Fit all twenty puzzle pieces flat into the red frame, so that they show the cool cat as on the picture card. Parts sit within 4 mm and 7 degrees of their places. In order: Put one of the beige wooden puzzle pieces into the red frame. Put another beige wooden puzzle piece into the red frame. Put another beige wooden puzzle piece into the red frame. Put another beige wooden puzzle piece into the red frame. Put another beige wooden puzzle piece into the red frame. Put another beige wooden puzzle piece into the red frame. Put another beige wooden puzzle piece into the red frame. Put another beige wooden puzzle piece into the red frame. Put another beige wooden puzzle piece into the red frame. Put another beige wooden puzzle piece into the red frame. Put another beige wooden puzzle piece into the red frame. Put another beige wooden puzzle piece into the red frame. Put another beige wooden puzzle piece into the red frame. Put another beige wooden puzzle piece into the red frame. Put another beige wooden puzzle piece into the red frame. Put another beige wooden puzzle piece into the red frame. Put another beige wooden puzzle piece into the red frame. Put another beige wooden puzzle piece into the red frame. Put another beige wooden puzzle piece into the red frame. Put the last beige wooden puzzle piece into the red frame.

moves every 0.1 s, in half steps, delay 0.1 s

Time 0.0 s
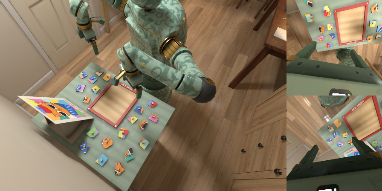C561 R434659417500600500555500417110e411609486 L491656350500600501445499584110e557618325

hold
L502496500
Re500498500 L502492502e503488503
L502486502e505480505
R502500502e502490502 L502478502e505476505
R502502502e502488502 L502474500e503474505
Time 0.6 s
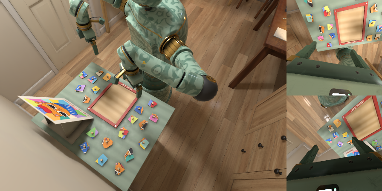C561 R434659417500600500555500417110e411609486 L491654350500600501445499584110e557616326

Re502486502 L502470500e503468505
Re502484500 L502466500e505464507
Re504482501 L502462502e505460507
R500502500e504482501 L500460502e505458507
Re504480501 L500456500e504454509
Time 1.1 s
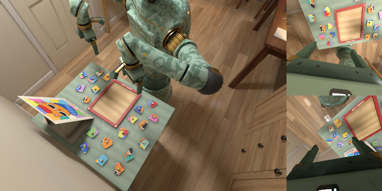C561 R434660417500600500555500417110e412605487 L492645350500600501445499584110e558607327

Re504482501 L502458500e505456507
Re504480501 L500458500e505456507
Re504480501 L500460500e503456507
Re504480501 L500460500e505456507
R500498500e504480501 L500464500e505458507
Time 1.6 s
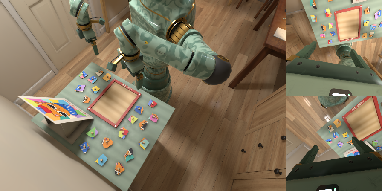C561 R434660417500600500555500417110e413599487 L491634350500600501445499584110e559595329

Re504484501 L500468500e503464505
Re504486501 L500472500e503470505
R500498502e502488500 L500478500e501476504
Re502492500 L500484500e502482502
R500496500 L500488500
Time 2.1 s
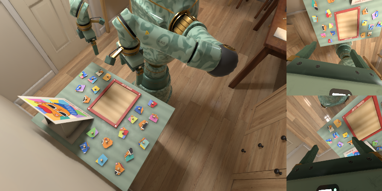C561 R434660417500600500555500417110e414595487 L491626350500600501445499584110e559585331

hold
hold
hold
hold
hold
B500501503
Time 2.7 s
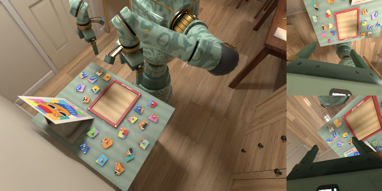C561 R434659417500600500555500417110e414594487 L491626350500600501445499584110e560584331

B499504513
R502498500 B499507525
B498511537
B497514548
B496517558
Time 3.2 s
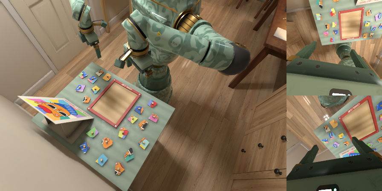C561 R439659409501600500561499421110e415594476 L501625345500600501439499580110e571584331

B496519566
B495521573
B495522575
B495523578
B495522577
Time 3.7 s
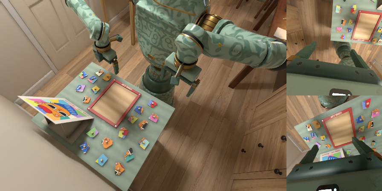C561 R463659380500600500579500438110e423594440 L539626334500600501422499562110e610584337

B495521574
B495520569
B496518561
B497516553
B498513542
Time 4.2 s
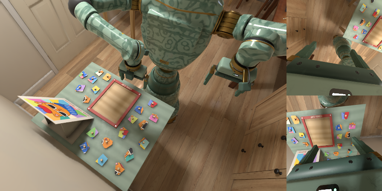C561 R496659357500600500592500461110e441594404 L581626333499600501408499539110e649584355

B498509530
B499505518
hold
hold
hold
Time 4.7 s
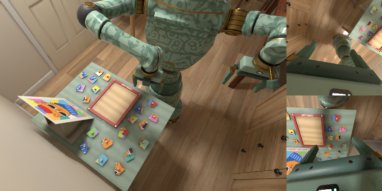C561 R510659351500600500596500470110e450594392 L597625335499600501405499530110e662584364

hold
hold
R492500507500502500460 L503510503500500500460
R481500512500506500460 L507522504500500500460
R457498529500514500460 L517542508500500500460
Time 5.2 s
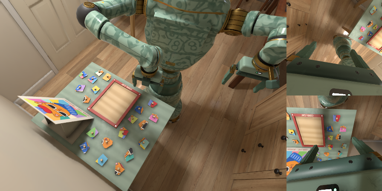C561 R509659351500600500595500470110e450594393 L597626335499600501405499530110e662585364

R430498546500522500500 L526560510
R409500560500528500500 L536576514500500500460
R397500567502530500500 L540588515500500500460
R392502571502532500460 L542602515500500500460
R392508571502534502460 L544608516500500500488
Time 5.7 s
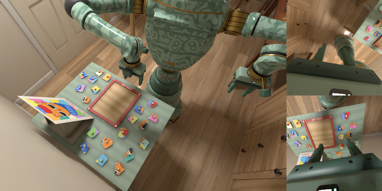C561 R489659364501600500587499451070e433595410 L604644337499600501405499530035e670596367

R392526571502534502477 L544614516
R392548571502534502500 L542616515
R390574572502534500500 L544616516498502498500
R390592572502534500500 L544612516
R392604571502532502500 L542604515
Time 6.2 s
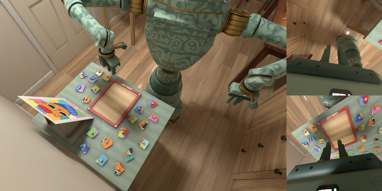C561 R461669383501600500568499426023e419605442 L616675341500600501405500530023e679611375

R392612571502532502500 L542596515
R390614572500534502500 L538582513
R390612572500534502500 L532568511
R402602564502530502500 L521548507
R419588554502524502500 L512530503
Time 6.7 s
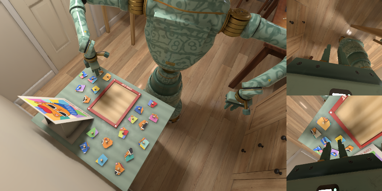C561 R432698401501600500542499409023e420617468 L626699345500600500405500530023e682617381

R445564535500516502500 L504514501
R471540518500508502500
R488520508500504502500
hold
hold
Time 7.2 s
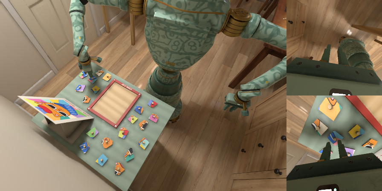C561 R420714410500600500530500404023e420618470 L627703345500600500405500530023e682618381

hold
R500510500
R500520498
R498532498
R498538498498500500500
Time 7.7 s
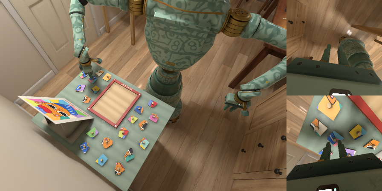C561 R420717409500600500529500404023e420619468 L627703345500600500405500530023e682618381

R500536500
R500528500
R500518500
R500508500500500500477
R500502500
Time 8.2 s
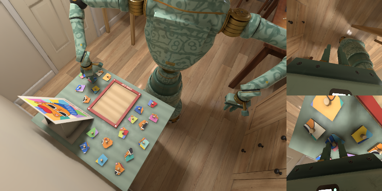C561 R420725409500600499529499404023e419620463 L627703345500600500405500530023e682618381

hold
hold
R500498500
R500484500
R500468500
R504454501500506500500
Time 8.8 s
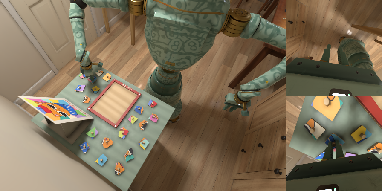C561 R419722409500600499529499404010e419620463 L627703345500600500405500530023e682618381

R511448498500516500500
R522462493500538500500
R534480487500560500500
R543494483500576498500
R549498480500586498500
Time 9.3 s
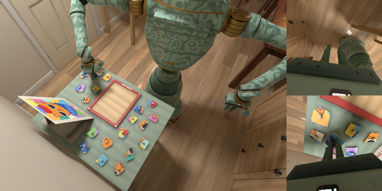C561 R425713407500600499495499400010e420618468 L627703345500600500405500530023e682618381

R553500483500592498500
R553498481498594500500
R551498481500594500500
R551500481500594500500
R553500481500594500500
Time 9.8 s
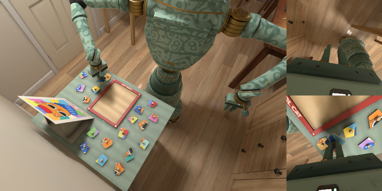C561 R439713402500600500421500438010e419620461 L627703345500600500405500530023e682618381

R553498481498594500500
R551498481498594500500
R551500481498594498500
R551500481500594498500
R551500481500594500500e504514456
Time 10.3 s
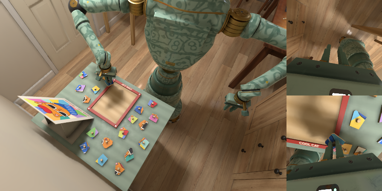C561 R453713396501600499402501521010e419623452 L627703345500600500405500530023e682618381

R553500481500594500500
R551500483500590500500
R545502483500582498500
R538504486498570500500
R524514491498546500500
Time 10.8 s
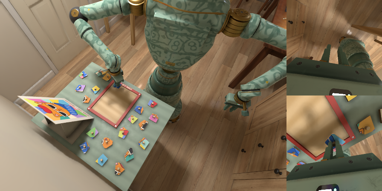C561 R466714391500600500448501585010e420629441 L627703345500600500405500530023e682618381

R513522495500524500500
R504524499
R500518500
R500510502
hold
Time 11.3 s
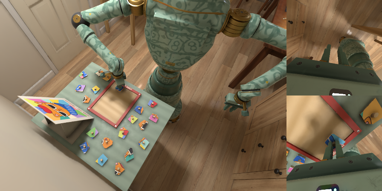C561 R469719390500600500463500593010e422633437 L627703345500600500405500530023e682618381

hold
R500500500500502500500
hold
hold
R502504502
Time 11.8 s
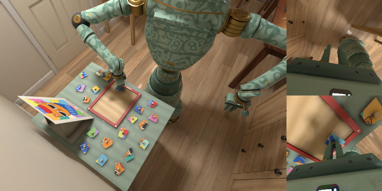C561 R469719390500600500464501593010e422634437 L627703345500600500405500530023e682618381

R503510503502502498500
R503514503
R502514500500500500500
R500512500
R498508500
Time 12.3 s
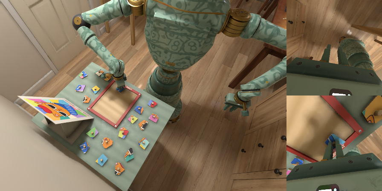C561 R469722390501600500464500593010e423635436 L627703345500600500405500530023e682618381

R500504500
hold
hold
R500500502
R500500502500500500513
hold
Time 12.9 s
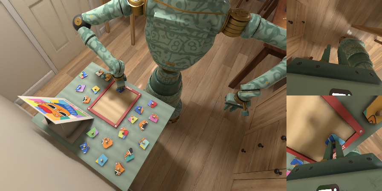C561 R469723390501600500464500593011e423636436 L627703345500600500405500530023e682618381

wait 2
R500498500
R500488500
R500476502e496484501
R494468507500504500500e492476510
R482464515500510500500
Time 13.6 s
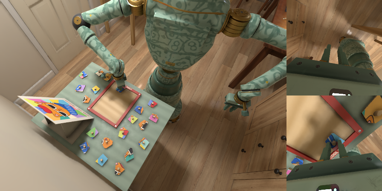C561 R469721391501600500464500593023e422634437 L627703345500600500405500530023e682618381

R460474532500522500500
R437486554500534500500
R419496572500544500500
R407500580500550500500
R401502585500554500500
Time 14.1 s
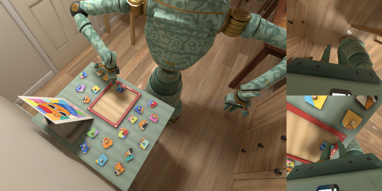C561 R456715401501600500488500599023e419627454 L627703345500600500405500530023e682618381

R402504583502552500500
R412508573502546500500
R427514562500540500500
R452514543500526500500
R474510523500514502500
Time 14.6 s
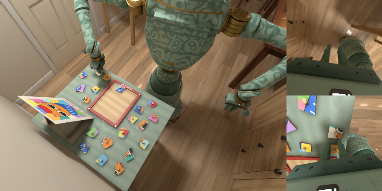C561 R432717422501600500532500595023e422616476 L627703345500600500405500530023e682618381

R492506508
R498502502
hold
hold
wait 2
R502498498
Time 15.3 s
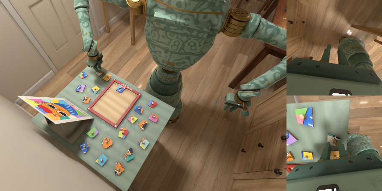C561 R429719425500600500538500592023e422615478 L627703345500600500405500530023e682618381

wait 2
R500500500
hold
R500502500
R500512500
R500522502500500498500
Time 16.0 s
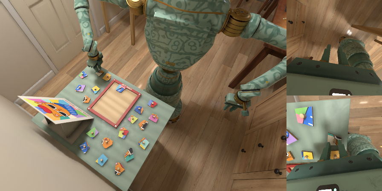C561 R429719424500600500538500592023e422615478 L627703345500600500405500530023e682618381

R500524502
R500520502
R502512500
R500506500500500502477
hold
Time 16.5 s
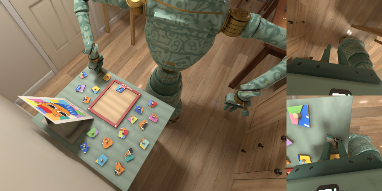C561 R429724424501600500538500592021e421617475 L627703345500600500405500530023e682618381

R500500502500500500500
hold
R500498500
R500486500
R502468498
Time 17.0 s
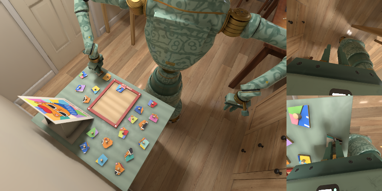C561 R429724425501600500538500592010e421617475 L627703345500600500405500530023e682618381

R508454493500494500500
R514448483500486500500
R530462457500468500500
R548480431500450500500
R563494407500434500500
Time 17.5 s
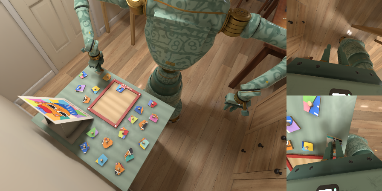C561 R434714418500600500522500598010e422615477 L628703345500600500405500530023e682618381

R572498395500424500500e485550399
R577498394500420500500e492544386
R577498392498418500500e502536378
R579500392498418500500
R577498392498420500500
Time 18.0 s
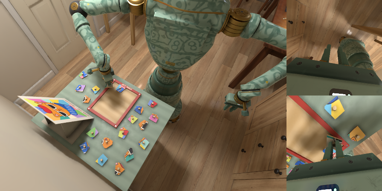C561 R453713390501600500451500587010e419626450 L627703345500600500405500530023e682618381

R577498392500422500500
R576498396500422500500
R568500406498428500500
R556504422498442500500
R536514449498462500500
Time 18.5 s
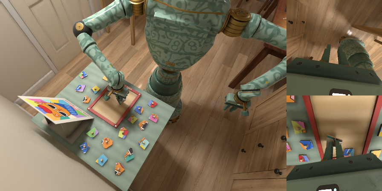C561 R472713363500600501406500535010e429631417 L628703345500600500405500530023e682618381

R518522473498480500500
R506524491498492500500
R500520500
R500512502
hold
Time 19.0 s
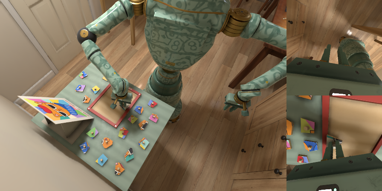C561 R476719357500600500402500522010e434634409 L627703345500600500405500530023e682618381

hold
hold
hold
R500498502
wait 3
R500506502500498500500
R500512502
R500514502
R500514500
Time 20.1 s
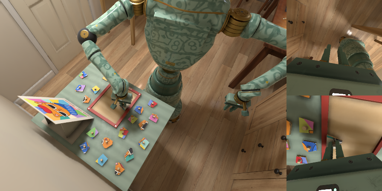C561 R476720357500600500402500521010e435635409 L627703345500600500405500530023e682618381

R500512500
R500508500
R500504502
hold
hold
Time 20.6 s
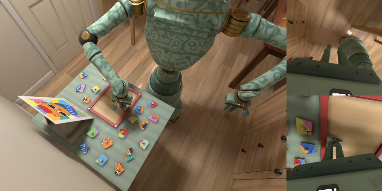C561 R476723357500600500402500521010e435637409 L627703345500600500405500530023e682618381

hold
R500500500502500500513
hold
hold
hold
hold
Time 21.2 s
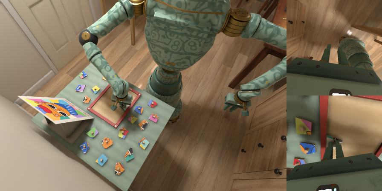C561 R476723357500600501402500521010e436637409 L627703345500600500405500530023e682618381

hold
R500492500
R500482500
R504472499
R515466499500498500500
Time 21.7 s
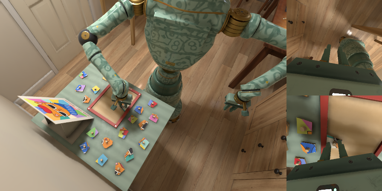C561 R476721357500600501402500521023e435636409 L627703345500600500405500530023e682618381

R536470496500492500500
R566482490500486500500
R587498488500482500500e544502448
R593510488500482500500
R576512490500486500500
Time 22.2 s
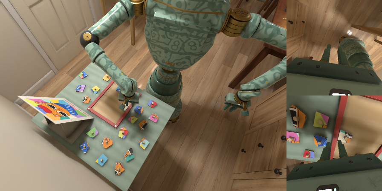C561 R489716355500600500401500512023e440634402 L627703345500600500405500530023e682618381

R546512494500490500500
R521508496
R508504500
hold
hold
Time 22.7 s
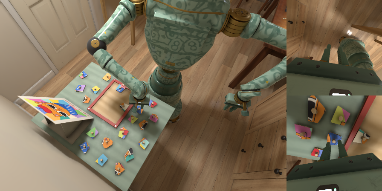C561 R500719354500600501400500505023e448636395 L627703345500600500405500530023e682618381

hold
R500512502
R500522502
R500524500
R500520500
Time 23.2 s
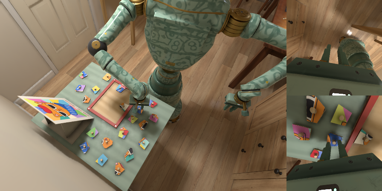C561 R501722354500600501400500504023e448638395 L627703345500600500405500530023e682618381

R500514500
R500508502498500500477
hold
hold
R500498500
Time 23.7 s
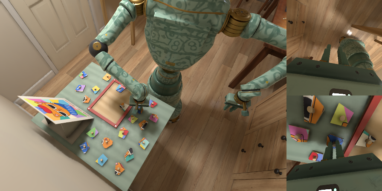C561 R500725354500600500400500504011e449640396 L627703345500600500405500530023e682618381

R500496500
R500482500
R500468502
R495454505500506498500
R488448510502516498500
R469462520502536500500
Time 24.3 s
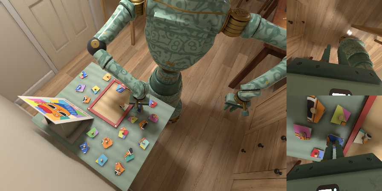C561 R500719354501600499400501506011e447637396 L628703345500600500405500530023e682618381

R452480530500556500500
R438494542500574500500
R428498548500584500500
R425500551502588500500
R423500551502590500500
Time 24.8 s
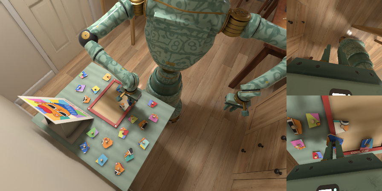C561 R487713363501600500418501558011e435636409 L627703345500600500405500530023e682618381

R424500549500588500500
R426500549500588502500
R435502543502578502500
R447506535502564500500
R464516525500544500500
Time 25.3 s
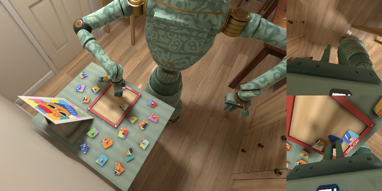C561 R467713376500600500485500599011e425636430 L627703345500600500405500530023e682618381

R481524514500522500500
R491524504500508500500e502504498
R498518500
R502510500
hold
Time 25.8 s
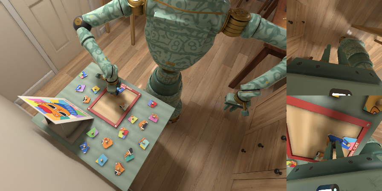C561 R462718379501600500507500600011e424637435 L627703345500600500405500530023e682618381

hold
hold
R500506500
R500512500
R500514500
R500514500
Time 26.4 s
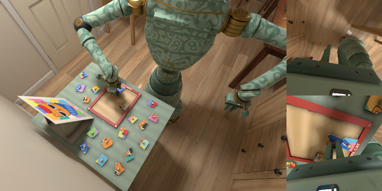C561 R462720379501600500507500600011e424638435 L627703345500600500405500530023e682618381

R502512502
R502508502
hold
R500502500
hold
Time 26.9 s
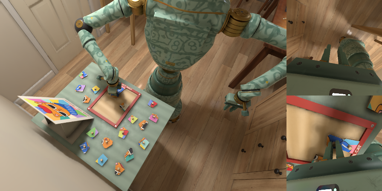C561 R462723379501600500507500600011e424639435 L627703345500600500405500530023e682618381

hold
R500500502500500500513
hold
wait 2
R500498500
R500488500
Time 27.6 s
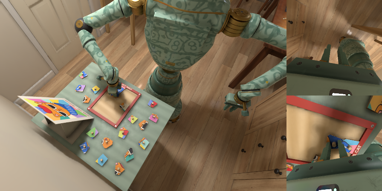C561 R462723379500600500507500600024e424640434 L627703345500600500405500530023e682618381

R500476502
R496468507500502500500
R492464519
R477474548500506500500
R462486578500510500500
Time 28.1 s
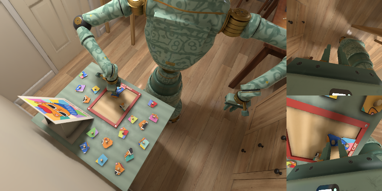C561 R461717381500600500507500600024e423636437 L627703345500600500405500530023e682618381

R449496601500512498500
R444502613500512498500
R449510603502512500500
R456514589502510500500
R471514557500508500500
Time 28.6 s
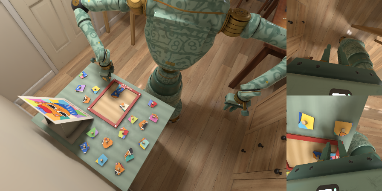C561 R449716407501600500518500598024e419625462 L627703345500600500405500530023e682618381

R485510531
R494506511
hold
hold
hold
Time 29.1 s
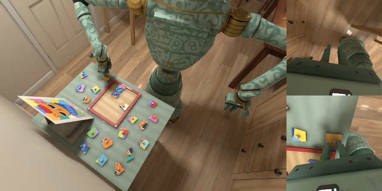C561 R445719415501600500521500598024e420621469 L627703345500600500405500530023e682618381

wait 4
R502512500
R502524500
R500524500
R500520500
R500514500
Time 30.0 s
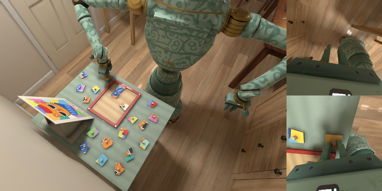C561 R445723415501600500521500598024e420623467 L627703345500600500405500530023e682618381

R500508500500500500476
hold
hold
hold
R502496500
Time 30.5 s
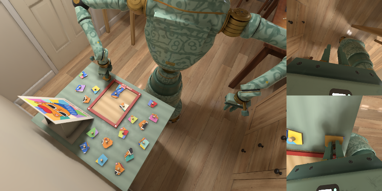C561 R445725415501600500521500598010e420625466 L627703345500600500405500530023e682618381

R502484500
R500468500
R501454494500496500500
R504448480500488500500
R511462449500472500500
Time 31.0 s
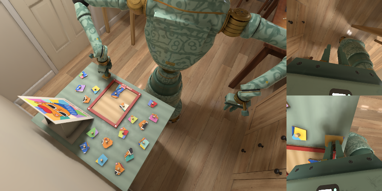C561 R445717414501600500519500598010e420622468 L627703345500600500405500530023e682618381

R519482422500456500500
R525494397500440500500e497542411
R528496383500432500500e503540392
R529498377500430500500e511534386
R531500378498428500500
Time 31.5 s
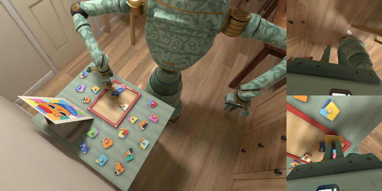C561 R451713389501600501470500595010e419629451 L627703345500600500405500530023e682618381

R529498377498428500500
R529498377498430502500
R529498377498430502500
R529500379498430500500
R526500393498436500500
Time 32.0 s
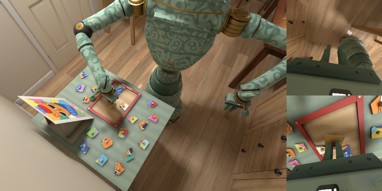C561 R458713356501600501418500557010e428634420 L627703345500600500405500530023e682618381

R522504411496446499500
R513514441496466499500
R506524471498482500500
R500526490
R498520500
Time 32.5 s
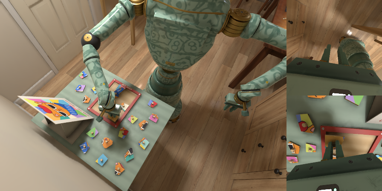C561 R462717338501600501403501524010e440636403 L627703345500600500405500530023e682618381

R500512502
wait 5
R500500502
hold
hold
R500498502
hold
hold
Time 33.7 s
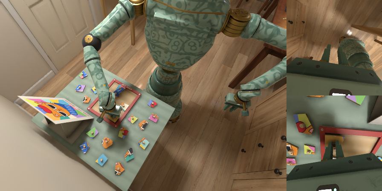C561 R462719339501600500403501525010e440638403 L627703345500600500405500530023e682618381

R502506502500500502500
R502512502501502504500
R502510500499502504500
R500506498
R498506500489500504500
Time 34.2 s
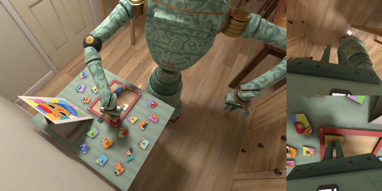C561 R462721339499600500403499526010e441638402 L627703345500600500405500530023e682618381

R500508502482500506500
R502510502482500506500
R502510500487500503500
hold
R500504500498500500500
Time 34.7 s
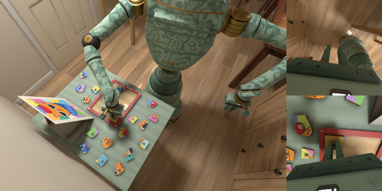C561 R463723339495599488403498526010e439640406 L627703345500600500405500530023e682618381

hold
hold
R500494502
R500486500
R500480500
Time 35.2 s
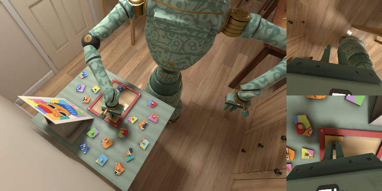C561 R463722339495599487403498526010e438640407 L627703345500600500405500530023e682618381

R502482500
R500488500
hold
hold
hold
R500504502496502499500
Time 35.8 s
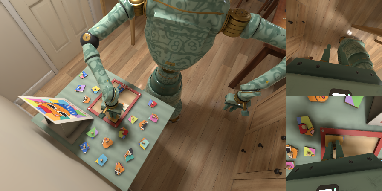C561 R463719338495599487403498526010e437638407 L627703345500600500405500530023e682618381

R500510502492504500500
R500514502
R500514502
R500512500
R500508498
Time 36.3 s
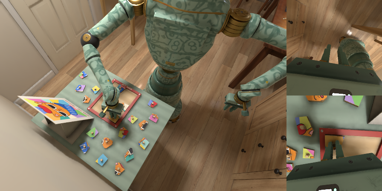C561 R462722339495599484404499528010e437640408 L627703345500600500405500530023e682618381

R500504498
hold
hold
R500494500
R500484500498500502500
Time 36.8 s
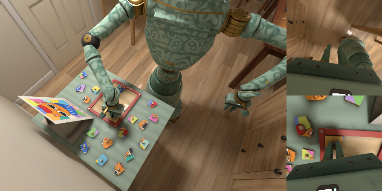C561 R463723338495599484404499528010e438641408 L628703345500600500405500530023e682618381

R500478500
R502482500
R502490500
R500496500
hold
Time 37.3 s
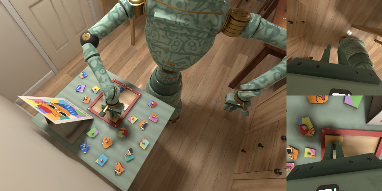C561 R463719338494598483404499528010e436639408 L627703345500600500405500530023e682618381

hold
R500504502496504499500
R499510504494508499500
R499514504
R500514502
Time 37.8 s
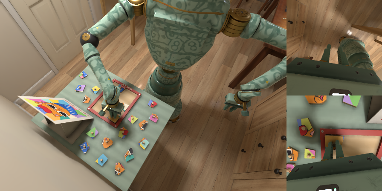C561 R463721339494598481405500531010e436640409 L627703345500600500405500530023e682618381

R500512498498500500500
R500510498
hold
hold
hold
R500494500
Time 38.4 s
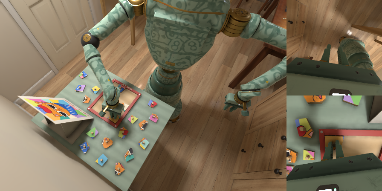C561 R463723338494598480405501531010e437641410 L627703345500600500405500530023e682618381

R502484500
R502480502
R500482502
R500488500
hold
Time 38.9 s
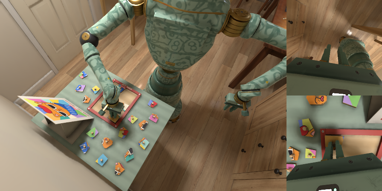C561 R463719338494598480405501531010e436639410 L627703345500600500405500530023e682618381

hold
hold
R498506502502500498500
R498512500505500497500
R500516500
R500514500
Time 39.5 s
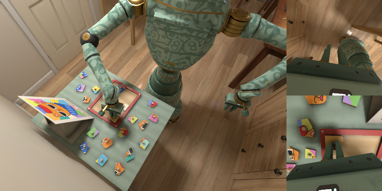C561 R462720338495598482405501531010e436640409 L627703345500600500405500530023e682618381

R500512500
R500508498
hold
R500502500
hold
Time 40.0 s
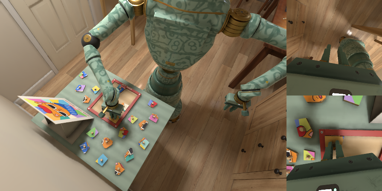C561 R463723338496598483405501531010e437641409 L627703345500600500405500530023e682618381

hold
R500502500500500500513
hold
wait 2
R500494502
R500482502
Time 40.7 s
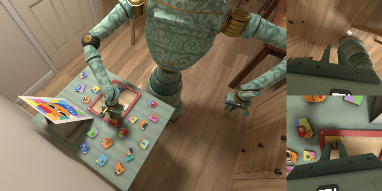C561 R463723338496598483405501531023e437641409 L627703345500600500405500530023e682618381

R504470501500498500500
R514462501500496498500
R543466501504488499500
R579480503506476499500
R614492505510466500500e540492449
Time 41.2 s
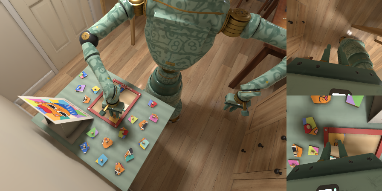C561 R467716338497599483404502527023e436638408 L627703345500600500405500530023e682618381

R636498505513462499500e559496437
R648498506513458499500
R652500509514456501500
R640504508512458503500
R623512507510464502500
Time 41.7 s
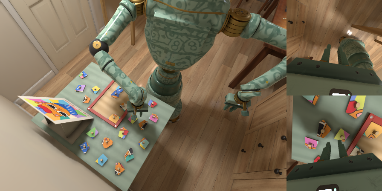C561 R502716339501600494400501491023e453637391 L627703345500600500405500530023e682618381

R591514506508472502500
R553512503504484501500
R522508501
R508504502500498498500
hold
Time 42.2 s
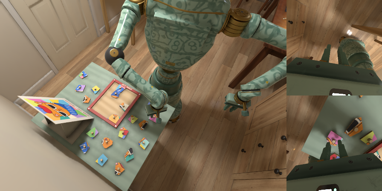C561 R523719340500600500405500470023e470639383 L627703345500600500405500530023e682618381

hold
R500510502
R500522502
R500524500
R500520500
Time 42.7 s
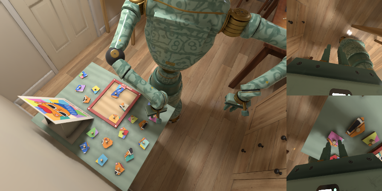C561 R523721340501600500405501470023e471641384 L627703345500600500405500530023e682618381

R500514500
R500508500500500500476
hold
R500500502
hold
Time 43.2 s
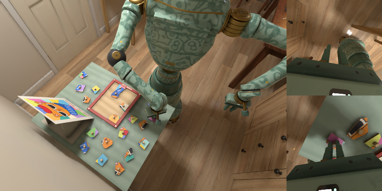C561 R523725340501600500405501470011e472643384 L627703345500600500405500530023e682618381

R500496502
R500484500
R498468500
R491452504500504500500
R478446507500512500500
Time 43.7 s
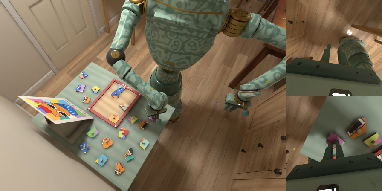C561 R523721340501600500405501470011e471641384 L628703345500600500405500530023e682618381

R445462517500530500500
R412480526500548500500
R386492534500562500500
R373498540502570500500
R366502540502574500500
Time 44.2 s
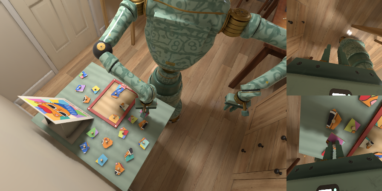C561 R506713345501600499400501503011e453636391 L627703345500600500405500530023e682618381

R366502542502574500500
R364500542502574500500
R364500542502574500500
R366500540500574500500
R370502541500572500500
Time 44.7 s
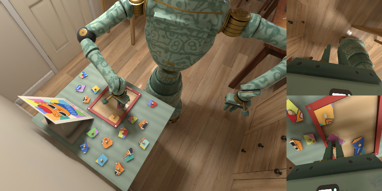C561 R470713357501600500425501566011e431636415 L627703345500600500405500530023e682618381

R382502535502564502500
R401504529502554502500
R436514521500536500500
R467524511500518500500
R489524504
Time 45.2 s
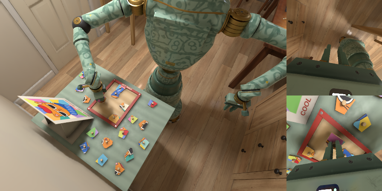C561 R442715365501600500470500595011e424635431 L627703345500600500405500530023e682618381

R498518500
R500510500
hold
hold
R500506500
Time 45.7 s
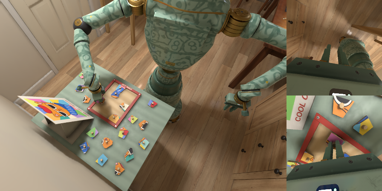C561 R440719366501600500472500596011e424636431 L627703345500600500405500530023e682618381

R498512500498500502500
R500514500
R500514500
R500514500
R500510500
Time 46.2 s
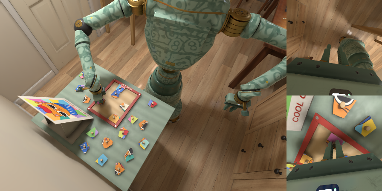C561 R440722366500600499473501596011e425638431 L627703345500600500405500530023e682618381

hold
hold
R500500502500500500513
hold
R500500500
hold
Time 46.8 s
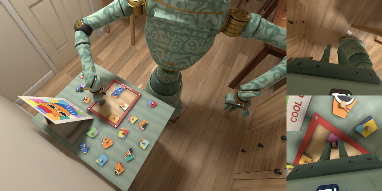C561 R440723366500600499472501596024e425639431 L627703345500600500405500530023e682618381

R500494500
R500484500
R494472501500502500500
R487464503500506500500
R464470506500514500500
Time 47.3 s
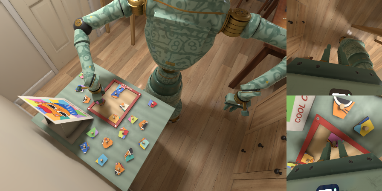C561 R439719366500600499474501596024e425637431 L627703345500600500405500530023e682618381

R432484512500524500500
R413498514500532498500
R407508514502536498500
R424512512502530500500
R453512508500518502500
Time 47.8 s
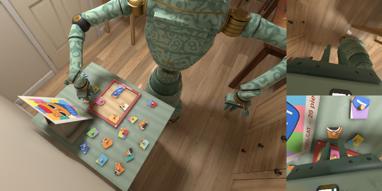C561 R419717369501600500499500600024e423635436 L627703345500600500405500530023e682618381

R478510505500508502500
hold
hold
hold
hold
R500510500
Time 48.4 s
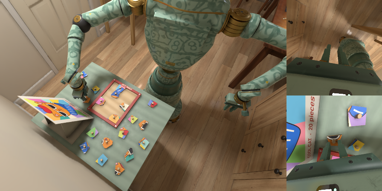C561 R415719370500600500505500600024e423636436 L627703345500600500405500530023e682618381

R500520500
R500524500
R500520500
R500512500
R500506500500500500476
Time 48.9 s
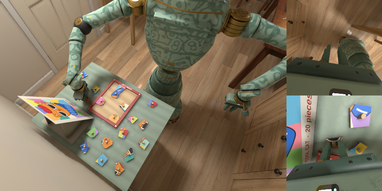C561 R415724370500600500505500600024e424638435 L627703345500600500405500530023e682618381

hold
hold
hold
R500498500
R500484500
R502468500
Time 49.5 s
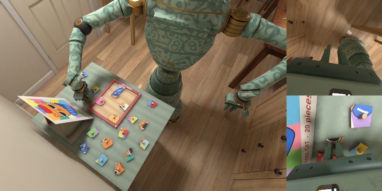C561 R415724369500600500505500600010e424638434 L627703345500600500405500530023e682618381

R508454502500494500500
R516448501500482500500
R539462500500460500500
R564480500500438500500
R584492498500418500500
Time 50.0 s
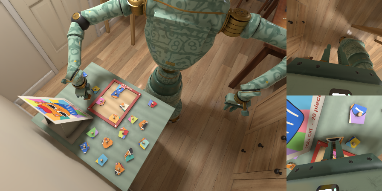C561 R421714369500600500483500599010e422633437 L627703345500600500405500530023e682618381

R595498498500408498500
R598500499500404498500e503492478
R598500501500406500500e506494471
R588502501500414500500
R574506500502428498500
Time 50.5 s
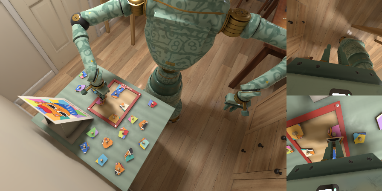C561 R446713369500600499414500552010e422632433 L627703345500600500405500530023e682618381

R549516501500452498500
R525522499500476500500
R510524500500492500500
R502518502500498500500
R500510502
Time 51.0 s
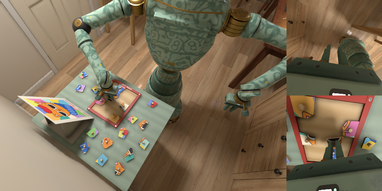C561 R456718369500600500403500523010e425634428 L627703345500600500405500530023e682617381

hold
hold
hold
R500504500
R500510498500500498500
R500514500
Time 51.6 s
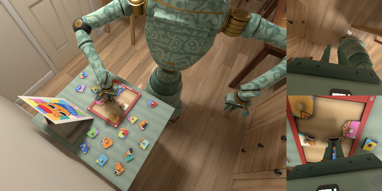C561 R455720369500600500403500523010e425635428 L627703345500600500405500530023e682617381

R500514500
R500512502
R500508502
R500504502
R500502502
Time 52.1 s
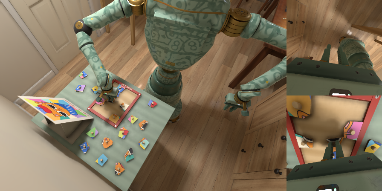C561 R455723369501600500403501523010e426637427 L627703345500600500405500530023e682617381

hold
hold
R500500502500500500513
hold
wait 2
R500494500
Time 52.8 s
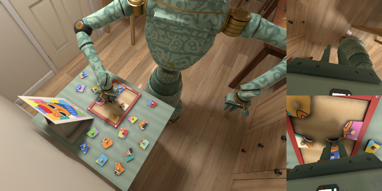C561 R455723369501600500403501523023e426637428 L627703345500600500405500530023e682617381

R500482500
R495472503500502500500
R487464505500506500500
R464468515500514500500
R430480530500524500500
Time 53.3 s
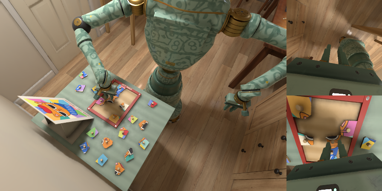C561 R453717370501600500403501526023e424634429 L627703345500600500405500530023e682617381

R401492542500534500500
R381498549500544500500
R369500555500548500500
R365502556500548500500
R374504550500546500500
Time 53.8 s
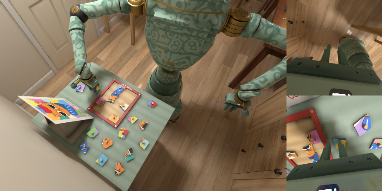C561 R424716382501600499419501559023e420629446 L627703345500600500405500530023e682617381

R392510546500540500500
R419514533500530502500
R453514520502518502500
R477508509
hold
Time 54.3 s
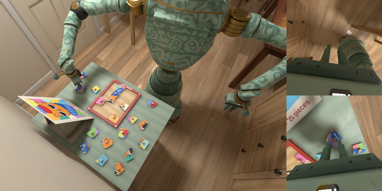C561 R402719391501600500439501579023e419628452 L627703345500600500405500530023e682617381

hold
hold
R500512500
R498524498
R500526498
R502520500
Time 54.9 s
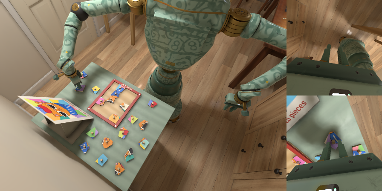C561 R401722391500600500439500579023e420629451 L627703345500600500405500530023e682617381

R500512502
R500506500500500500477
hold
hold
hold
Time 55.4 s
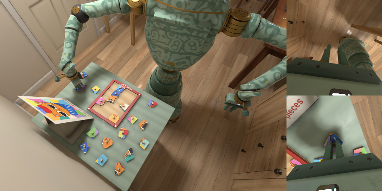C561 R401725391500600500439500579011e420631450 L627703345500600500405500530023e682617381

R500498500
R500484500
R502468500
R509454498500502500500
R522448495500504502500
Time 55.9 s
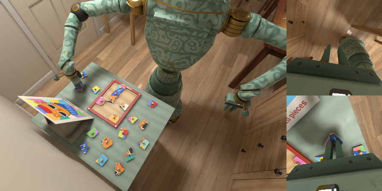C561 R401720391500600500439500579011e420630451 L627703345500600500405500530023e682617381

R552462487502508502500
R582480479504512501500e498492489
R609492469504514501500
R625498464503516503500
R631500465503516503500
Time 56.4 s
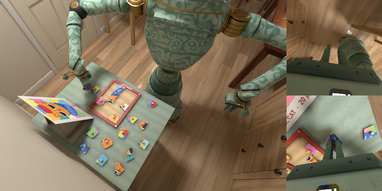C561 R421713385498600502447497585011e419626451 L627703345500600500405500530023e682618381

R632500466503518503500
R631500463503518503500
R631500463503518503500
R631498463504518501500e534528411
R627500464504516501500e541526409
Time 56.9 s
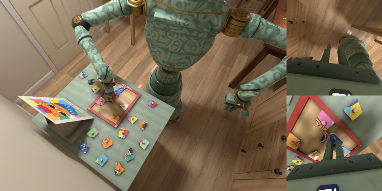C561 R457713375496600506462493592011e423634433 L627703345500600500405500530023e682618381

R616502468502514500500
R596504474502512500500
R561512483502508500500
R532522493
R513524499500502500500
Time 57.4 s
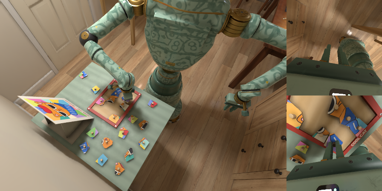C561 R481715368495599509472490595011e434641413 L628703345500600500405500530023e682618381

R502518500
R500510500
hold
hold
hold
R500506502
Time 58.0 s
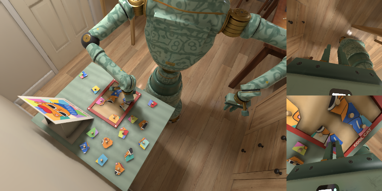C561 R482719368495599509473490596011e436644412 L627703345500600500405500530023e682618381

R500514500498500498500
R502512498
R500506498498500498500
R500506498493500496500
R500508500487500493500
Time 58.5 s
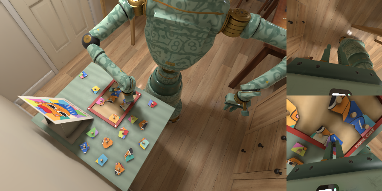C561 R482721367497600508473492596011e436645413 L627703345500600500405500530023e682618381

R500508502487500493500
R498508502491500496500
hold
hold
hold
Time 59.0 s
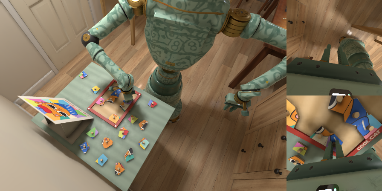C561 R482723368501600500472501596011e434647418 L627703345500600500405500530023e682618381

R500500502500500500513
hold
R500498502
R500488500
R502476500
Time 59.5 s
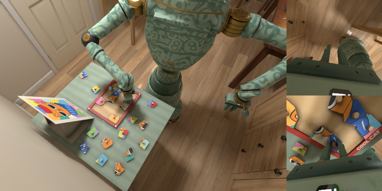C561 R482723368501600500472501596024e434647418 L627703345500600500405500530023e682618381

R510468500500498500500
R523464499500496500500
R553472493500492500500
R586486490500488500500
R611498488502484500500
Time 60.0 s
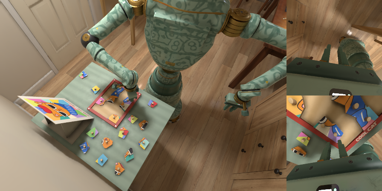C561 R490716367501600499468501595024e435644415 L627703345500600500405500530023e682618381

R624502486500482500500
R618508487500484500500
R598514491500486500500
R562514495500490500500e550506466
R533510497e527496481
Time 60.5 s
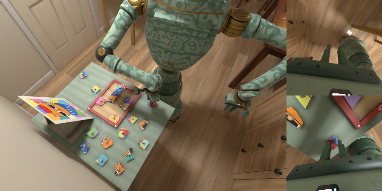C561 R519718363500600500455500589024e454650397 L628703345500600500405500530023e682618381

R513504499e510496494
hold
hold
hold
R500512502
R500524502
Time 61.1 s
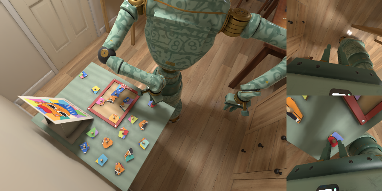C561 R522719363500600500454500589024e458649394 L627703345500600500405500530023e682617381

R500526502
R500520502
R500512502
R500506500500500500476
hold
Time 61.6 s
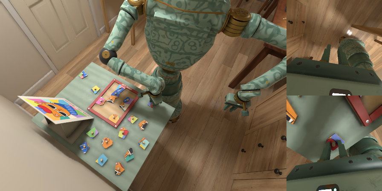C561 R522724363500600500454500589024e459653396 L627703345500600500405500530023e682617381

R500500500
hold
R500498500
R500484500
R498468500500498500500
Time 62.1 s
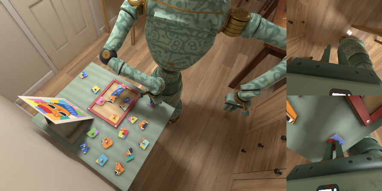C561 R522724363500600500454500589010e459653396 L627703345500600500405500530023e682617381

R490454500500494500500
R476448497500486500500
R448460486500468500500
R415480477502448500500
R386492471502432500500
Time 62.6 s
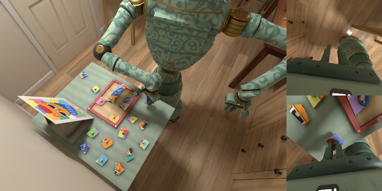C561 R514714361500600500439500579010e453645395 L628703345500600500405500530023e682617381

R372496466500422500500
R365498464500418500500
R367500464500418500500
R365498462500416500500
R368498465500418500500
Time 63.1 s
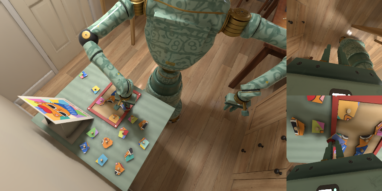C561 R479713352500600501402500518010e438633404 L627703345500600500405500530023e682617381

R382500470500426500500
R401506474498438500500
R434514483498458500500
R467522493500478500500
R488524497
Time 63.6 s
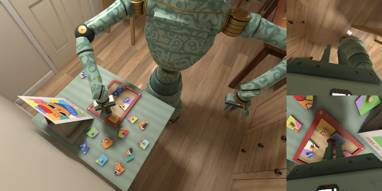C561 R453716346501600500406501465010e433629408 L627703345500600500405500530023e682617381

R498518498500498502500
R502510500
hold
hold
hold
R500506500
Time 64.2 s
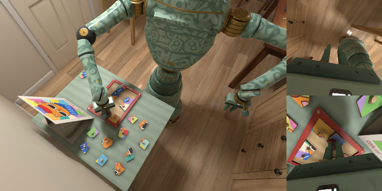C561 R452719345500600500407500463010e435631407 L627703345500600500405500530023e682617381

R500512502498498500500
R500514502
R500514500
R502512500
R502510500
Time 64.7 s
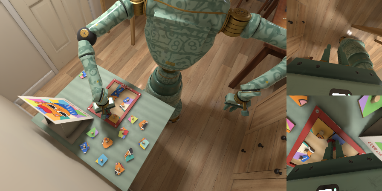C561 R452722345500600500408500462010e435633407 L627703345500600500405500530023e682617381

hold
hold
R500500502500500500513
hold
hold
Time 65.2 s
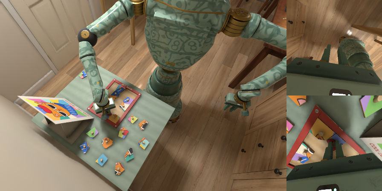C561 R452723345500600500408500462012e436634407 L627703345500600500405500530023e682617381

hold
R500496500
R500488500
R500478502
R496470507
R490466518500502500500
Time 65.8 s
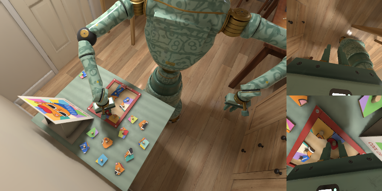C561 R452721345500600500408500462023e435632408 L627703345500600500405500530023e682617381

R474474543
R458486569500504500500
R446494588500506500500
R441498602502506500500
R438502607502506500500
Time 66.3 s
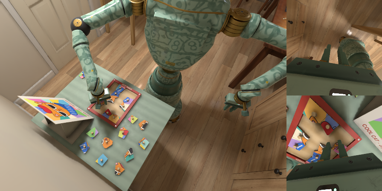C561 R444716359500600499406500465023e426627422 L627703345500600500405500530023e682617381

R438504605500506498500
R444508594500504498500
R454514578502504500500
R470514551
R484512527
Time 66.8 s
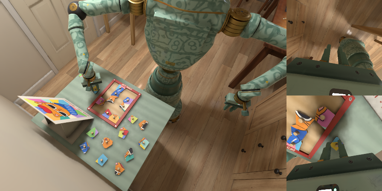C561 R429717385500600499405500469023e419624446 L627703345500600500405500530023e682617381

R494506511
hold
hold
hold
hold
R500512500
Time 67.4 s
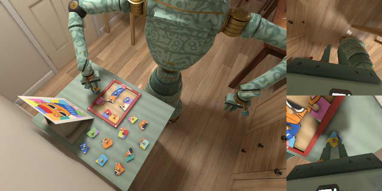C561 R427719389500600500405500470023e419624449 L627703345500600500405500530023e682617381

R500522500
R500524500
R500520500
R500514500
R500506500500502500477
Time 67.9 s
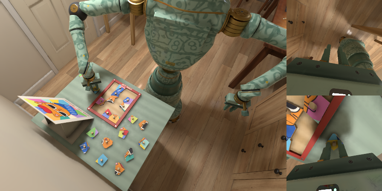C561 R427724388500600500405500469023e419626447 L627703345500600500405500530023e682617381

R500502500
hold
hold
R500498502
R502484502
R502468500500498500500
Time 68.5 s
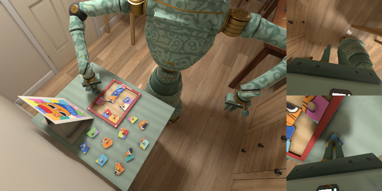C561 R427725388500600500405500470010e419627446 L627703345500600500405500530023e682617381

R504454499500492500500
R508448500500484500500
R520460500502462500500
R533480499504440501500
R542494497506422501500e501494478
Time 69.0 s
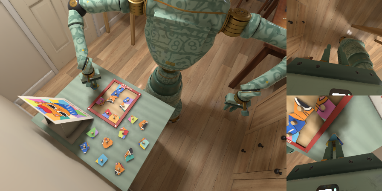C561 R429714388500600500410500456010e419623450 L627703345500600500405500530023e682617381

R548498498505410503500e501490469
R550498497503406505500e503496468
R550500497505406503500e503498470
R550500497503406503500e505498468
R550500495503408505500e505498468
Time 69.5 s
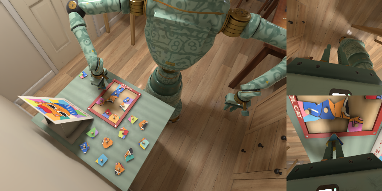C561 R442713387495600503471501404010e419621443 L628703345500600500405500530023e682618381

R544500495501418504500e504494472
R537504498499430504500
R525514497500454502500
R513524499500476502500
R504524501500490500500
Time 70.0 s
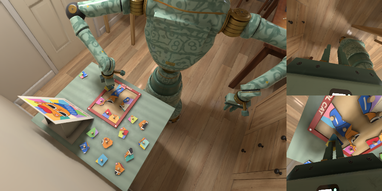C561 R452715386491600498538502408010e420621436 L627703345500600500405500530023e682618381

R502518500
R500508500
hold
hold
hold
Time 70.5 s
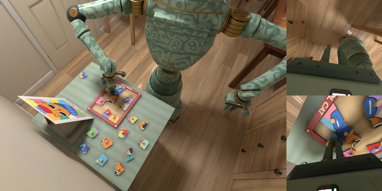C561 R453719386491600498542502409010e421623434 L627703345500600500405500530023e682618381

R502508502
R502514502
R503512503500498500500
R503506503500498498500
R503504503502500492500
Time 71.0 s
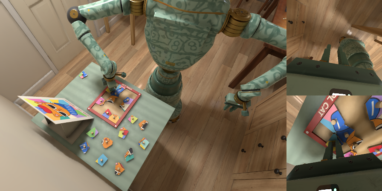C561 R453721387491600498543502410010e421624433 L627703345500600500405500530023e682618381

R500506500503500486500
R498508500501500486500
R498508500500502490500
R498504500
hold
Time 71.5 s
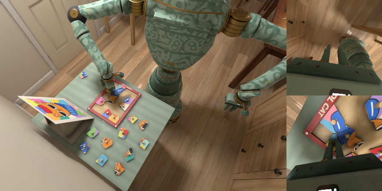C561 R453723387501600499542499409010e421625435 L627703345500600500405500530023e682618381

hold
R500500502500500500513
hold
hold
hold
R500494500
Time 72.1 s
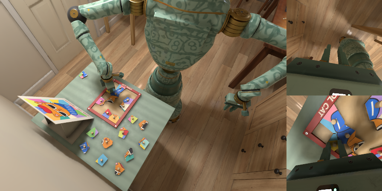C561 R453723387501600499542499409023e421625436 L627703345500600500405500530023e682618381

R500484500
R497472503
R490464506500502500500
R472470516502510500500
R448482532502520500500
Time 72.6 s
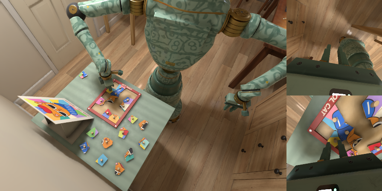C561 R452717388501600499541499409023e420622439 L627703345500600500405500530023e682618381

R424492547500528500500
R408496556500532500500
R398498562500536500500
R396500561500538500500
R398502562500538500500
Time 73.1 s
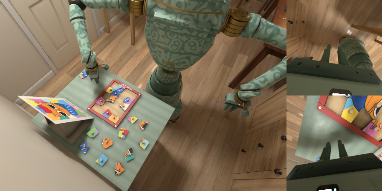C561 R429715401501600499513499401023e418620459 L627703345500600500405500530023e682618381

R398502562502536500500
R403506559502534500500
R416512549500530500500
R439514536500522500500
R465512521500514500500
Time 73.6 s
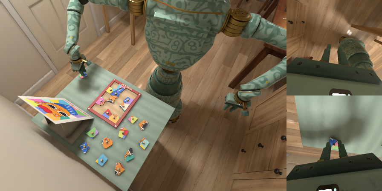C561 R404717416501600500482500402023e420618471 L627703345500600500405500530023e682618381

R483508511
hold
R500500500500500502500
hold
hold
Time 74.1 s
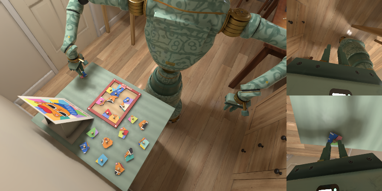C561 R401719418501600499478500402023e420619472 L627703345500600500405500530023e682618381

R500512500
R500524498
R500524498502500502500
R500518500
R500512500500500500500
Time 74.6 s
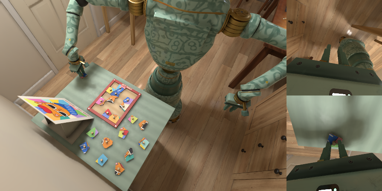C561 R401723418500600500478500402023e420619469 L627703345500600500405500530023e682618381

R500508500500500500477
R500504500500500500500
R500500500
hold
R500496500
R500484500
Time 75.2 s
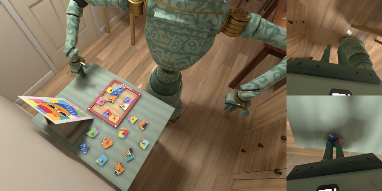C561 R401725418500600500478500402011e420620467 L627703345500600500405500530023e682618381

R502468500
R506454499500508500500
R516450493500518500500
R538462484498540500500
R561480474498564500500
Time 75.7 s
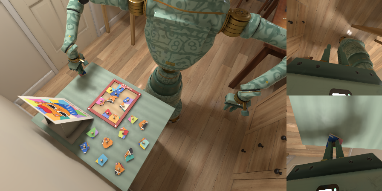C561 R402716417500600500472500404011e421618473 L627703345500600500405500530023e682618381

R579492466498584500500
R589498460496596501500
R591500461496602501500
R593500461496604501500
R594498461496602501500
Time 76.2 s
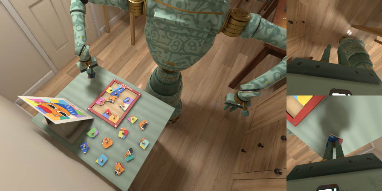C561 R423713408498600498413497451011e420618470 L627703345500600500405500530023e682618381

R594498461498602502500e492510435
R592500463498604502500e495510419
R593498461499604504500
R592500463499602504500
R592500463500602502500
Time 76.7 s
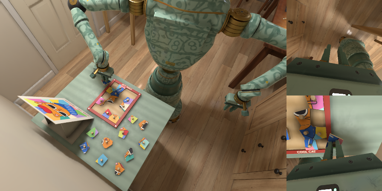C561 R448713397494600500410495543011e418622451 L627703345500600500405500530023e682617381

R594500463500602502500
R594500463502602502500
R583502467502590502500
R568504472502574500500e530532439
R545514483500550500500e523524460
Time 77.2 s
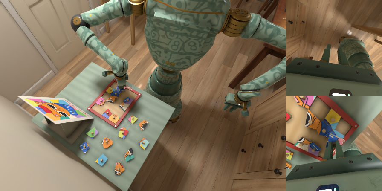C561 R472714387494600507479492597011e424632428 L627703345500600500405500530023e682618381

R522522493500526500500
R509522498
R502518498
R500510500498500500500
hold
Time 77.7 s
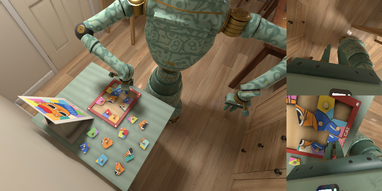C561 R479718385496599509503491600011e428637422 L627703345500600500405500530023e682618381

R500498502500502500500
hold
R500500500
R500508500
R500514500500498498500
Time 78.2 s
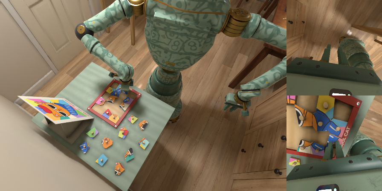C561 R479719385496600509504492600011e428638422 L627703345500600500405500530023e682618381

R503512497
R504506493498500500500
R501504494493500496500
R500506500487500493500
R499508506487500493500
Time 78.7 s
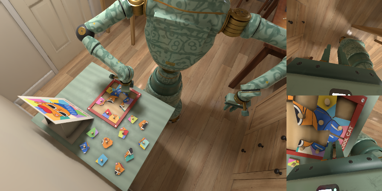C561 R479721383497600507503493600011e429639422 L628703345500600500405500530023e682618381

R496508509491500496500
hold
R500502502
hold
hold
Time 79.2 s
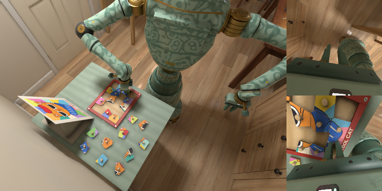C561 R479723385501600500503500600011e427640427 L627703345500600500405500530023e682618381

R500498502500500500513
hold
hold
R500500500
R500496500
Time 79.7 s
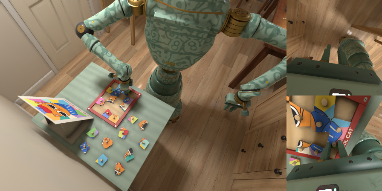C561 R479723385501600500503500600024e427640427 L627703345500600500405500530023e682618381

R500474500
R498446502
R493424505
R481416512
R451436528
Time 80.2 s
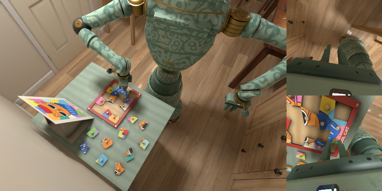C561 R478711385501600500503500600024e425635429 L627703345500600500405500530023e682618381

R421466544
R396488555
R384496561
R391498560
R409500550502500500500
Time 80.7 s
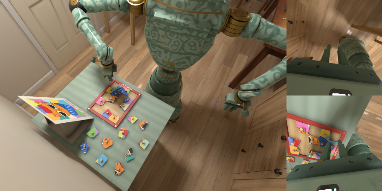C561 R453704398501600500503500600024e419624454 L627703345500600500405500530023e682618381

R438500531
R467500517
R488500508
hold
hold
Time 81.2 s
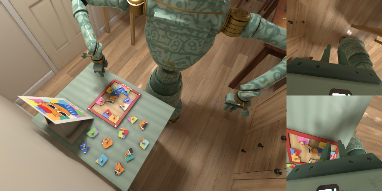C561 R442704404501600500503499600024e419619467 L627703345500600500405500530023e682618381

hold
B501500495
B502499486
B503497476
R498500500 B505496465
B506496456
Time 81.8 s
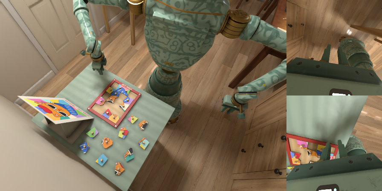C561 R439704410501600501508499600024e419619471 L621703341500600500406500535023e678618376

B507495448
B508494439
B509493433
B509493427
B510492424
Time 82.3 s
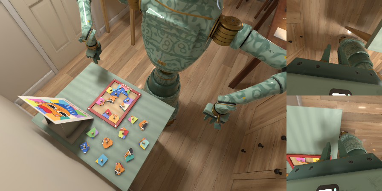C561 R429704434501600500530499595024e423619497 L591703327500600500416500555023e656618350

B510492421
B510492420
B511492419
B511492421
B510492424
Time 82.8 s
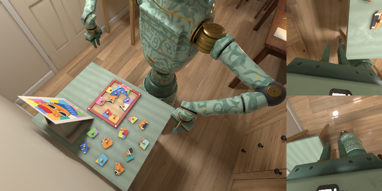C561 R424704469501600500557499582024e437619531 L548703319500600500436500577023e617618322

B509492427
B508493433
B508494441
B507495448
L500500498 B506496456
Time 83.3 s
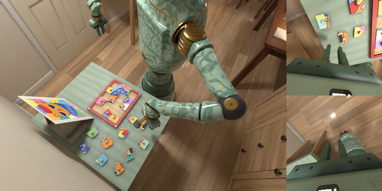C561 R429704499501600500575500566024e457619556 L511703323500600500457500590023e578618308

B505497466
B503498476
B501499487
hold
hold
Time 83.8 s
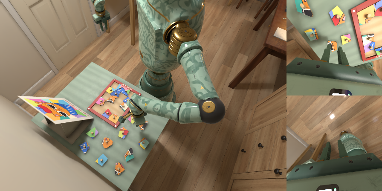C561 R432704510501600500581499558024e468619565 L498703326500600500466500594023e559618305

hold
hold
L503500495500494500500
L507500485500484500500
L513498468500460500500
L519500449500438500500
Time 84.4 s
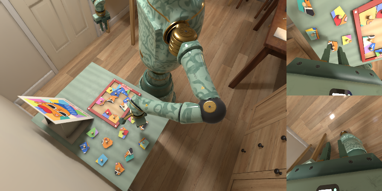C561 R432704510501600500581499558024e468619565 L498703325500600500461500592023e561618305

L527504432500420500500
L531510423498410500500
L530528429498416500500
L525544440498428502500
L515546460498454502500
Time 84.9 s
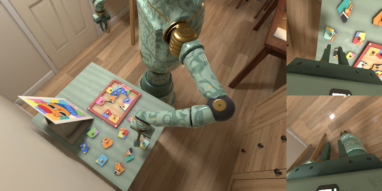C561 R432704510501600500581499558024e468619565 L505706307501600500410501544023e568618307

L509538479500476500500
L504520493500492500500
hold
hold
hold
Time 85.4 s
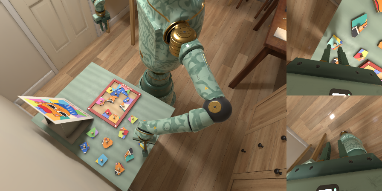C561 R432704510501600500581499558024e468619565 L507714301501600500402501522023e566618307

hold
hold
L500498502
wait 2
L500500500
hold
L500504502
L498512502
L498520502
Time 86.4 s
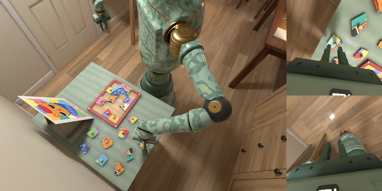C561 R432704510501600500581499558024e468619565 L507715302500600500402500522023e565618307

L499528504502500502500
L499532504
L500530502
L500522500
L500512500
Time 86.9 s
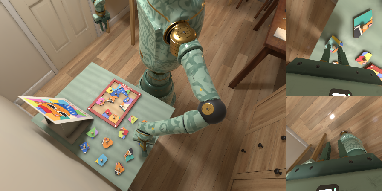C561 R432704510501600500581499558024e468619565 L506722302500600501402499522023e561620305

L500506500500500500477
hold
hold
hold
L502492500
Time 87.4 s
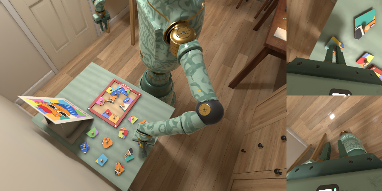C561 R432704510501600500581499558024e468619565 L506724302500600501402500522010e559620305

L502476500
L497460503500502500500
L494450509500508500500
L483454521500526498500
L467470540501550496500
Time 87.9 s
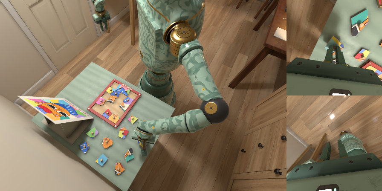C561 R432704510501600500581499558024e468619565 L506716303499600501403499524010e564619306

L453488557499570496500
L441496571498584498500
L438498576498590498500
L436498578499592496500
L434500578499594496500e404506497
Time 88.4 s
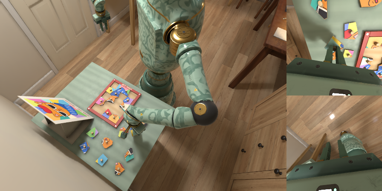C561 R432704510501600500581499558024e468619565 L493712319502600499438502578010e552620304

L434500578497594497500
L434498576496594499500
L436498576496592501500
L436498576496592501500
L436498578496592501500
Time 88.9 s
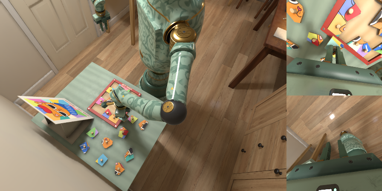C561 R432704510501600500581499558024e468619565 L476712340501600494521506598010e527623306

L434498578496592501500e413506534
L434498578495594503500e416504539
L434498578497592503500
L435498580497592503500
L441500575497588503500
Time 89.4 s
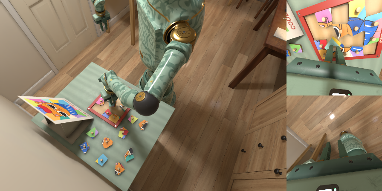C561 R432704510501600500581499558024e468619565 L459712361492599492588510546010e504625316

L447502564499576504500
L461508549499556504500
L477518528499532504500
L489522512500514502500
L497520503
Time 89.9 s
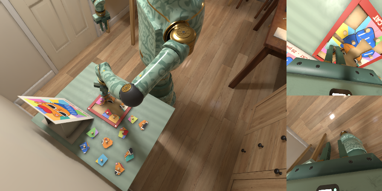C561 R432704510501600500581499558024e468619565 L446715376486599497598513487010e492629325

L500514498
L502506498
L502500500500500500500
hold
hold
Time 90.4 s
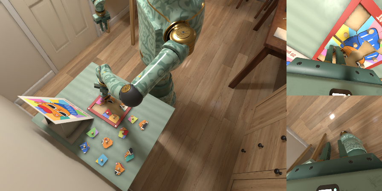C561 R432704510501600500581499558024e468619565 L446718377486599497598513485010e492631326

L502508498
L507514497502502500500
L508512500
L506508499500500498500
L504508501503500488500
L500508500504500482500
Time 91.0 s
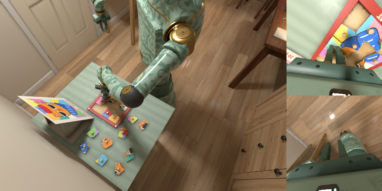C561 R432704510501600500581499558024e468619565 L447720376486599498598513485010e493633326

L498508500504500482500
L498508500503500486500
hold
hold
hold
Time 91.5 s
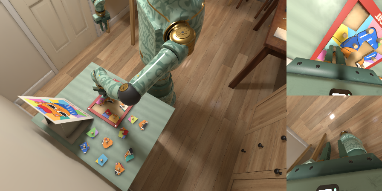C561 R432704510501600500581499558024e468619565 L447723376499600501599501485010e490633329

L500500500
L500500500500500500513
hold
hold
hold
L500496500
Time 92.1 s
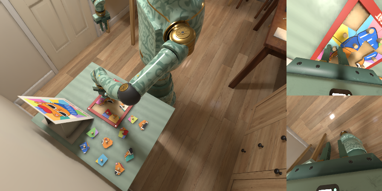C561 R432704510501600500581499558024e468619565 L447723376499600501599501485023e490633329

L500488500
L502478498
L506468493500498500500
L511464480500494500500
L523474450500486500500
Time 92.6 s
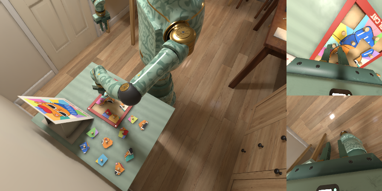C561 R432704510501600500581499558024e468619565 L447717375499600501599501486023e491631327

L538488422500480498500
L549496396500474498500
L554498385500470498500e589480442
L557500379500468498500e593482449
L557500379500468498500e595486457
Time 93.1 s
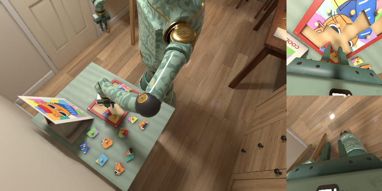C561 R432704510501600500581499558024e468619565 L458715350499600501600501508023e507626314

L558500378500468500500e591488467
L555498379500468500500
L555498379500468498500
L555500381500470498500
L555502379498470500500
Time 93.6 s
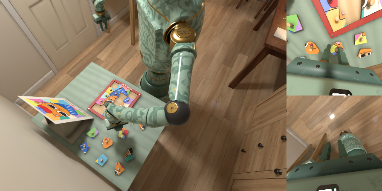C561 R432704510501600500581499558024e468619565 L473715317500600502593500538023e532623305

L555502381498468500500
L550508394500472498500
L542514411500476498500
L529514441498484500500
L515510470
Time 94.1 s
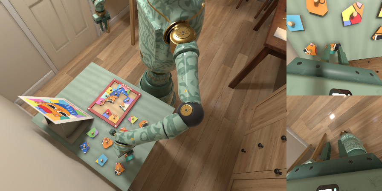C561 R432704510501600500581499558024e468619565 L486717289500600502580499560023e543623304

L505504489498498500500
hold
hold
hold
L500512500
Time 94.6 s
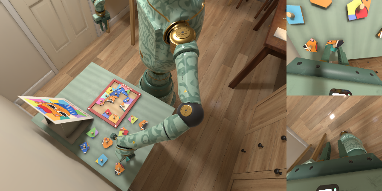C561 R432704510501600500581499558024e468619565 L486718287500600501579499561023e544623304

L500524498498500502500
L502526498
L502520500e490502500
L500512500
L500506500500500500476
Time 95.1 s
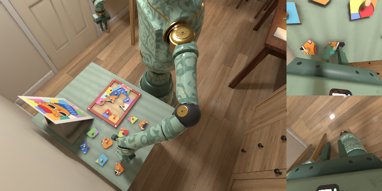C561 R432704510501600500581499558024e468619565 L487723287500600501579500561023e542625304

L502504500
hold
hold
L500498500
L500484500
L500468502
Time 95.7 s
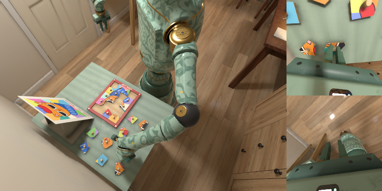C561 R432704510501600500581499558024e468619565 L487724287500600501579500561010e541625304

L498454510500498500500
L493448521500494500500
L485462548498488502500
L479480577496482501500
L469494602496476501500
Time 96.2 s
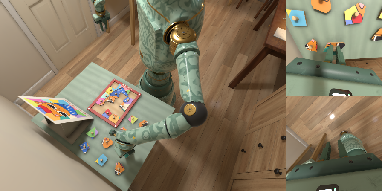C561 R432704510501600500581499558024e468619565 L485713292499600499576501565010e546621304

L464498615496472501500
L465500621496470501500e446500503
L465500623496470501500e431500505
L465498623496470501500
L468500620496470499500
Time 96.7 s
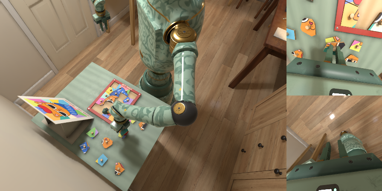C561 R432704510501600500581499558024e468619565 L476713322499600494558505582010e535621304

L471502606498474500500
L476506589498478500500
L485514558498484500500
L493522531
L497522512
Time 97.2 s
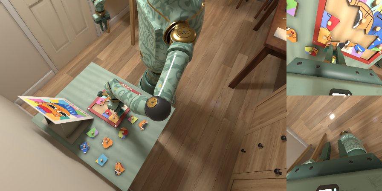C561 R432704510501600500581499558024e468619565 L470714348502600491539508592010e515625310

L500518502500498502500
hold
L500502500500500500500
hold
hold
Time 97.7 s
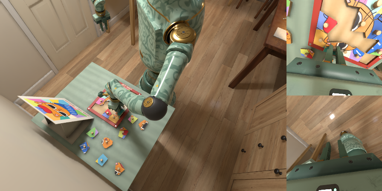C561 R432704510501600500581499558024e468619565 L469718349502600491537508592010e513627311

L500506500
L502512502502500498500
L501512504
L499506506502500500500
L499506504508500502500
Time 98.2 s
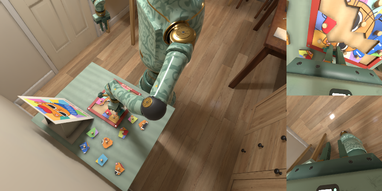C561 R432704510501600500581499558024e468619565 L469720350502600492538507592010e513628312

L502508500514500503500
L503508497514500503500
L503508495510500502500
hold
hold
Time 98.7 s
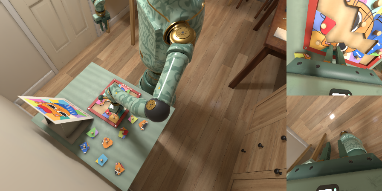C561 R432704510501600500581499558024e468619565 L470722350501600501537499593010e517629310

hold
hold
hold
L502500500
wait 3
L502502500500500500513
hold
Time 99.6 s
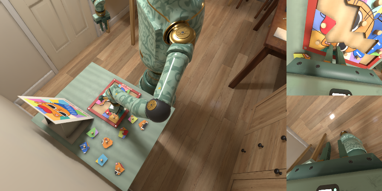C561 R432704510501600500581499558024e468619565 L470722350501600501538499593013e517629310

L500500500
hold
L500492500
L500482500
L505472497500502500500
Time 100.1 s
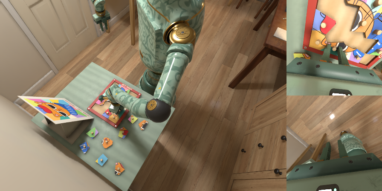C561 R432704510501600500581499558024e468619565 L470722350501600501538499593023e517629310

L513466495500508500500
L532470485500522500500
L558484470500540500500e564480479
L576498459500552500500e580486481
L583510459500556500500e587492484
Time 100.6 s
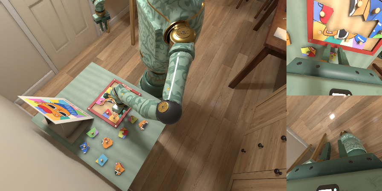C561 R432704510501600500581499558024e468619565 L479715345500600501557499582023e526625307

L569516466500548500500e572496491
L541514480500530500500
L521508490500514500500
hold
hold
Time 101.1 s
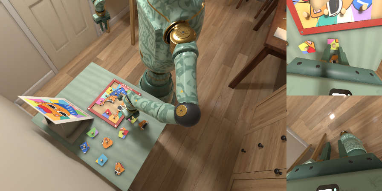C561 R432704510501600500581499558024e468619565 L491718338499600501579500561023e541624304

hold
hold
hold
L498500500
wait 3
L500512500
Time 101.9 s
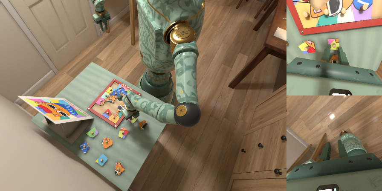C561 R432704510501600500581499558024e468619565 L491718338499600501579500562023e541624304

L498522500
L498524500
L500520500
L500512500
L500506500500500500476
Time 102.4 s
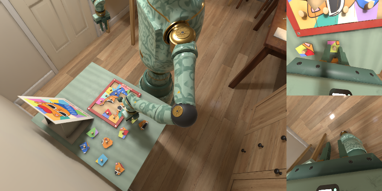C561 R432704510501600500581499558024e468619565 L490723338500600501579500562023e539626305

hold
hold
hold
L500498500
L500484500
L500468500500502500500
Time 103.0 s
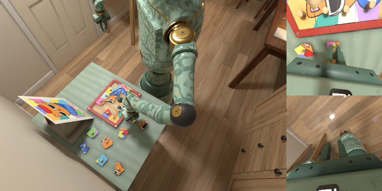C561 R432704510501600500581499558024e468619565 L490724338500600501579500562010e538626305

L491454504500506500500
L478448507500516498500
L445462517499538496500
L410480527497562495500
L381492537495582495500e367502528
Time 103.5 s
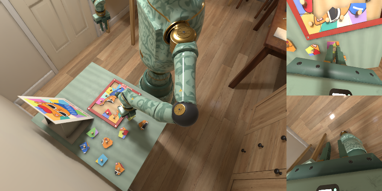C561 R432704510501600500581500558024e468619565 L485713340501600501587499549010e536623304

L366496542495592497500e361504543
L360498543494596499500e367506557
L364498542494594499500e383514566
L373500538494588501500e401518568
L395504532494572501500e425520561
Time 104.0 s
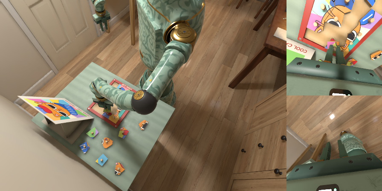C561 R432704510501600500581499558024e468619565 L450713351503600495595495468010e501625318

L430514519495548503500
L465522509497526503500
L487524501
L498520500500502502500
hold
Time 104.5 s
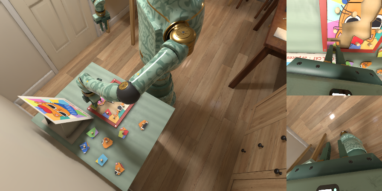C561 R432704510501600500581499558024e468619565 L433717356499600491575495434010e489630328

L502504498
hold
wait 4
L502498500
hold
hold
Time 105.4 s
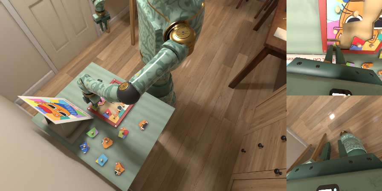C561 R432704510501600500581499558024e468619565 L434718356499600491575495434010e490631328

hold
L502508500500500498500
L502516502502498498500
L501514504
L499506504502500500500
L502504502508500500500
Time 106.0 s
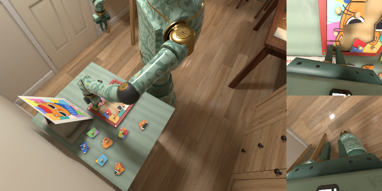C561 R432704510501600500581499558024e468619565 L434721357500600492576495435010e489633329

L502506500515500499500
L500508498512500501500
L501508496508500500500
L500504498506500501500
hold
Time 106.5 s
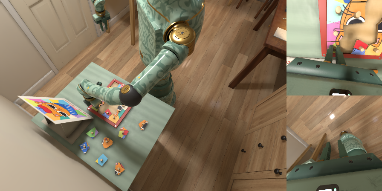C561 R432704510501600500581499558024e468619565 L434723356500600501576501435010e491635328

L500500500500500500500
hold
hold
L502500500500500500513
hold
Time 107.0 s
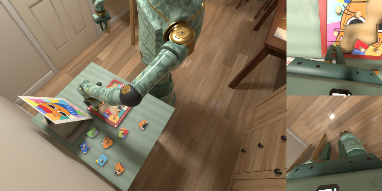C561 R432704510501600500581499558024e468619565 L434723357500600502576501435010e492635328

hold
hold
L500498500
L500488500
L500478498
L504468491500498500500
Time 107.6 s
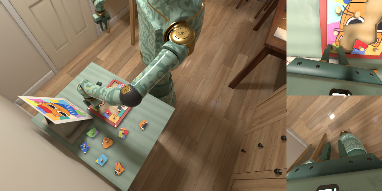C561 R432704510501600500581499558024e468619565 L434721356500600502576501435023e492635328

L511464478500496500500
L522472447500490500500
L536488418500486498500
L546496391500482498500e561486454
L554498377500478500500e565486455
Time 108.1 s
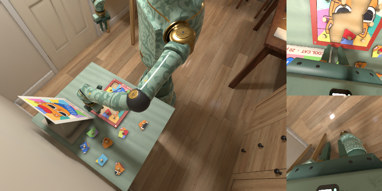C561 R432704510501600500581499558024e468619565 L439715343500600502581501441023e499630320

L555498371498476500500
L557502371498478498500
L550508386500480498500
L542514403500482500500
L528514437498488500500
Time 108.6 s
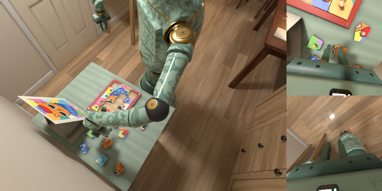C561 R432704510501600500581499558024e468619565 L453716310501600502591500459023e515628311

L514510466
L505506489
L500502498500500500500
hold
hold
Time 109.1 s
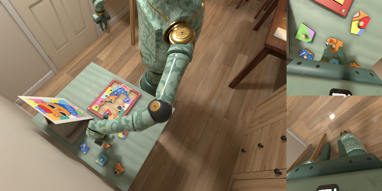C561 R432704510501600500581499558024e468619565 L455718303501600501592500462023e518630310

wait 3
L500498502
hold
hold
L500500500
hold
L500506500
L500518498500500502500
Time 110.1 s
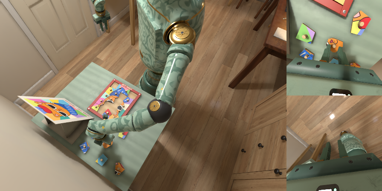C561 R432704510501600500581499558024e468619565 L455718303501600501592500462023e518630310

L500524498
L500524498
L500516500
L500510500
L500504500500500502476
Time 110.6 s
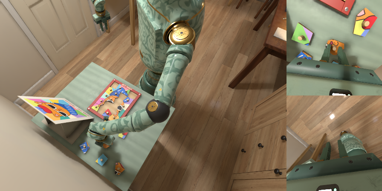C561 R432704510501600500581499558024e468619565 L455724303500600501593500462023e517633311

hold
hold
hold
L502490502
L502476502e506482493
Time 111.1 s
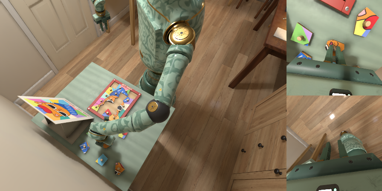C561 R432704510501600500581499558024e468619565 L455724303499600501593501462010e517633311

L501460504500496500500e506472491
L504448511502488498500
L507454532503470497500
L511472564503446497500
L515488591505422497500
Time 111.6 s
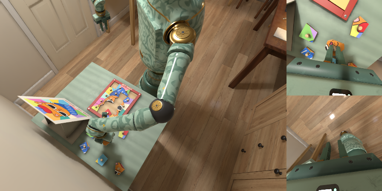C561 R432704510501600500581499558024e468619565 L456714306500600502596501472010e520627309

L521496611507406495500
L522500622509396498500
L522500626510394500500e494490501
L520500625512394501500
L518500621510396502500
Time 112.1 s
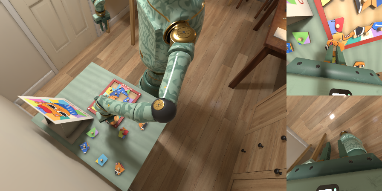C561 R432704510501600500581499558024e468619565 L461713335498600507584497555010e521624308

L516502612508404502500
L515502600507414504500
L512508576505432505500
L506518546503458503500
L503522523504480501500
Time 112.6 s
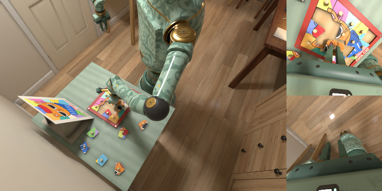C561 R432704510501600500581499558024e468619565 L465714363489599508516493598010e514626311

L503520507
L502514500
hold
hold
hold
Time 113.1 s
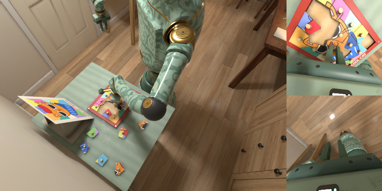C561 R432704510501600500581499558024e468619565 L466718366488599509508492599010e513630312

hold
hold
L500500498
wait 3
L502506500
L502514498
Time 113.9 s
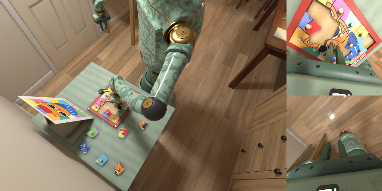C561 R432704510501600500581499558024e468619565 L466718365488599509508492599010e513630312

L502512498
L505506497498500498500
L502506498494500490500
L500506500489500483500
L498508502489500483500e454492521
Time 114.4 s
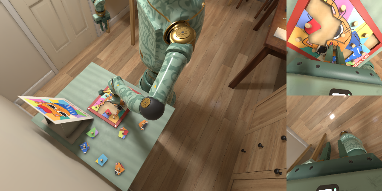C561 R432704510501600500581499558024e468619565 L466721365493600506508494600010e512631313

L498508502492500488500
hold
hold
hold
L500500500500500500513
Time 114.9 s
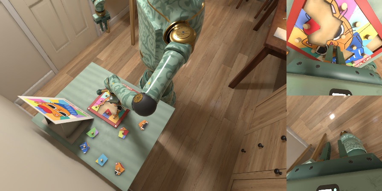C561 R432704510501600500581499558024e468619565 L466722365500600502507498600010e505630316

hold
hold
hold
L502494500
L502484500
L501472494
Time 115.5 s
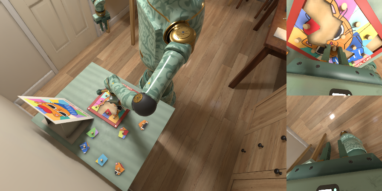C561 R432704510501600500581499558024e468619565 L466722365500600502507498600023e505630316

L503466488500498500500
L509470467500492500500
L518480438500486500500
L524490411500480500500
L528496391498476498500
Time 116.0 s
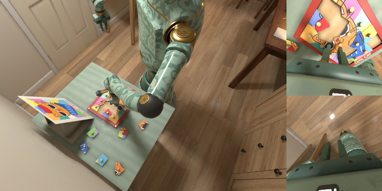C561 R432704510501600500581499558024e468619565 L468715358500600502502498600023e512625312

L530500384498474498500
L530502382498472498500
L528506390498474500500
L526512401498478500500
L520514427500482500500
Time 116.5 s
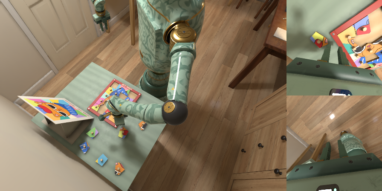C561 R432704510501600500581499558024e468619565 L475715328500600501478499598023e531623305

L512512456500490500500
L504508480498496500500
L501504494
hold
hold
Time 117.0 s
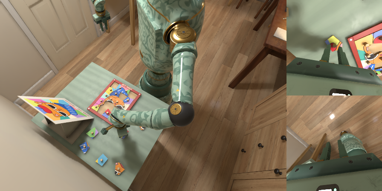C561 R432704510501600500581499558024e468619565 L477718317501600501470499595023e535623305

L502512502500500502500
L502524502e489504502
L500524502
L498518500
L500514500
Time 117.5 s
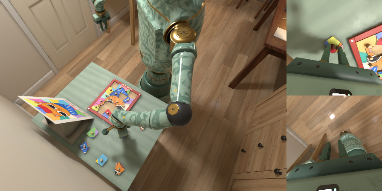C561 R432704510501600500581499558024e468619565 L477722317500600501469499595023e534624305

L500508500500500502476
hold
hold
hold
L502496500
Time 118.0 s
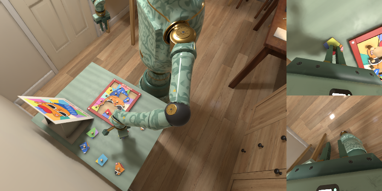C561 R432704510501600500581499558024e468619565 L477724317499600500469499595010e533625305

L502484500
L500468500
L494454507
L486448515500502498500
L468462536498504498500
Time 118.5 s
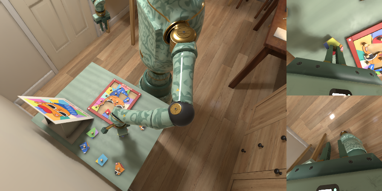C561 R432704510501600500581499558024e468619565 L476717318499600500470499595010e535623305

L444480557497506497500
L426492574495508497500
L418496582495510497500e391500531
L415498588495510497500
L418498586495510497500
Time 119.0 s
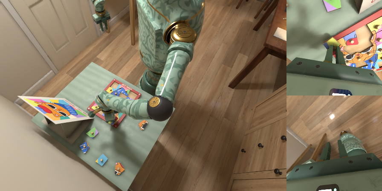C561 R432704510501600500581499558024e468619565 L460713335502600496477504597010e517622309

L426500578494510499500
L437504564494508499500
L458514544
L481522522
L494522507500502502500
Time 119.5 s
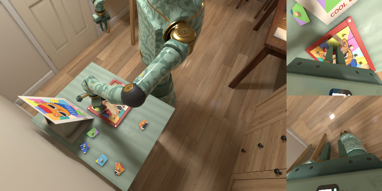C561 R432704510501600500581499558024e468619565 L444715352505600492483509598010e495624322

L500518502
L502510500500500500500
hold
hold
L502508500
L502516500502500498500
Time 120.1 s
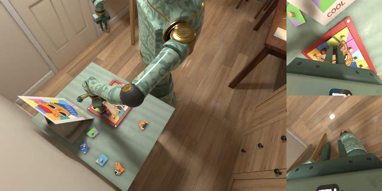C561 R432704510501600500581499558024e468619565 L443718353504600492483509598010e493627324

L500514502
L499508504502500500500
L499504504507500504500
L502506502513500507500
L500508498511500506500
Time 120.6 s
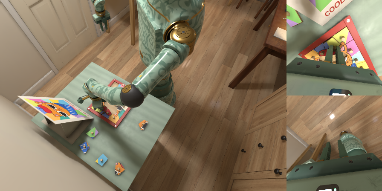C561 R432704510501600500581499558024e468619565 L443721354504600495483506598010e494629324

L501508496507502506500
L501504496
L500500498502500500500
hold
hold
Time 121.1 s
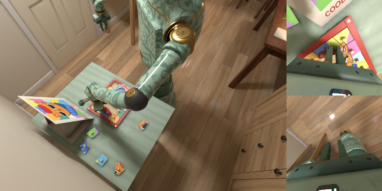C561 R432704510501600500581499558024e468619565 L443723353500600501484499599010e497631322

L502500500500500500513
hold
hold
hold
L500498500
L500488500
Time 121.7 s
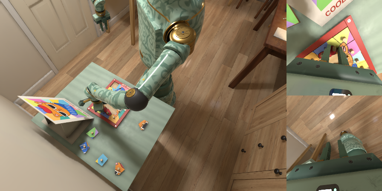C561 R432704510501600500581499558024e468619565 L443723353501600502484499599023e497631322

L500476500
L500466492500502502500
L496464479
L491472449499506504500
L483486418498512508500
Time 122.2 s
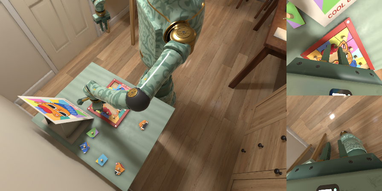C561 R432704510501600500581499558024e468619565 L443717351499600501484499599023e499627320

L478496395500516510500
L475502382499518512500e526506485
L473508390499516512500
L474512406500514510500
L482512441498510508500
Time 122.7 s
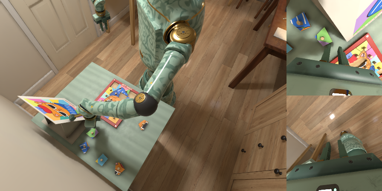C561 R432704510501600500581499558024e468619565 L436716324490600502498498600023e505629316

L490510469
L496506489500502502500
hold
L500500500
hold
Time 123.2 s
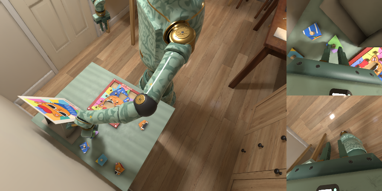C561 R432704510501600500581499558024e468619565 L433718316487599503504498600023e505632317

L500500500
L500512502500500502500
L500522500
L500524500
L500520500
L500514500
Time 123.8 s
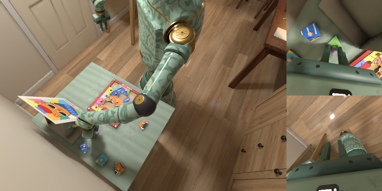C561 R432704510501600500581499558024e468619565 L433722315486599502503498600023e504634318

L500506500500500502476
hold
L502500500
hold
L502498500
L500484500
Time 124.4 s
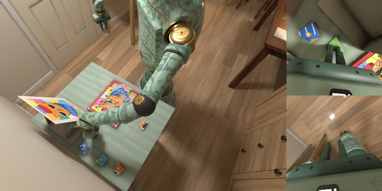C561 R432704510501600500581499558024e468619565 L433724315486599502503498600010e504635318

L502468500
L507454508500504500500
L517448518500510498500
L534462542501524496500
L555482567501538494500e533476479
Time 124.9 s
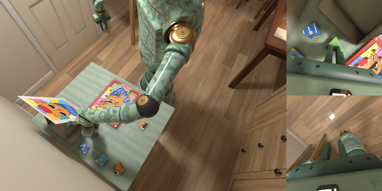C561 R432704510501600500581499558024e468619565 L435715317486599502507499600010e508630315

L575494588501550494500
L587498599499556494500
L590500604500560492500
L591500608500562492500
L591500606500560492500
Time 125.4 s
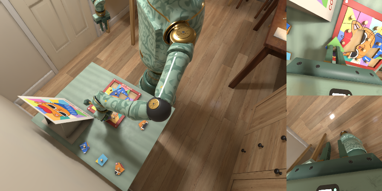C561 R432704510501600500581499558024e468619565 L454712340492599506550499587010e517626309

L591502606497560493500
L590502604495562493500e480506508
L586502601495560493500e466508513
L576502591497552495500
L565506576497544497500
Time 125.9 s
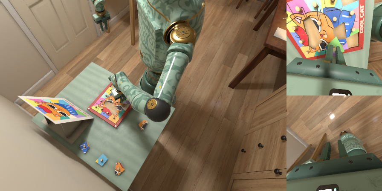C561 R432704510501600500581499558024e468619565 L478713367500600505588498547010e515628311

L544512551498530498500
L523520526500516498500
L510522510500506498500
L503516503
L500508500
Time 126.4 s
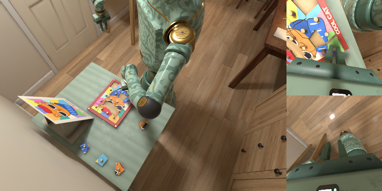C561 R432704510501600500581499558024e468619565 L488716379503600503597496525010e509634315

hold
hold
hold
L500506500
L500512500
L498510502
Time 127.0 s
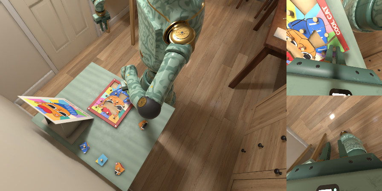C561 R432704510501600500581499558024e468619565 L488718379503600503597496525010e509635315

L497506503502500502500
L500506502509500506500
L502510498517500508500
L503510497517500508500
L503510497513500507500
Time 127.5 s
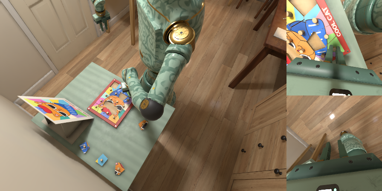C561 R432704510501600500581499558024e468619565 L488721379500600509597498525010e513636314

hold
L500502500502500502500
hold
hold
L500500500500500500513
hold
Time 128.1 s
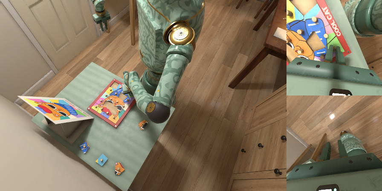C561 R432704510501600500581499558024e468619565 L488722379497599514597500525010e518637312

hold
hold
hold
L502490500
L502478498
L504468493500496500500
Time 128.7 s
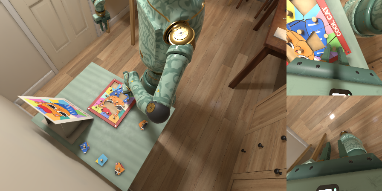C561 R432704510501600500581499558024e468619565 L488721379497599514597500524023e518636312

L506464481500492500500
L519474451497484497500
L530488421493474496500
L541496398493466496500
L546500385491460496500
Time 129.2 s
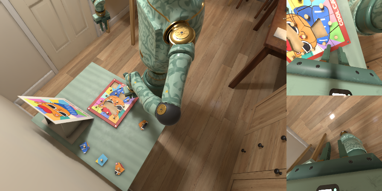C561 R432704510501600500581499558024e468619565 L492715369496599511593499536023e529630307

L549502380491458494500
L546504383491460494500
L542510393491464494500
L536516412493470494500
L524514440495480497500
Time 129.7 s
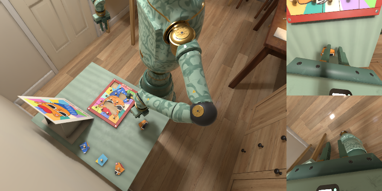C561 R432704510501600500581499558024e468619565 L503716338498600503574499567023e556622305

L513510470498490498500
L505506489
L501502496498498500500
L500500500
hold
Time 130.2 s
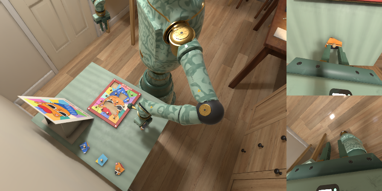C561 R432704510501600500581499558024e468619565 L507718329500600501567499574023e560621305

L500502500
L500510500
L500520500
L500522500500500502500
L500520500
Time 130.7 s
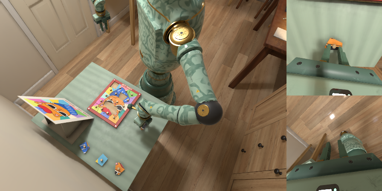C561 R432704510501600500581499558024e468619565 L506720329500600500567500574023e559622305

L502512500
L500506500500500500476
hold
hold
hold
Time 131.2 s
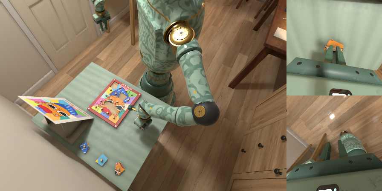C561 R432704510501600500581499558024e468619565 L506724329499600500567500574010e557623305

L502498500
L502484500
L500468500
L493454505500494500500
L481450510502484500500
L458464525504460501500
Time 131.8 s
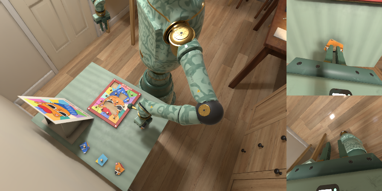C561 R432704510501600500581499558024e468619565 L506718329499600500566501575010e560621305

L430480540503438503500e433508489
L409492552505420505500
L395496559507408508500
L394500565507402508500
L394500563504402509500
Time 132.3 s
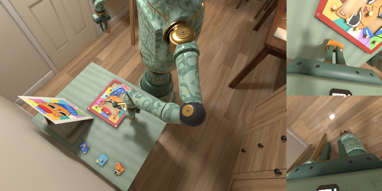C561 R432704510501600500581499558024e468619565 L487712341495600503511498599010e542624304

L393500560502402511500e384518526
L393500560502404511500
L404500553500414510500
L421504544498426508500
L447514527499450506500
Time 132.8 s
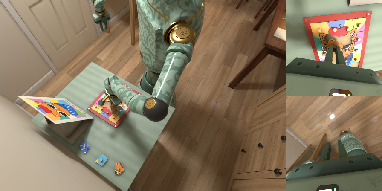C561 R432704510501600500581499558024e468619565 L459713357489599497431494572010e512629312

L472522514499474504500
L491522504
L500516500500498502500
L502510498
hold
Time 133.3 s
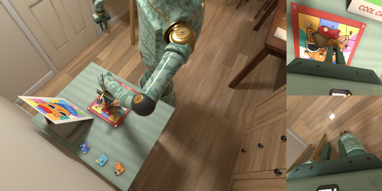C561 R432704510501600500581499558024e468619565 L452718361487599493416493554010e504633318

hold
hold
L502506500502500500500
L502514502502500498500
L502512502
L503506503503500497500
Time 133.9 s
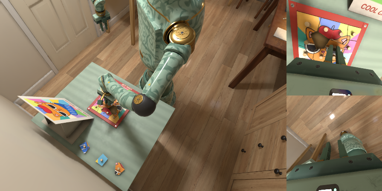C561 R432704510501600500581499558024e468619565 L452720361487599494416492553010e504634318

L504506501506500489500
L500508498508500483500
L498508500507500485500
L498508500506500489500
hold
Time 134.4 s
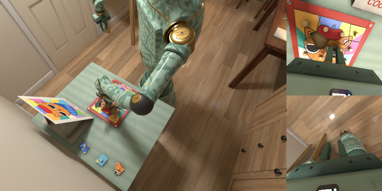C561 R432704510501600500581499558024e468619565 L452722361497600499415498553010e502635319

L500502500502500498500
hold
hold
L500502500500500500513
hold
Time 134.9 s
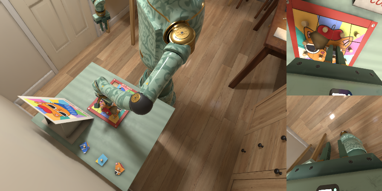C561 R432704510501600500581499558024e468619565 L452722361500600501415499553010e502635320

hold
hold
L500496500
L500484498
L500470498
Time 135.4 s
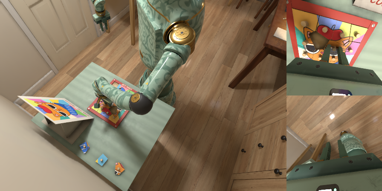C561 R432704510501600500581499558024e468619565 L452722361500600501415499553023e501635320

L502458500
L502452502
L500464500
L500482500
L502494500
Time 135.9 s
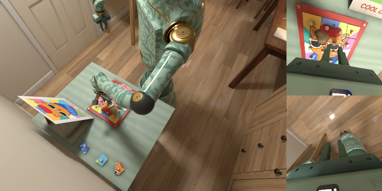C561 R432704510501600500581499558024e468619565 L452713361500600501415499553023e503630318

hold
hold
B501500499
B504503492
B510507480
B516510469
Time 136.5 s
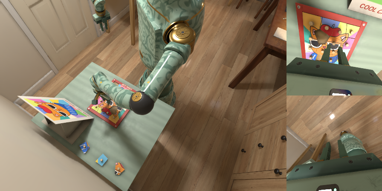C561 R433704510501600500582500557024e469619565 L451712361500600501416499554023e501629317

B519511465
L498500500 B518510468
B513507476
hold
hold
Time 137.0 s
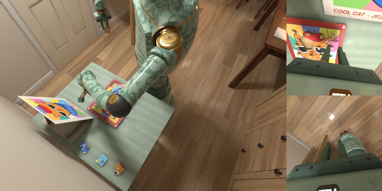C561 R433704514501600500588499548024e476619565 L435712364501600501422499563023e481629315

hold
L504500491500498500500
L509500477
L524500448500492500500
L539498416500488500500
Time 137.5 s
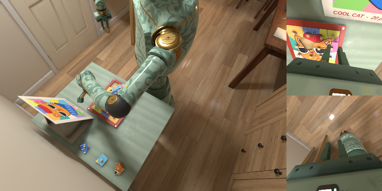C561 R434704514501600500588499548024e476619565 L436712362500600501422500563023e482629313

L549500390500484500500
L554500377500482500500
L557500371500482498500
L557500369500482498500
L557500371500480500500
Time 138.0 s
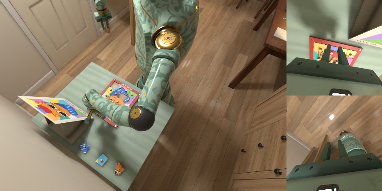C561 R434704514501600500588499548024e476619565 L448712333500600502414499551023e504626300

L557498369498480500500
L557498369498482498500
L557500371500482498500
L555502371500482500500
L557506373498482500500
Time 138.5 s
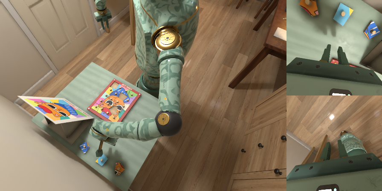C561 R434704514501600500588499548024e476619565 L462712298500600502406500535023e525622296

L550514386498484500500
L541522407498486500500
L526522438498490500500
L515520469
L506512489
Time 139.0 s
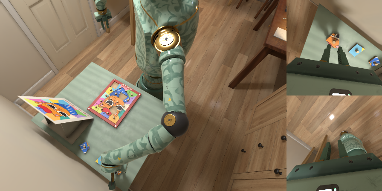C561 R434704514501600500588499548024e476619565 L474716270500600502402500522023e529623296

hold
hold
hold
hold
L498500502
hold
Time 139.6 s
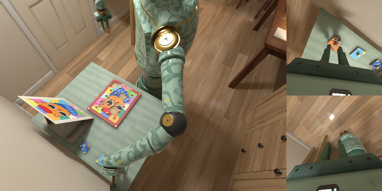C561 R434704514501600500588499548024e476619565 L475718269500600501402500521023e528624296

L500500502
hold
hold
hold
L498512500e489496502
L496524499500500502500
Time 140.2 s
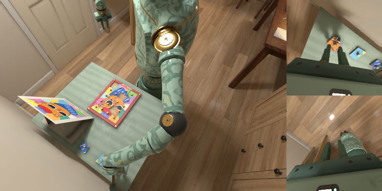C561 R434704514501600500588499548024e476619565 L474718269500600501402500521023e528624296

L496524499
L502520502
L500512500
L500508500500500500477
hold
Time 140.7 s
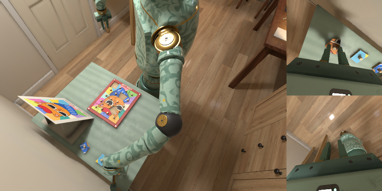C561 R434704514501600500588499548024e476619565 L474724269500600501402500521023e525625296

hold
hold
L500496500
L500484500
L500468500
L501454506500506500500
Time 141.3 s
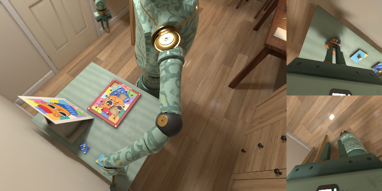C561 R434704514501600500588499548024e476619565 L474722269500600501402500521010e525625296

L499448516500516500500
L494462536498540500500
L490480555498562500500
L488494573498580500500
L486498583498594500500
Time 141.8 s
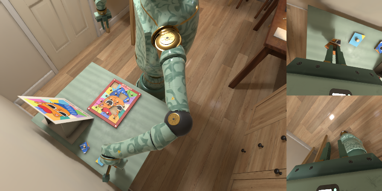C561 R434704514501600500588499548024e476619565 L472712278499600499416500554010e532621295

L485500587498598502500
L485500587500598502500
L485500589500598502500
L485500589500596502500
L485500589500596502500
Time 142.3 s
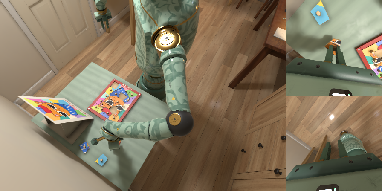C561 R434704514501600500588499548024e476619565 L469712302496600498492501600010e533621296

L484500591500598502500
L485500589499598504500e467506501
L485500589499598504500
L485498589502598502500
L487500589502598502500
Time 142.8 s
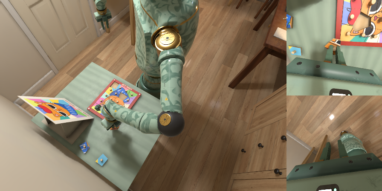C561 R434704514501600500588499548024e476619565 L465713326493600502574504567010e526623296

L487498589502598502500
L487498589502596502500
L489502579504586501500
L492506566504570501500
L495514542502548500500
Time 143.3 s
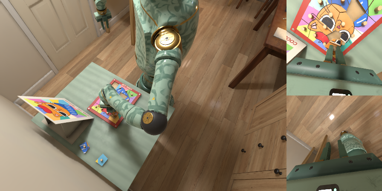C561 R434704514501600500588499548024e476619565 L461713348496599509599505487010e513627298

L497522522500524502500e474508509
L500522508500508502500
L500518502500502500500
hold
L500502498
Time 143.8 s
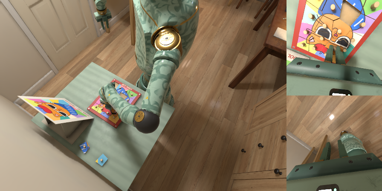C561 R434704514501600500588499548024e476619565 L461718353498599510595505470010e506630300

hold
hold
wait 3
L502498498
hold
hold
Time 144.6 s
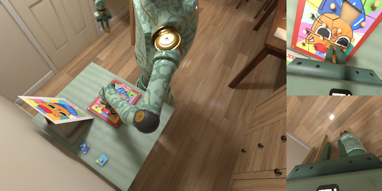C561 R434704514501600500588499548024e476619565 L461718352497599510595505471010e506630300

hold
L500508500
L501514496
L501512494
L501506494
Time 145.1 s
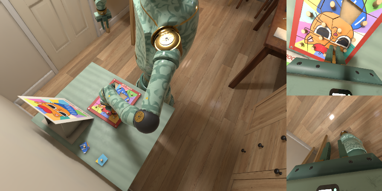C561 R434704514501600500588499548024e476619565 L461720352498599510595505471010e506631301

L501506496494500499500
L500506500486500497500
L500508502486500497500
L499508504490500498500
hold
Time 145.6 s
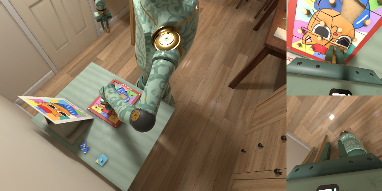C561 R434704514501600500588499548024e476619565 L461722352499600503595501470010e503632302

hold
hold
L500500500500500500513
hold
hold
hold
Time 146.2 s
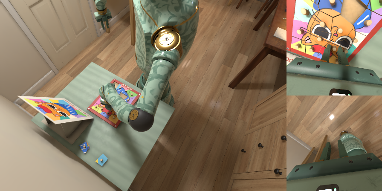C561 R434704514501600500588499548024e476619565 L461722352500600501596501470023e502633303

L502498500
L502488500
L500478498
L497468493500494500500
L491464486502484500500
L479474467504460499500
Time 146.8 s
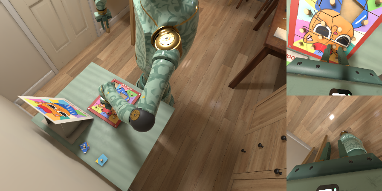C561 R434704514501600500588499548024e476619565 L461718351500600501596501472023e503631302

L467488446509434498500
L455494427510416500500
L449498417512406503500
L445498414511400505500
L443500414509398506500
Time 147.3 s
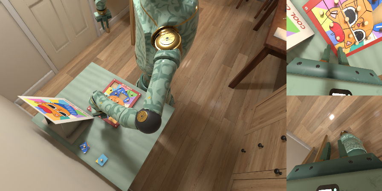C561 R434704514501600500588499548024e476619565 L451715336497600508594500533023e508628299

L442500411508398510500e502494498
L442500409506398511500e494494501
L443498407504400511500
L446502410501404513500
L453506418499412512500
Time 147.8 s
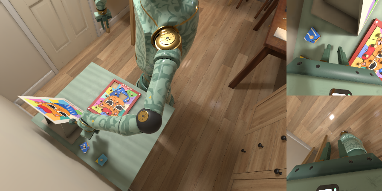C561 R434704514501600500588499548024e476619565 L435715312482598506527499596023e507627299

L460510430498426510500
L473512455498452508500
L487510477497474505500
L495506493
hold
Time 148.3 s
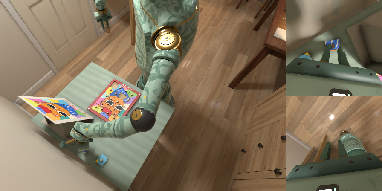C561 R434704514501600500588499548024e476619565 L426717297475597494470499595023e502630302

hold
hold
hold
L502512498
L502524498502500500500
L500526500
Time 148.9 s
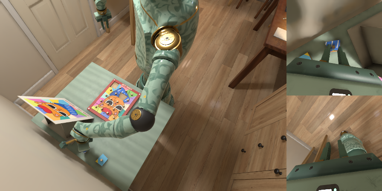C561 R434704514501600500588499548024e476619565 L426719296475597493470499595023e502630302

L500520500500500500500
L502514500
L500506500500500500477
L500502500
hold
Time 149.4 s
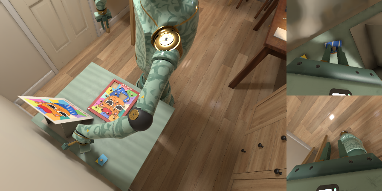C561 R434704514501600500588499548024e476619565 L426724296475597493470499595010e501633303

hold
L500498500
L500484500
L502468502
L505454507500506500500
L511448517500516500500e519468486
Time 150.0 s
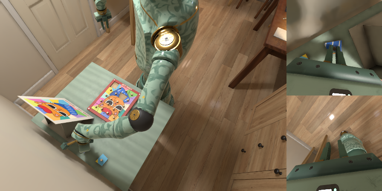C561 R434704514501600500588499548024e476619565 L426720296475597493470499595010e502631302

L522462540500540498500
L535480565499564496500
L545494584499582496500
L551498593499592496500
L556500600497598495500
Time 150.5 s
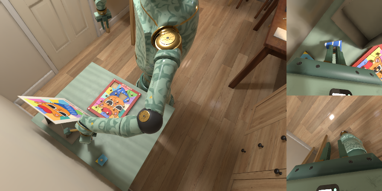C561 R434704514501600500588499548024e476619565 L433712309476597503513500599010e509626299

L558500601497600495500
L558500599497600497500
L558500599497600497500
L559502597496598499500e487502503
L557502594496598499500
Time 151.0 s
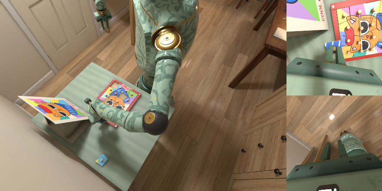C561 R434704514501600500588499548024e476619565 L448712335487598516587503550010e513627298

L557500594496600501500
L559500595496600501500
L557500594498600502500
L556500592498596502500
L547502582497586503500e443516524
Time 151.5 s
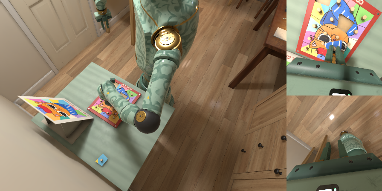C561 R434704514501600500588499548024e476619565 L464712360502599517592505461010e505630301

L540504568499572504500
L527512545500546502500
L514520521500522502500
L506520510500510500500
L502516502
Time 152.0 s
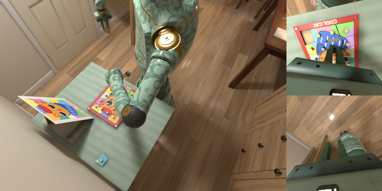C561 R434704514501600500588499548024e476619565 L473715375508599513557506418010e495635306

L500510500
hold
hold
hold
L500506498
L500512498
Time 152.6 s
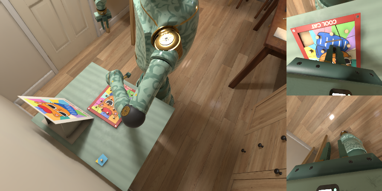C561 R434704514501600500588499548024e476619565 L473717376508599513556506417010e494636307

L504510499
L506506499500500498500
L504508501503500488500
L498510500504500480500
L496510499506500483500
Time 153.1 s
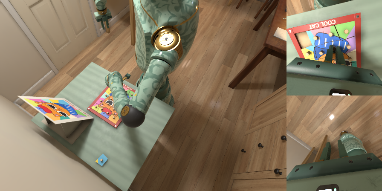C561 R434704514501600500588499548024e476619565 L473720375514598514556504417010e494637308

L496508499505500489500
L500504500501500494500
hold
hold
hold
L500500500500500500513
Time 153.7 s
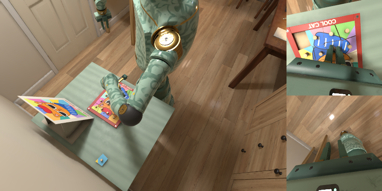C561 R434704514501600500588499548024e476619565 L473722375521596516556501417010e491638309

hold
hold
hold
L500494500
L500484498
L501474494500496500500
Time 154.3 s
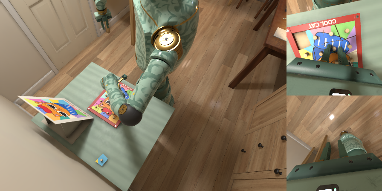C561 R434704514501600500588499548024e476619565 L473721375521596516556501417023e491637309

L498466489500488500500
L492470470500470500500
L486482444498446500500
L481492418498424502500
L477496399496406501500
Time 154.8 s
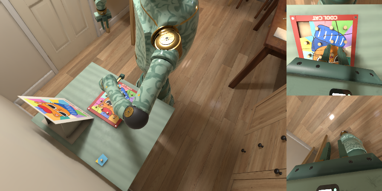C561 R434704514501600500588499548024e476619565 L471715369517597520573501432023e499632304

L475500390496398501500
L472500387496396501500
L474500386496396499500
L474500384494398499500
L475500382494398499500
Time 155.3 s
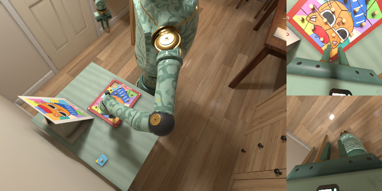C561 R434704514501600500588499548024e476619565 L463714340496597523598499519023e520626297

L474500384495396497500
L475500382497396497500
L475500382497396497500e496492499
L477500380497396495500
L479500383497396495500
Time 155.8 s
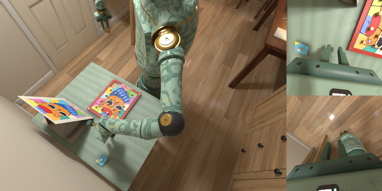C561 R434704514501600500588499548024e476619565 L456715308484598509540498592023e526623296

L481504391497402495500
L484510404499414496500
L488512432498438498500
L492512461498464500500
L498508483498484500500
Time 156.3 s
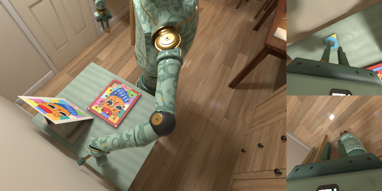C561 R434704514501600500588499548024e476619565 L451717281487599496460499591023e519625297

L499504496
hold
hold
hold
hold
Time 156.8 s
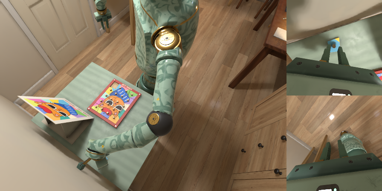C561 R434704514501600500588499548024e476619565 L451718279488599494453499588023e517626297

L500510500
L502522500500500502500
L502524500
L500520500
L500514500
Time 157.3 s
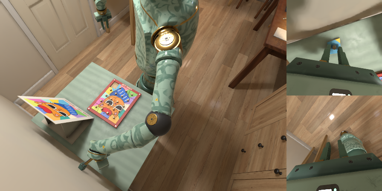C561 R434704514501600500588499548024e476619565 L451722279487599494453499588023e516627297

L500506502500500500476
hold
L502500500
hold
L500498500
L500484500
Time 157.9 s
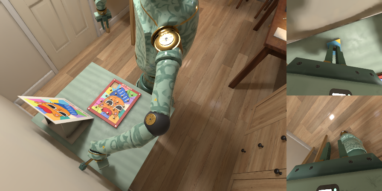C561 R434704514501600500588499548024e476619565 L451724279487599494453499588010e515628298

L500468502
L502454511
L503448523
L504460556500498498500e520476494
L505480589501496496500e507484497
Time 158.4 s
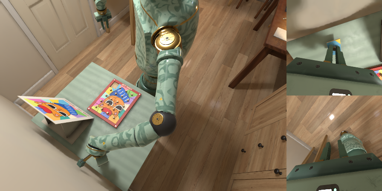C561 R434704514501600500588499548024e476619565 L451714283487599494453499588010e520624296

L505494618501496494500e498492500
L507500635503494495500
L508500641501494494500
L508500641501496494500
L507500643501496494500
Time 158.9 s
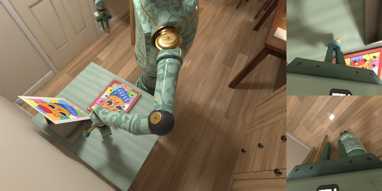C561 R434704514501600500588499548024e476619565 L453712316492599494449501586010e518623296

L508500641503494497500
L509500643503494497500e418514527
L507500643501494494500
L506500641501494494500
L507500643503494497500
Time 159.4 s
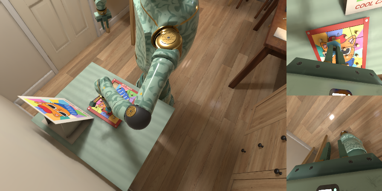C561 R434704514501600500588499548024e476619565 L456712354497600494445503583010e499627303

L508500641503494497500
L509500637503496497500
L507500625503496497500
L506504604503496497500
L504512566
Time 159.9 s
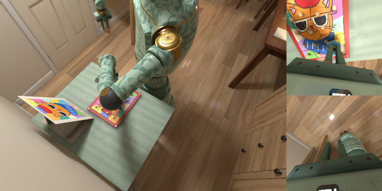C561 R434704514501600500588499548024e476619565 L458713390501600495441505581010e473634323

L502520535
L501520513500498500500
L500516502
L500510498
hold
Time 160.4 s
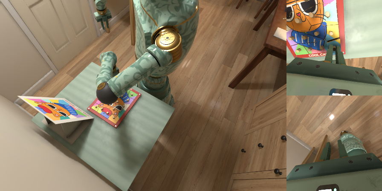C561 R434704514501600500588499548024e476619565 L459717397502600495440505580010e467638332

hold
hold
L502506498500500498500
L502514498
L500514498
L496508499500500502500
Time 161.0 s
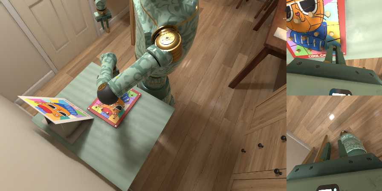C561 R434704514501600500588499548024e476619565 L459719396503600495440506580010e468639332

L498506500495500511500
L502508500494500519500
L504508501496502518500
L504508501497500512500
L502506500498500508500
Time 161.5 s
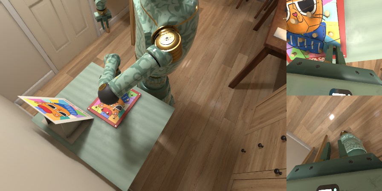C561 R434704514501600500588499548024e476619565 L459721396493599492440502580010e468641333

hold
hold
L500502500500500498513
hold
hold
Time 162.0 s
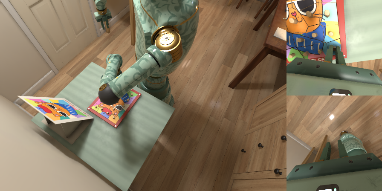C561 R434704514501600500588499548024e476619565 L459722396490599492440500580015e468642333

hold
L502494500
L502472500
L500446498
L502424490
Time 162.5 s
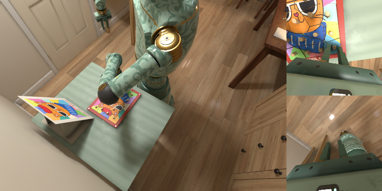C561 R434704514501600500588499548024e476619565 L459718396490599492440500580023e468641333

L505416477500500498500
L514438448503498497500
L524468419503498495500
L534488393506500493500
L541496378506500491500
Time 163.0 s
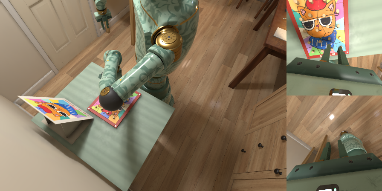C561 R434704514501600500588499548024e476619565 L462703383492600494440500580023e474628320

L548500373506500491500
L553500379506500491500
L557500379504500493500
L561500382503500495500
L565500381
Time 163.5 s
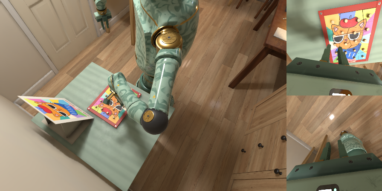C561 R434704514501600500588499548024e476619565 L475703350498600500440499580023e513623298

L567500382501500496500
L570500386
L571500391e623478525
L566500404e604486529
L556500420
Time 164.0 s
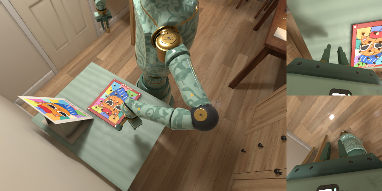C561 R434704514501600500588499548024e476619565 L493703320500600501440499580023e551616298

L538500447
L521500472
L506500489
L502500498
hold
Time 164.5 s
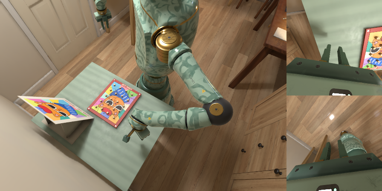C561 R434704514501600500588499548024e476619565 L500703310500600501440499580023e563614303

hold
hold
hold
hold
hold
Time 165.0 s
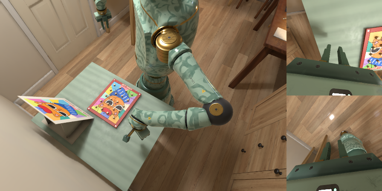C561 R434704514501600500588499548024e476619565 L500703310500600501440499580023e563614303

hold
hold
hold
hold
hold
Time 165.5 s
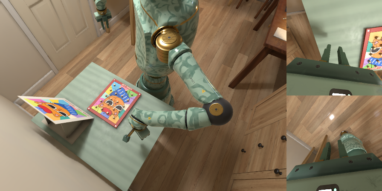C561 R434704514501600500588499548024e476619565 L500703310500600501440499580023e563614303

done
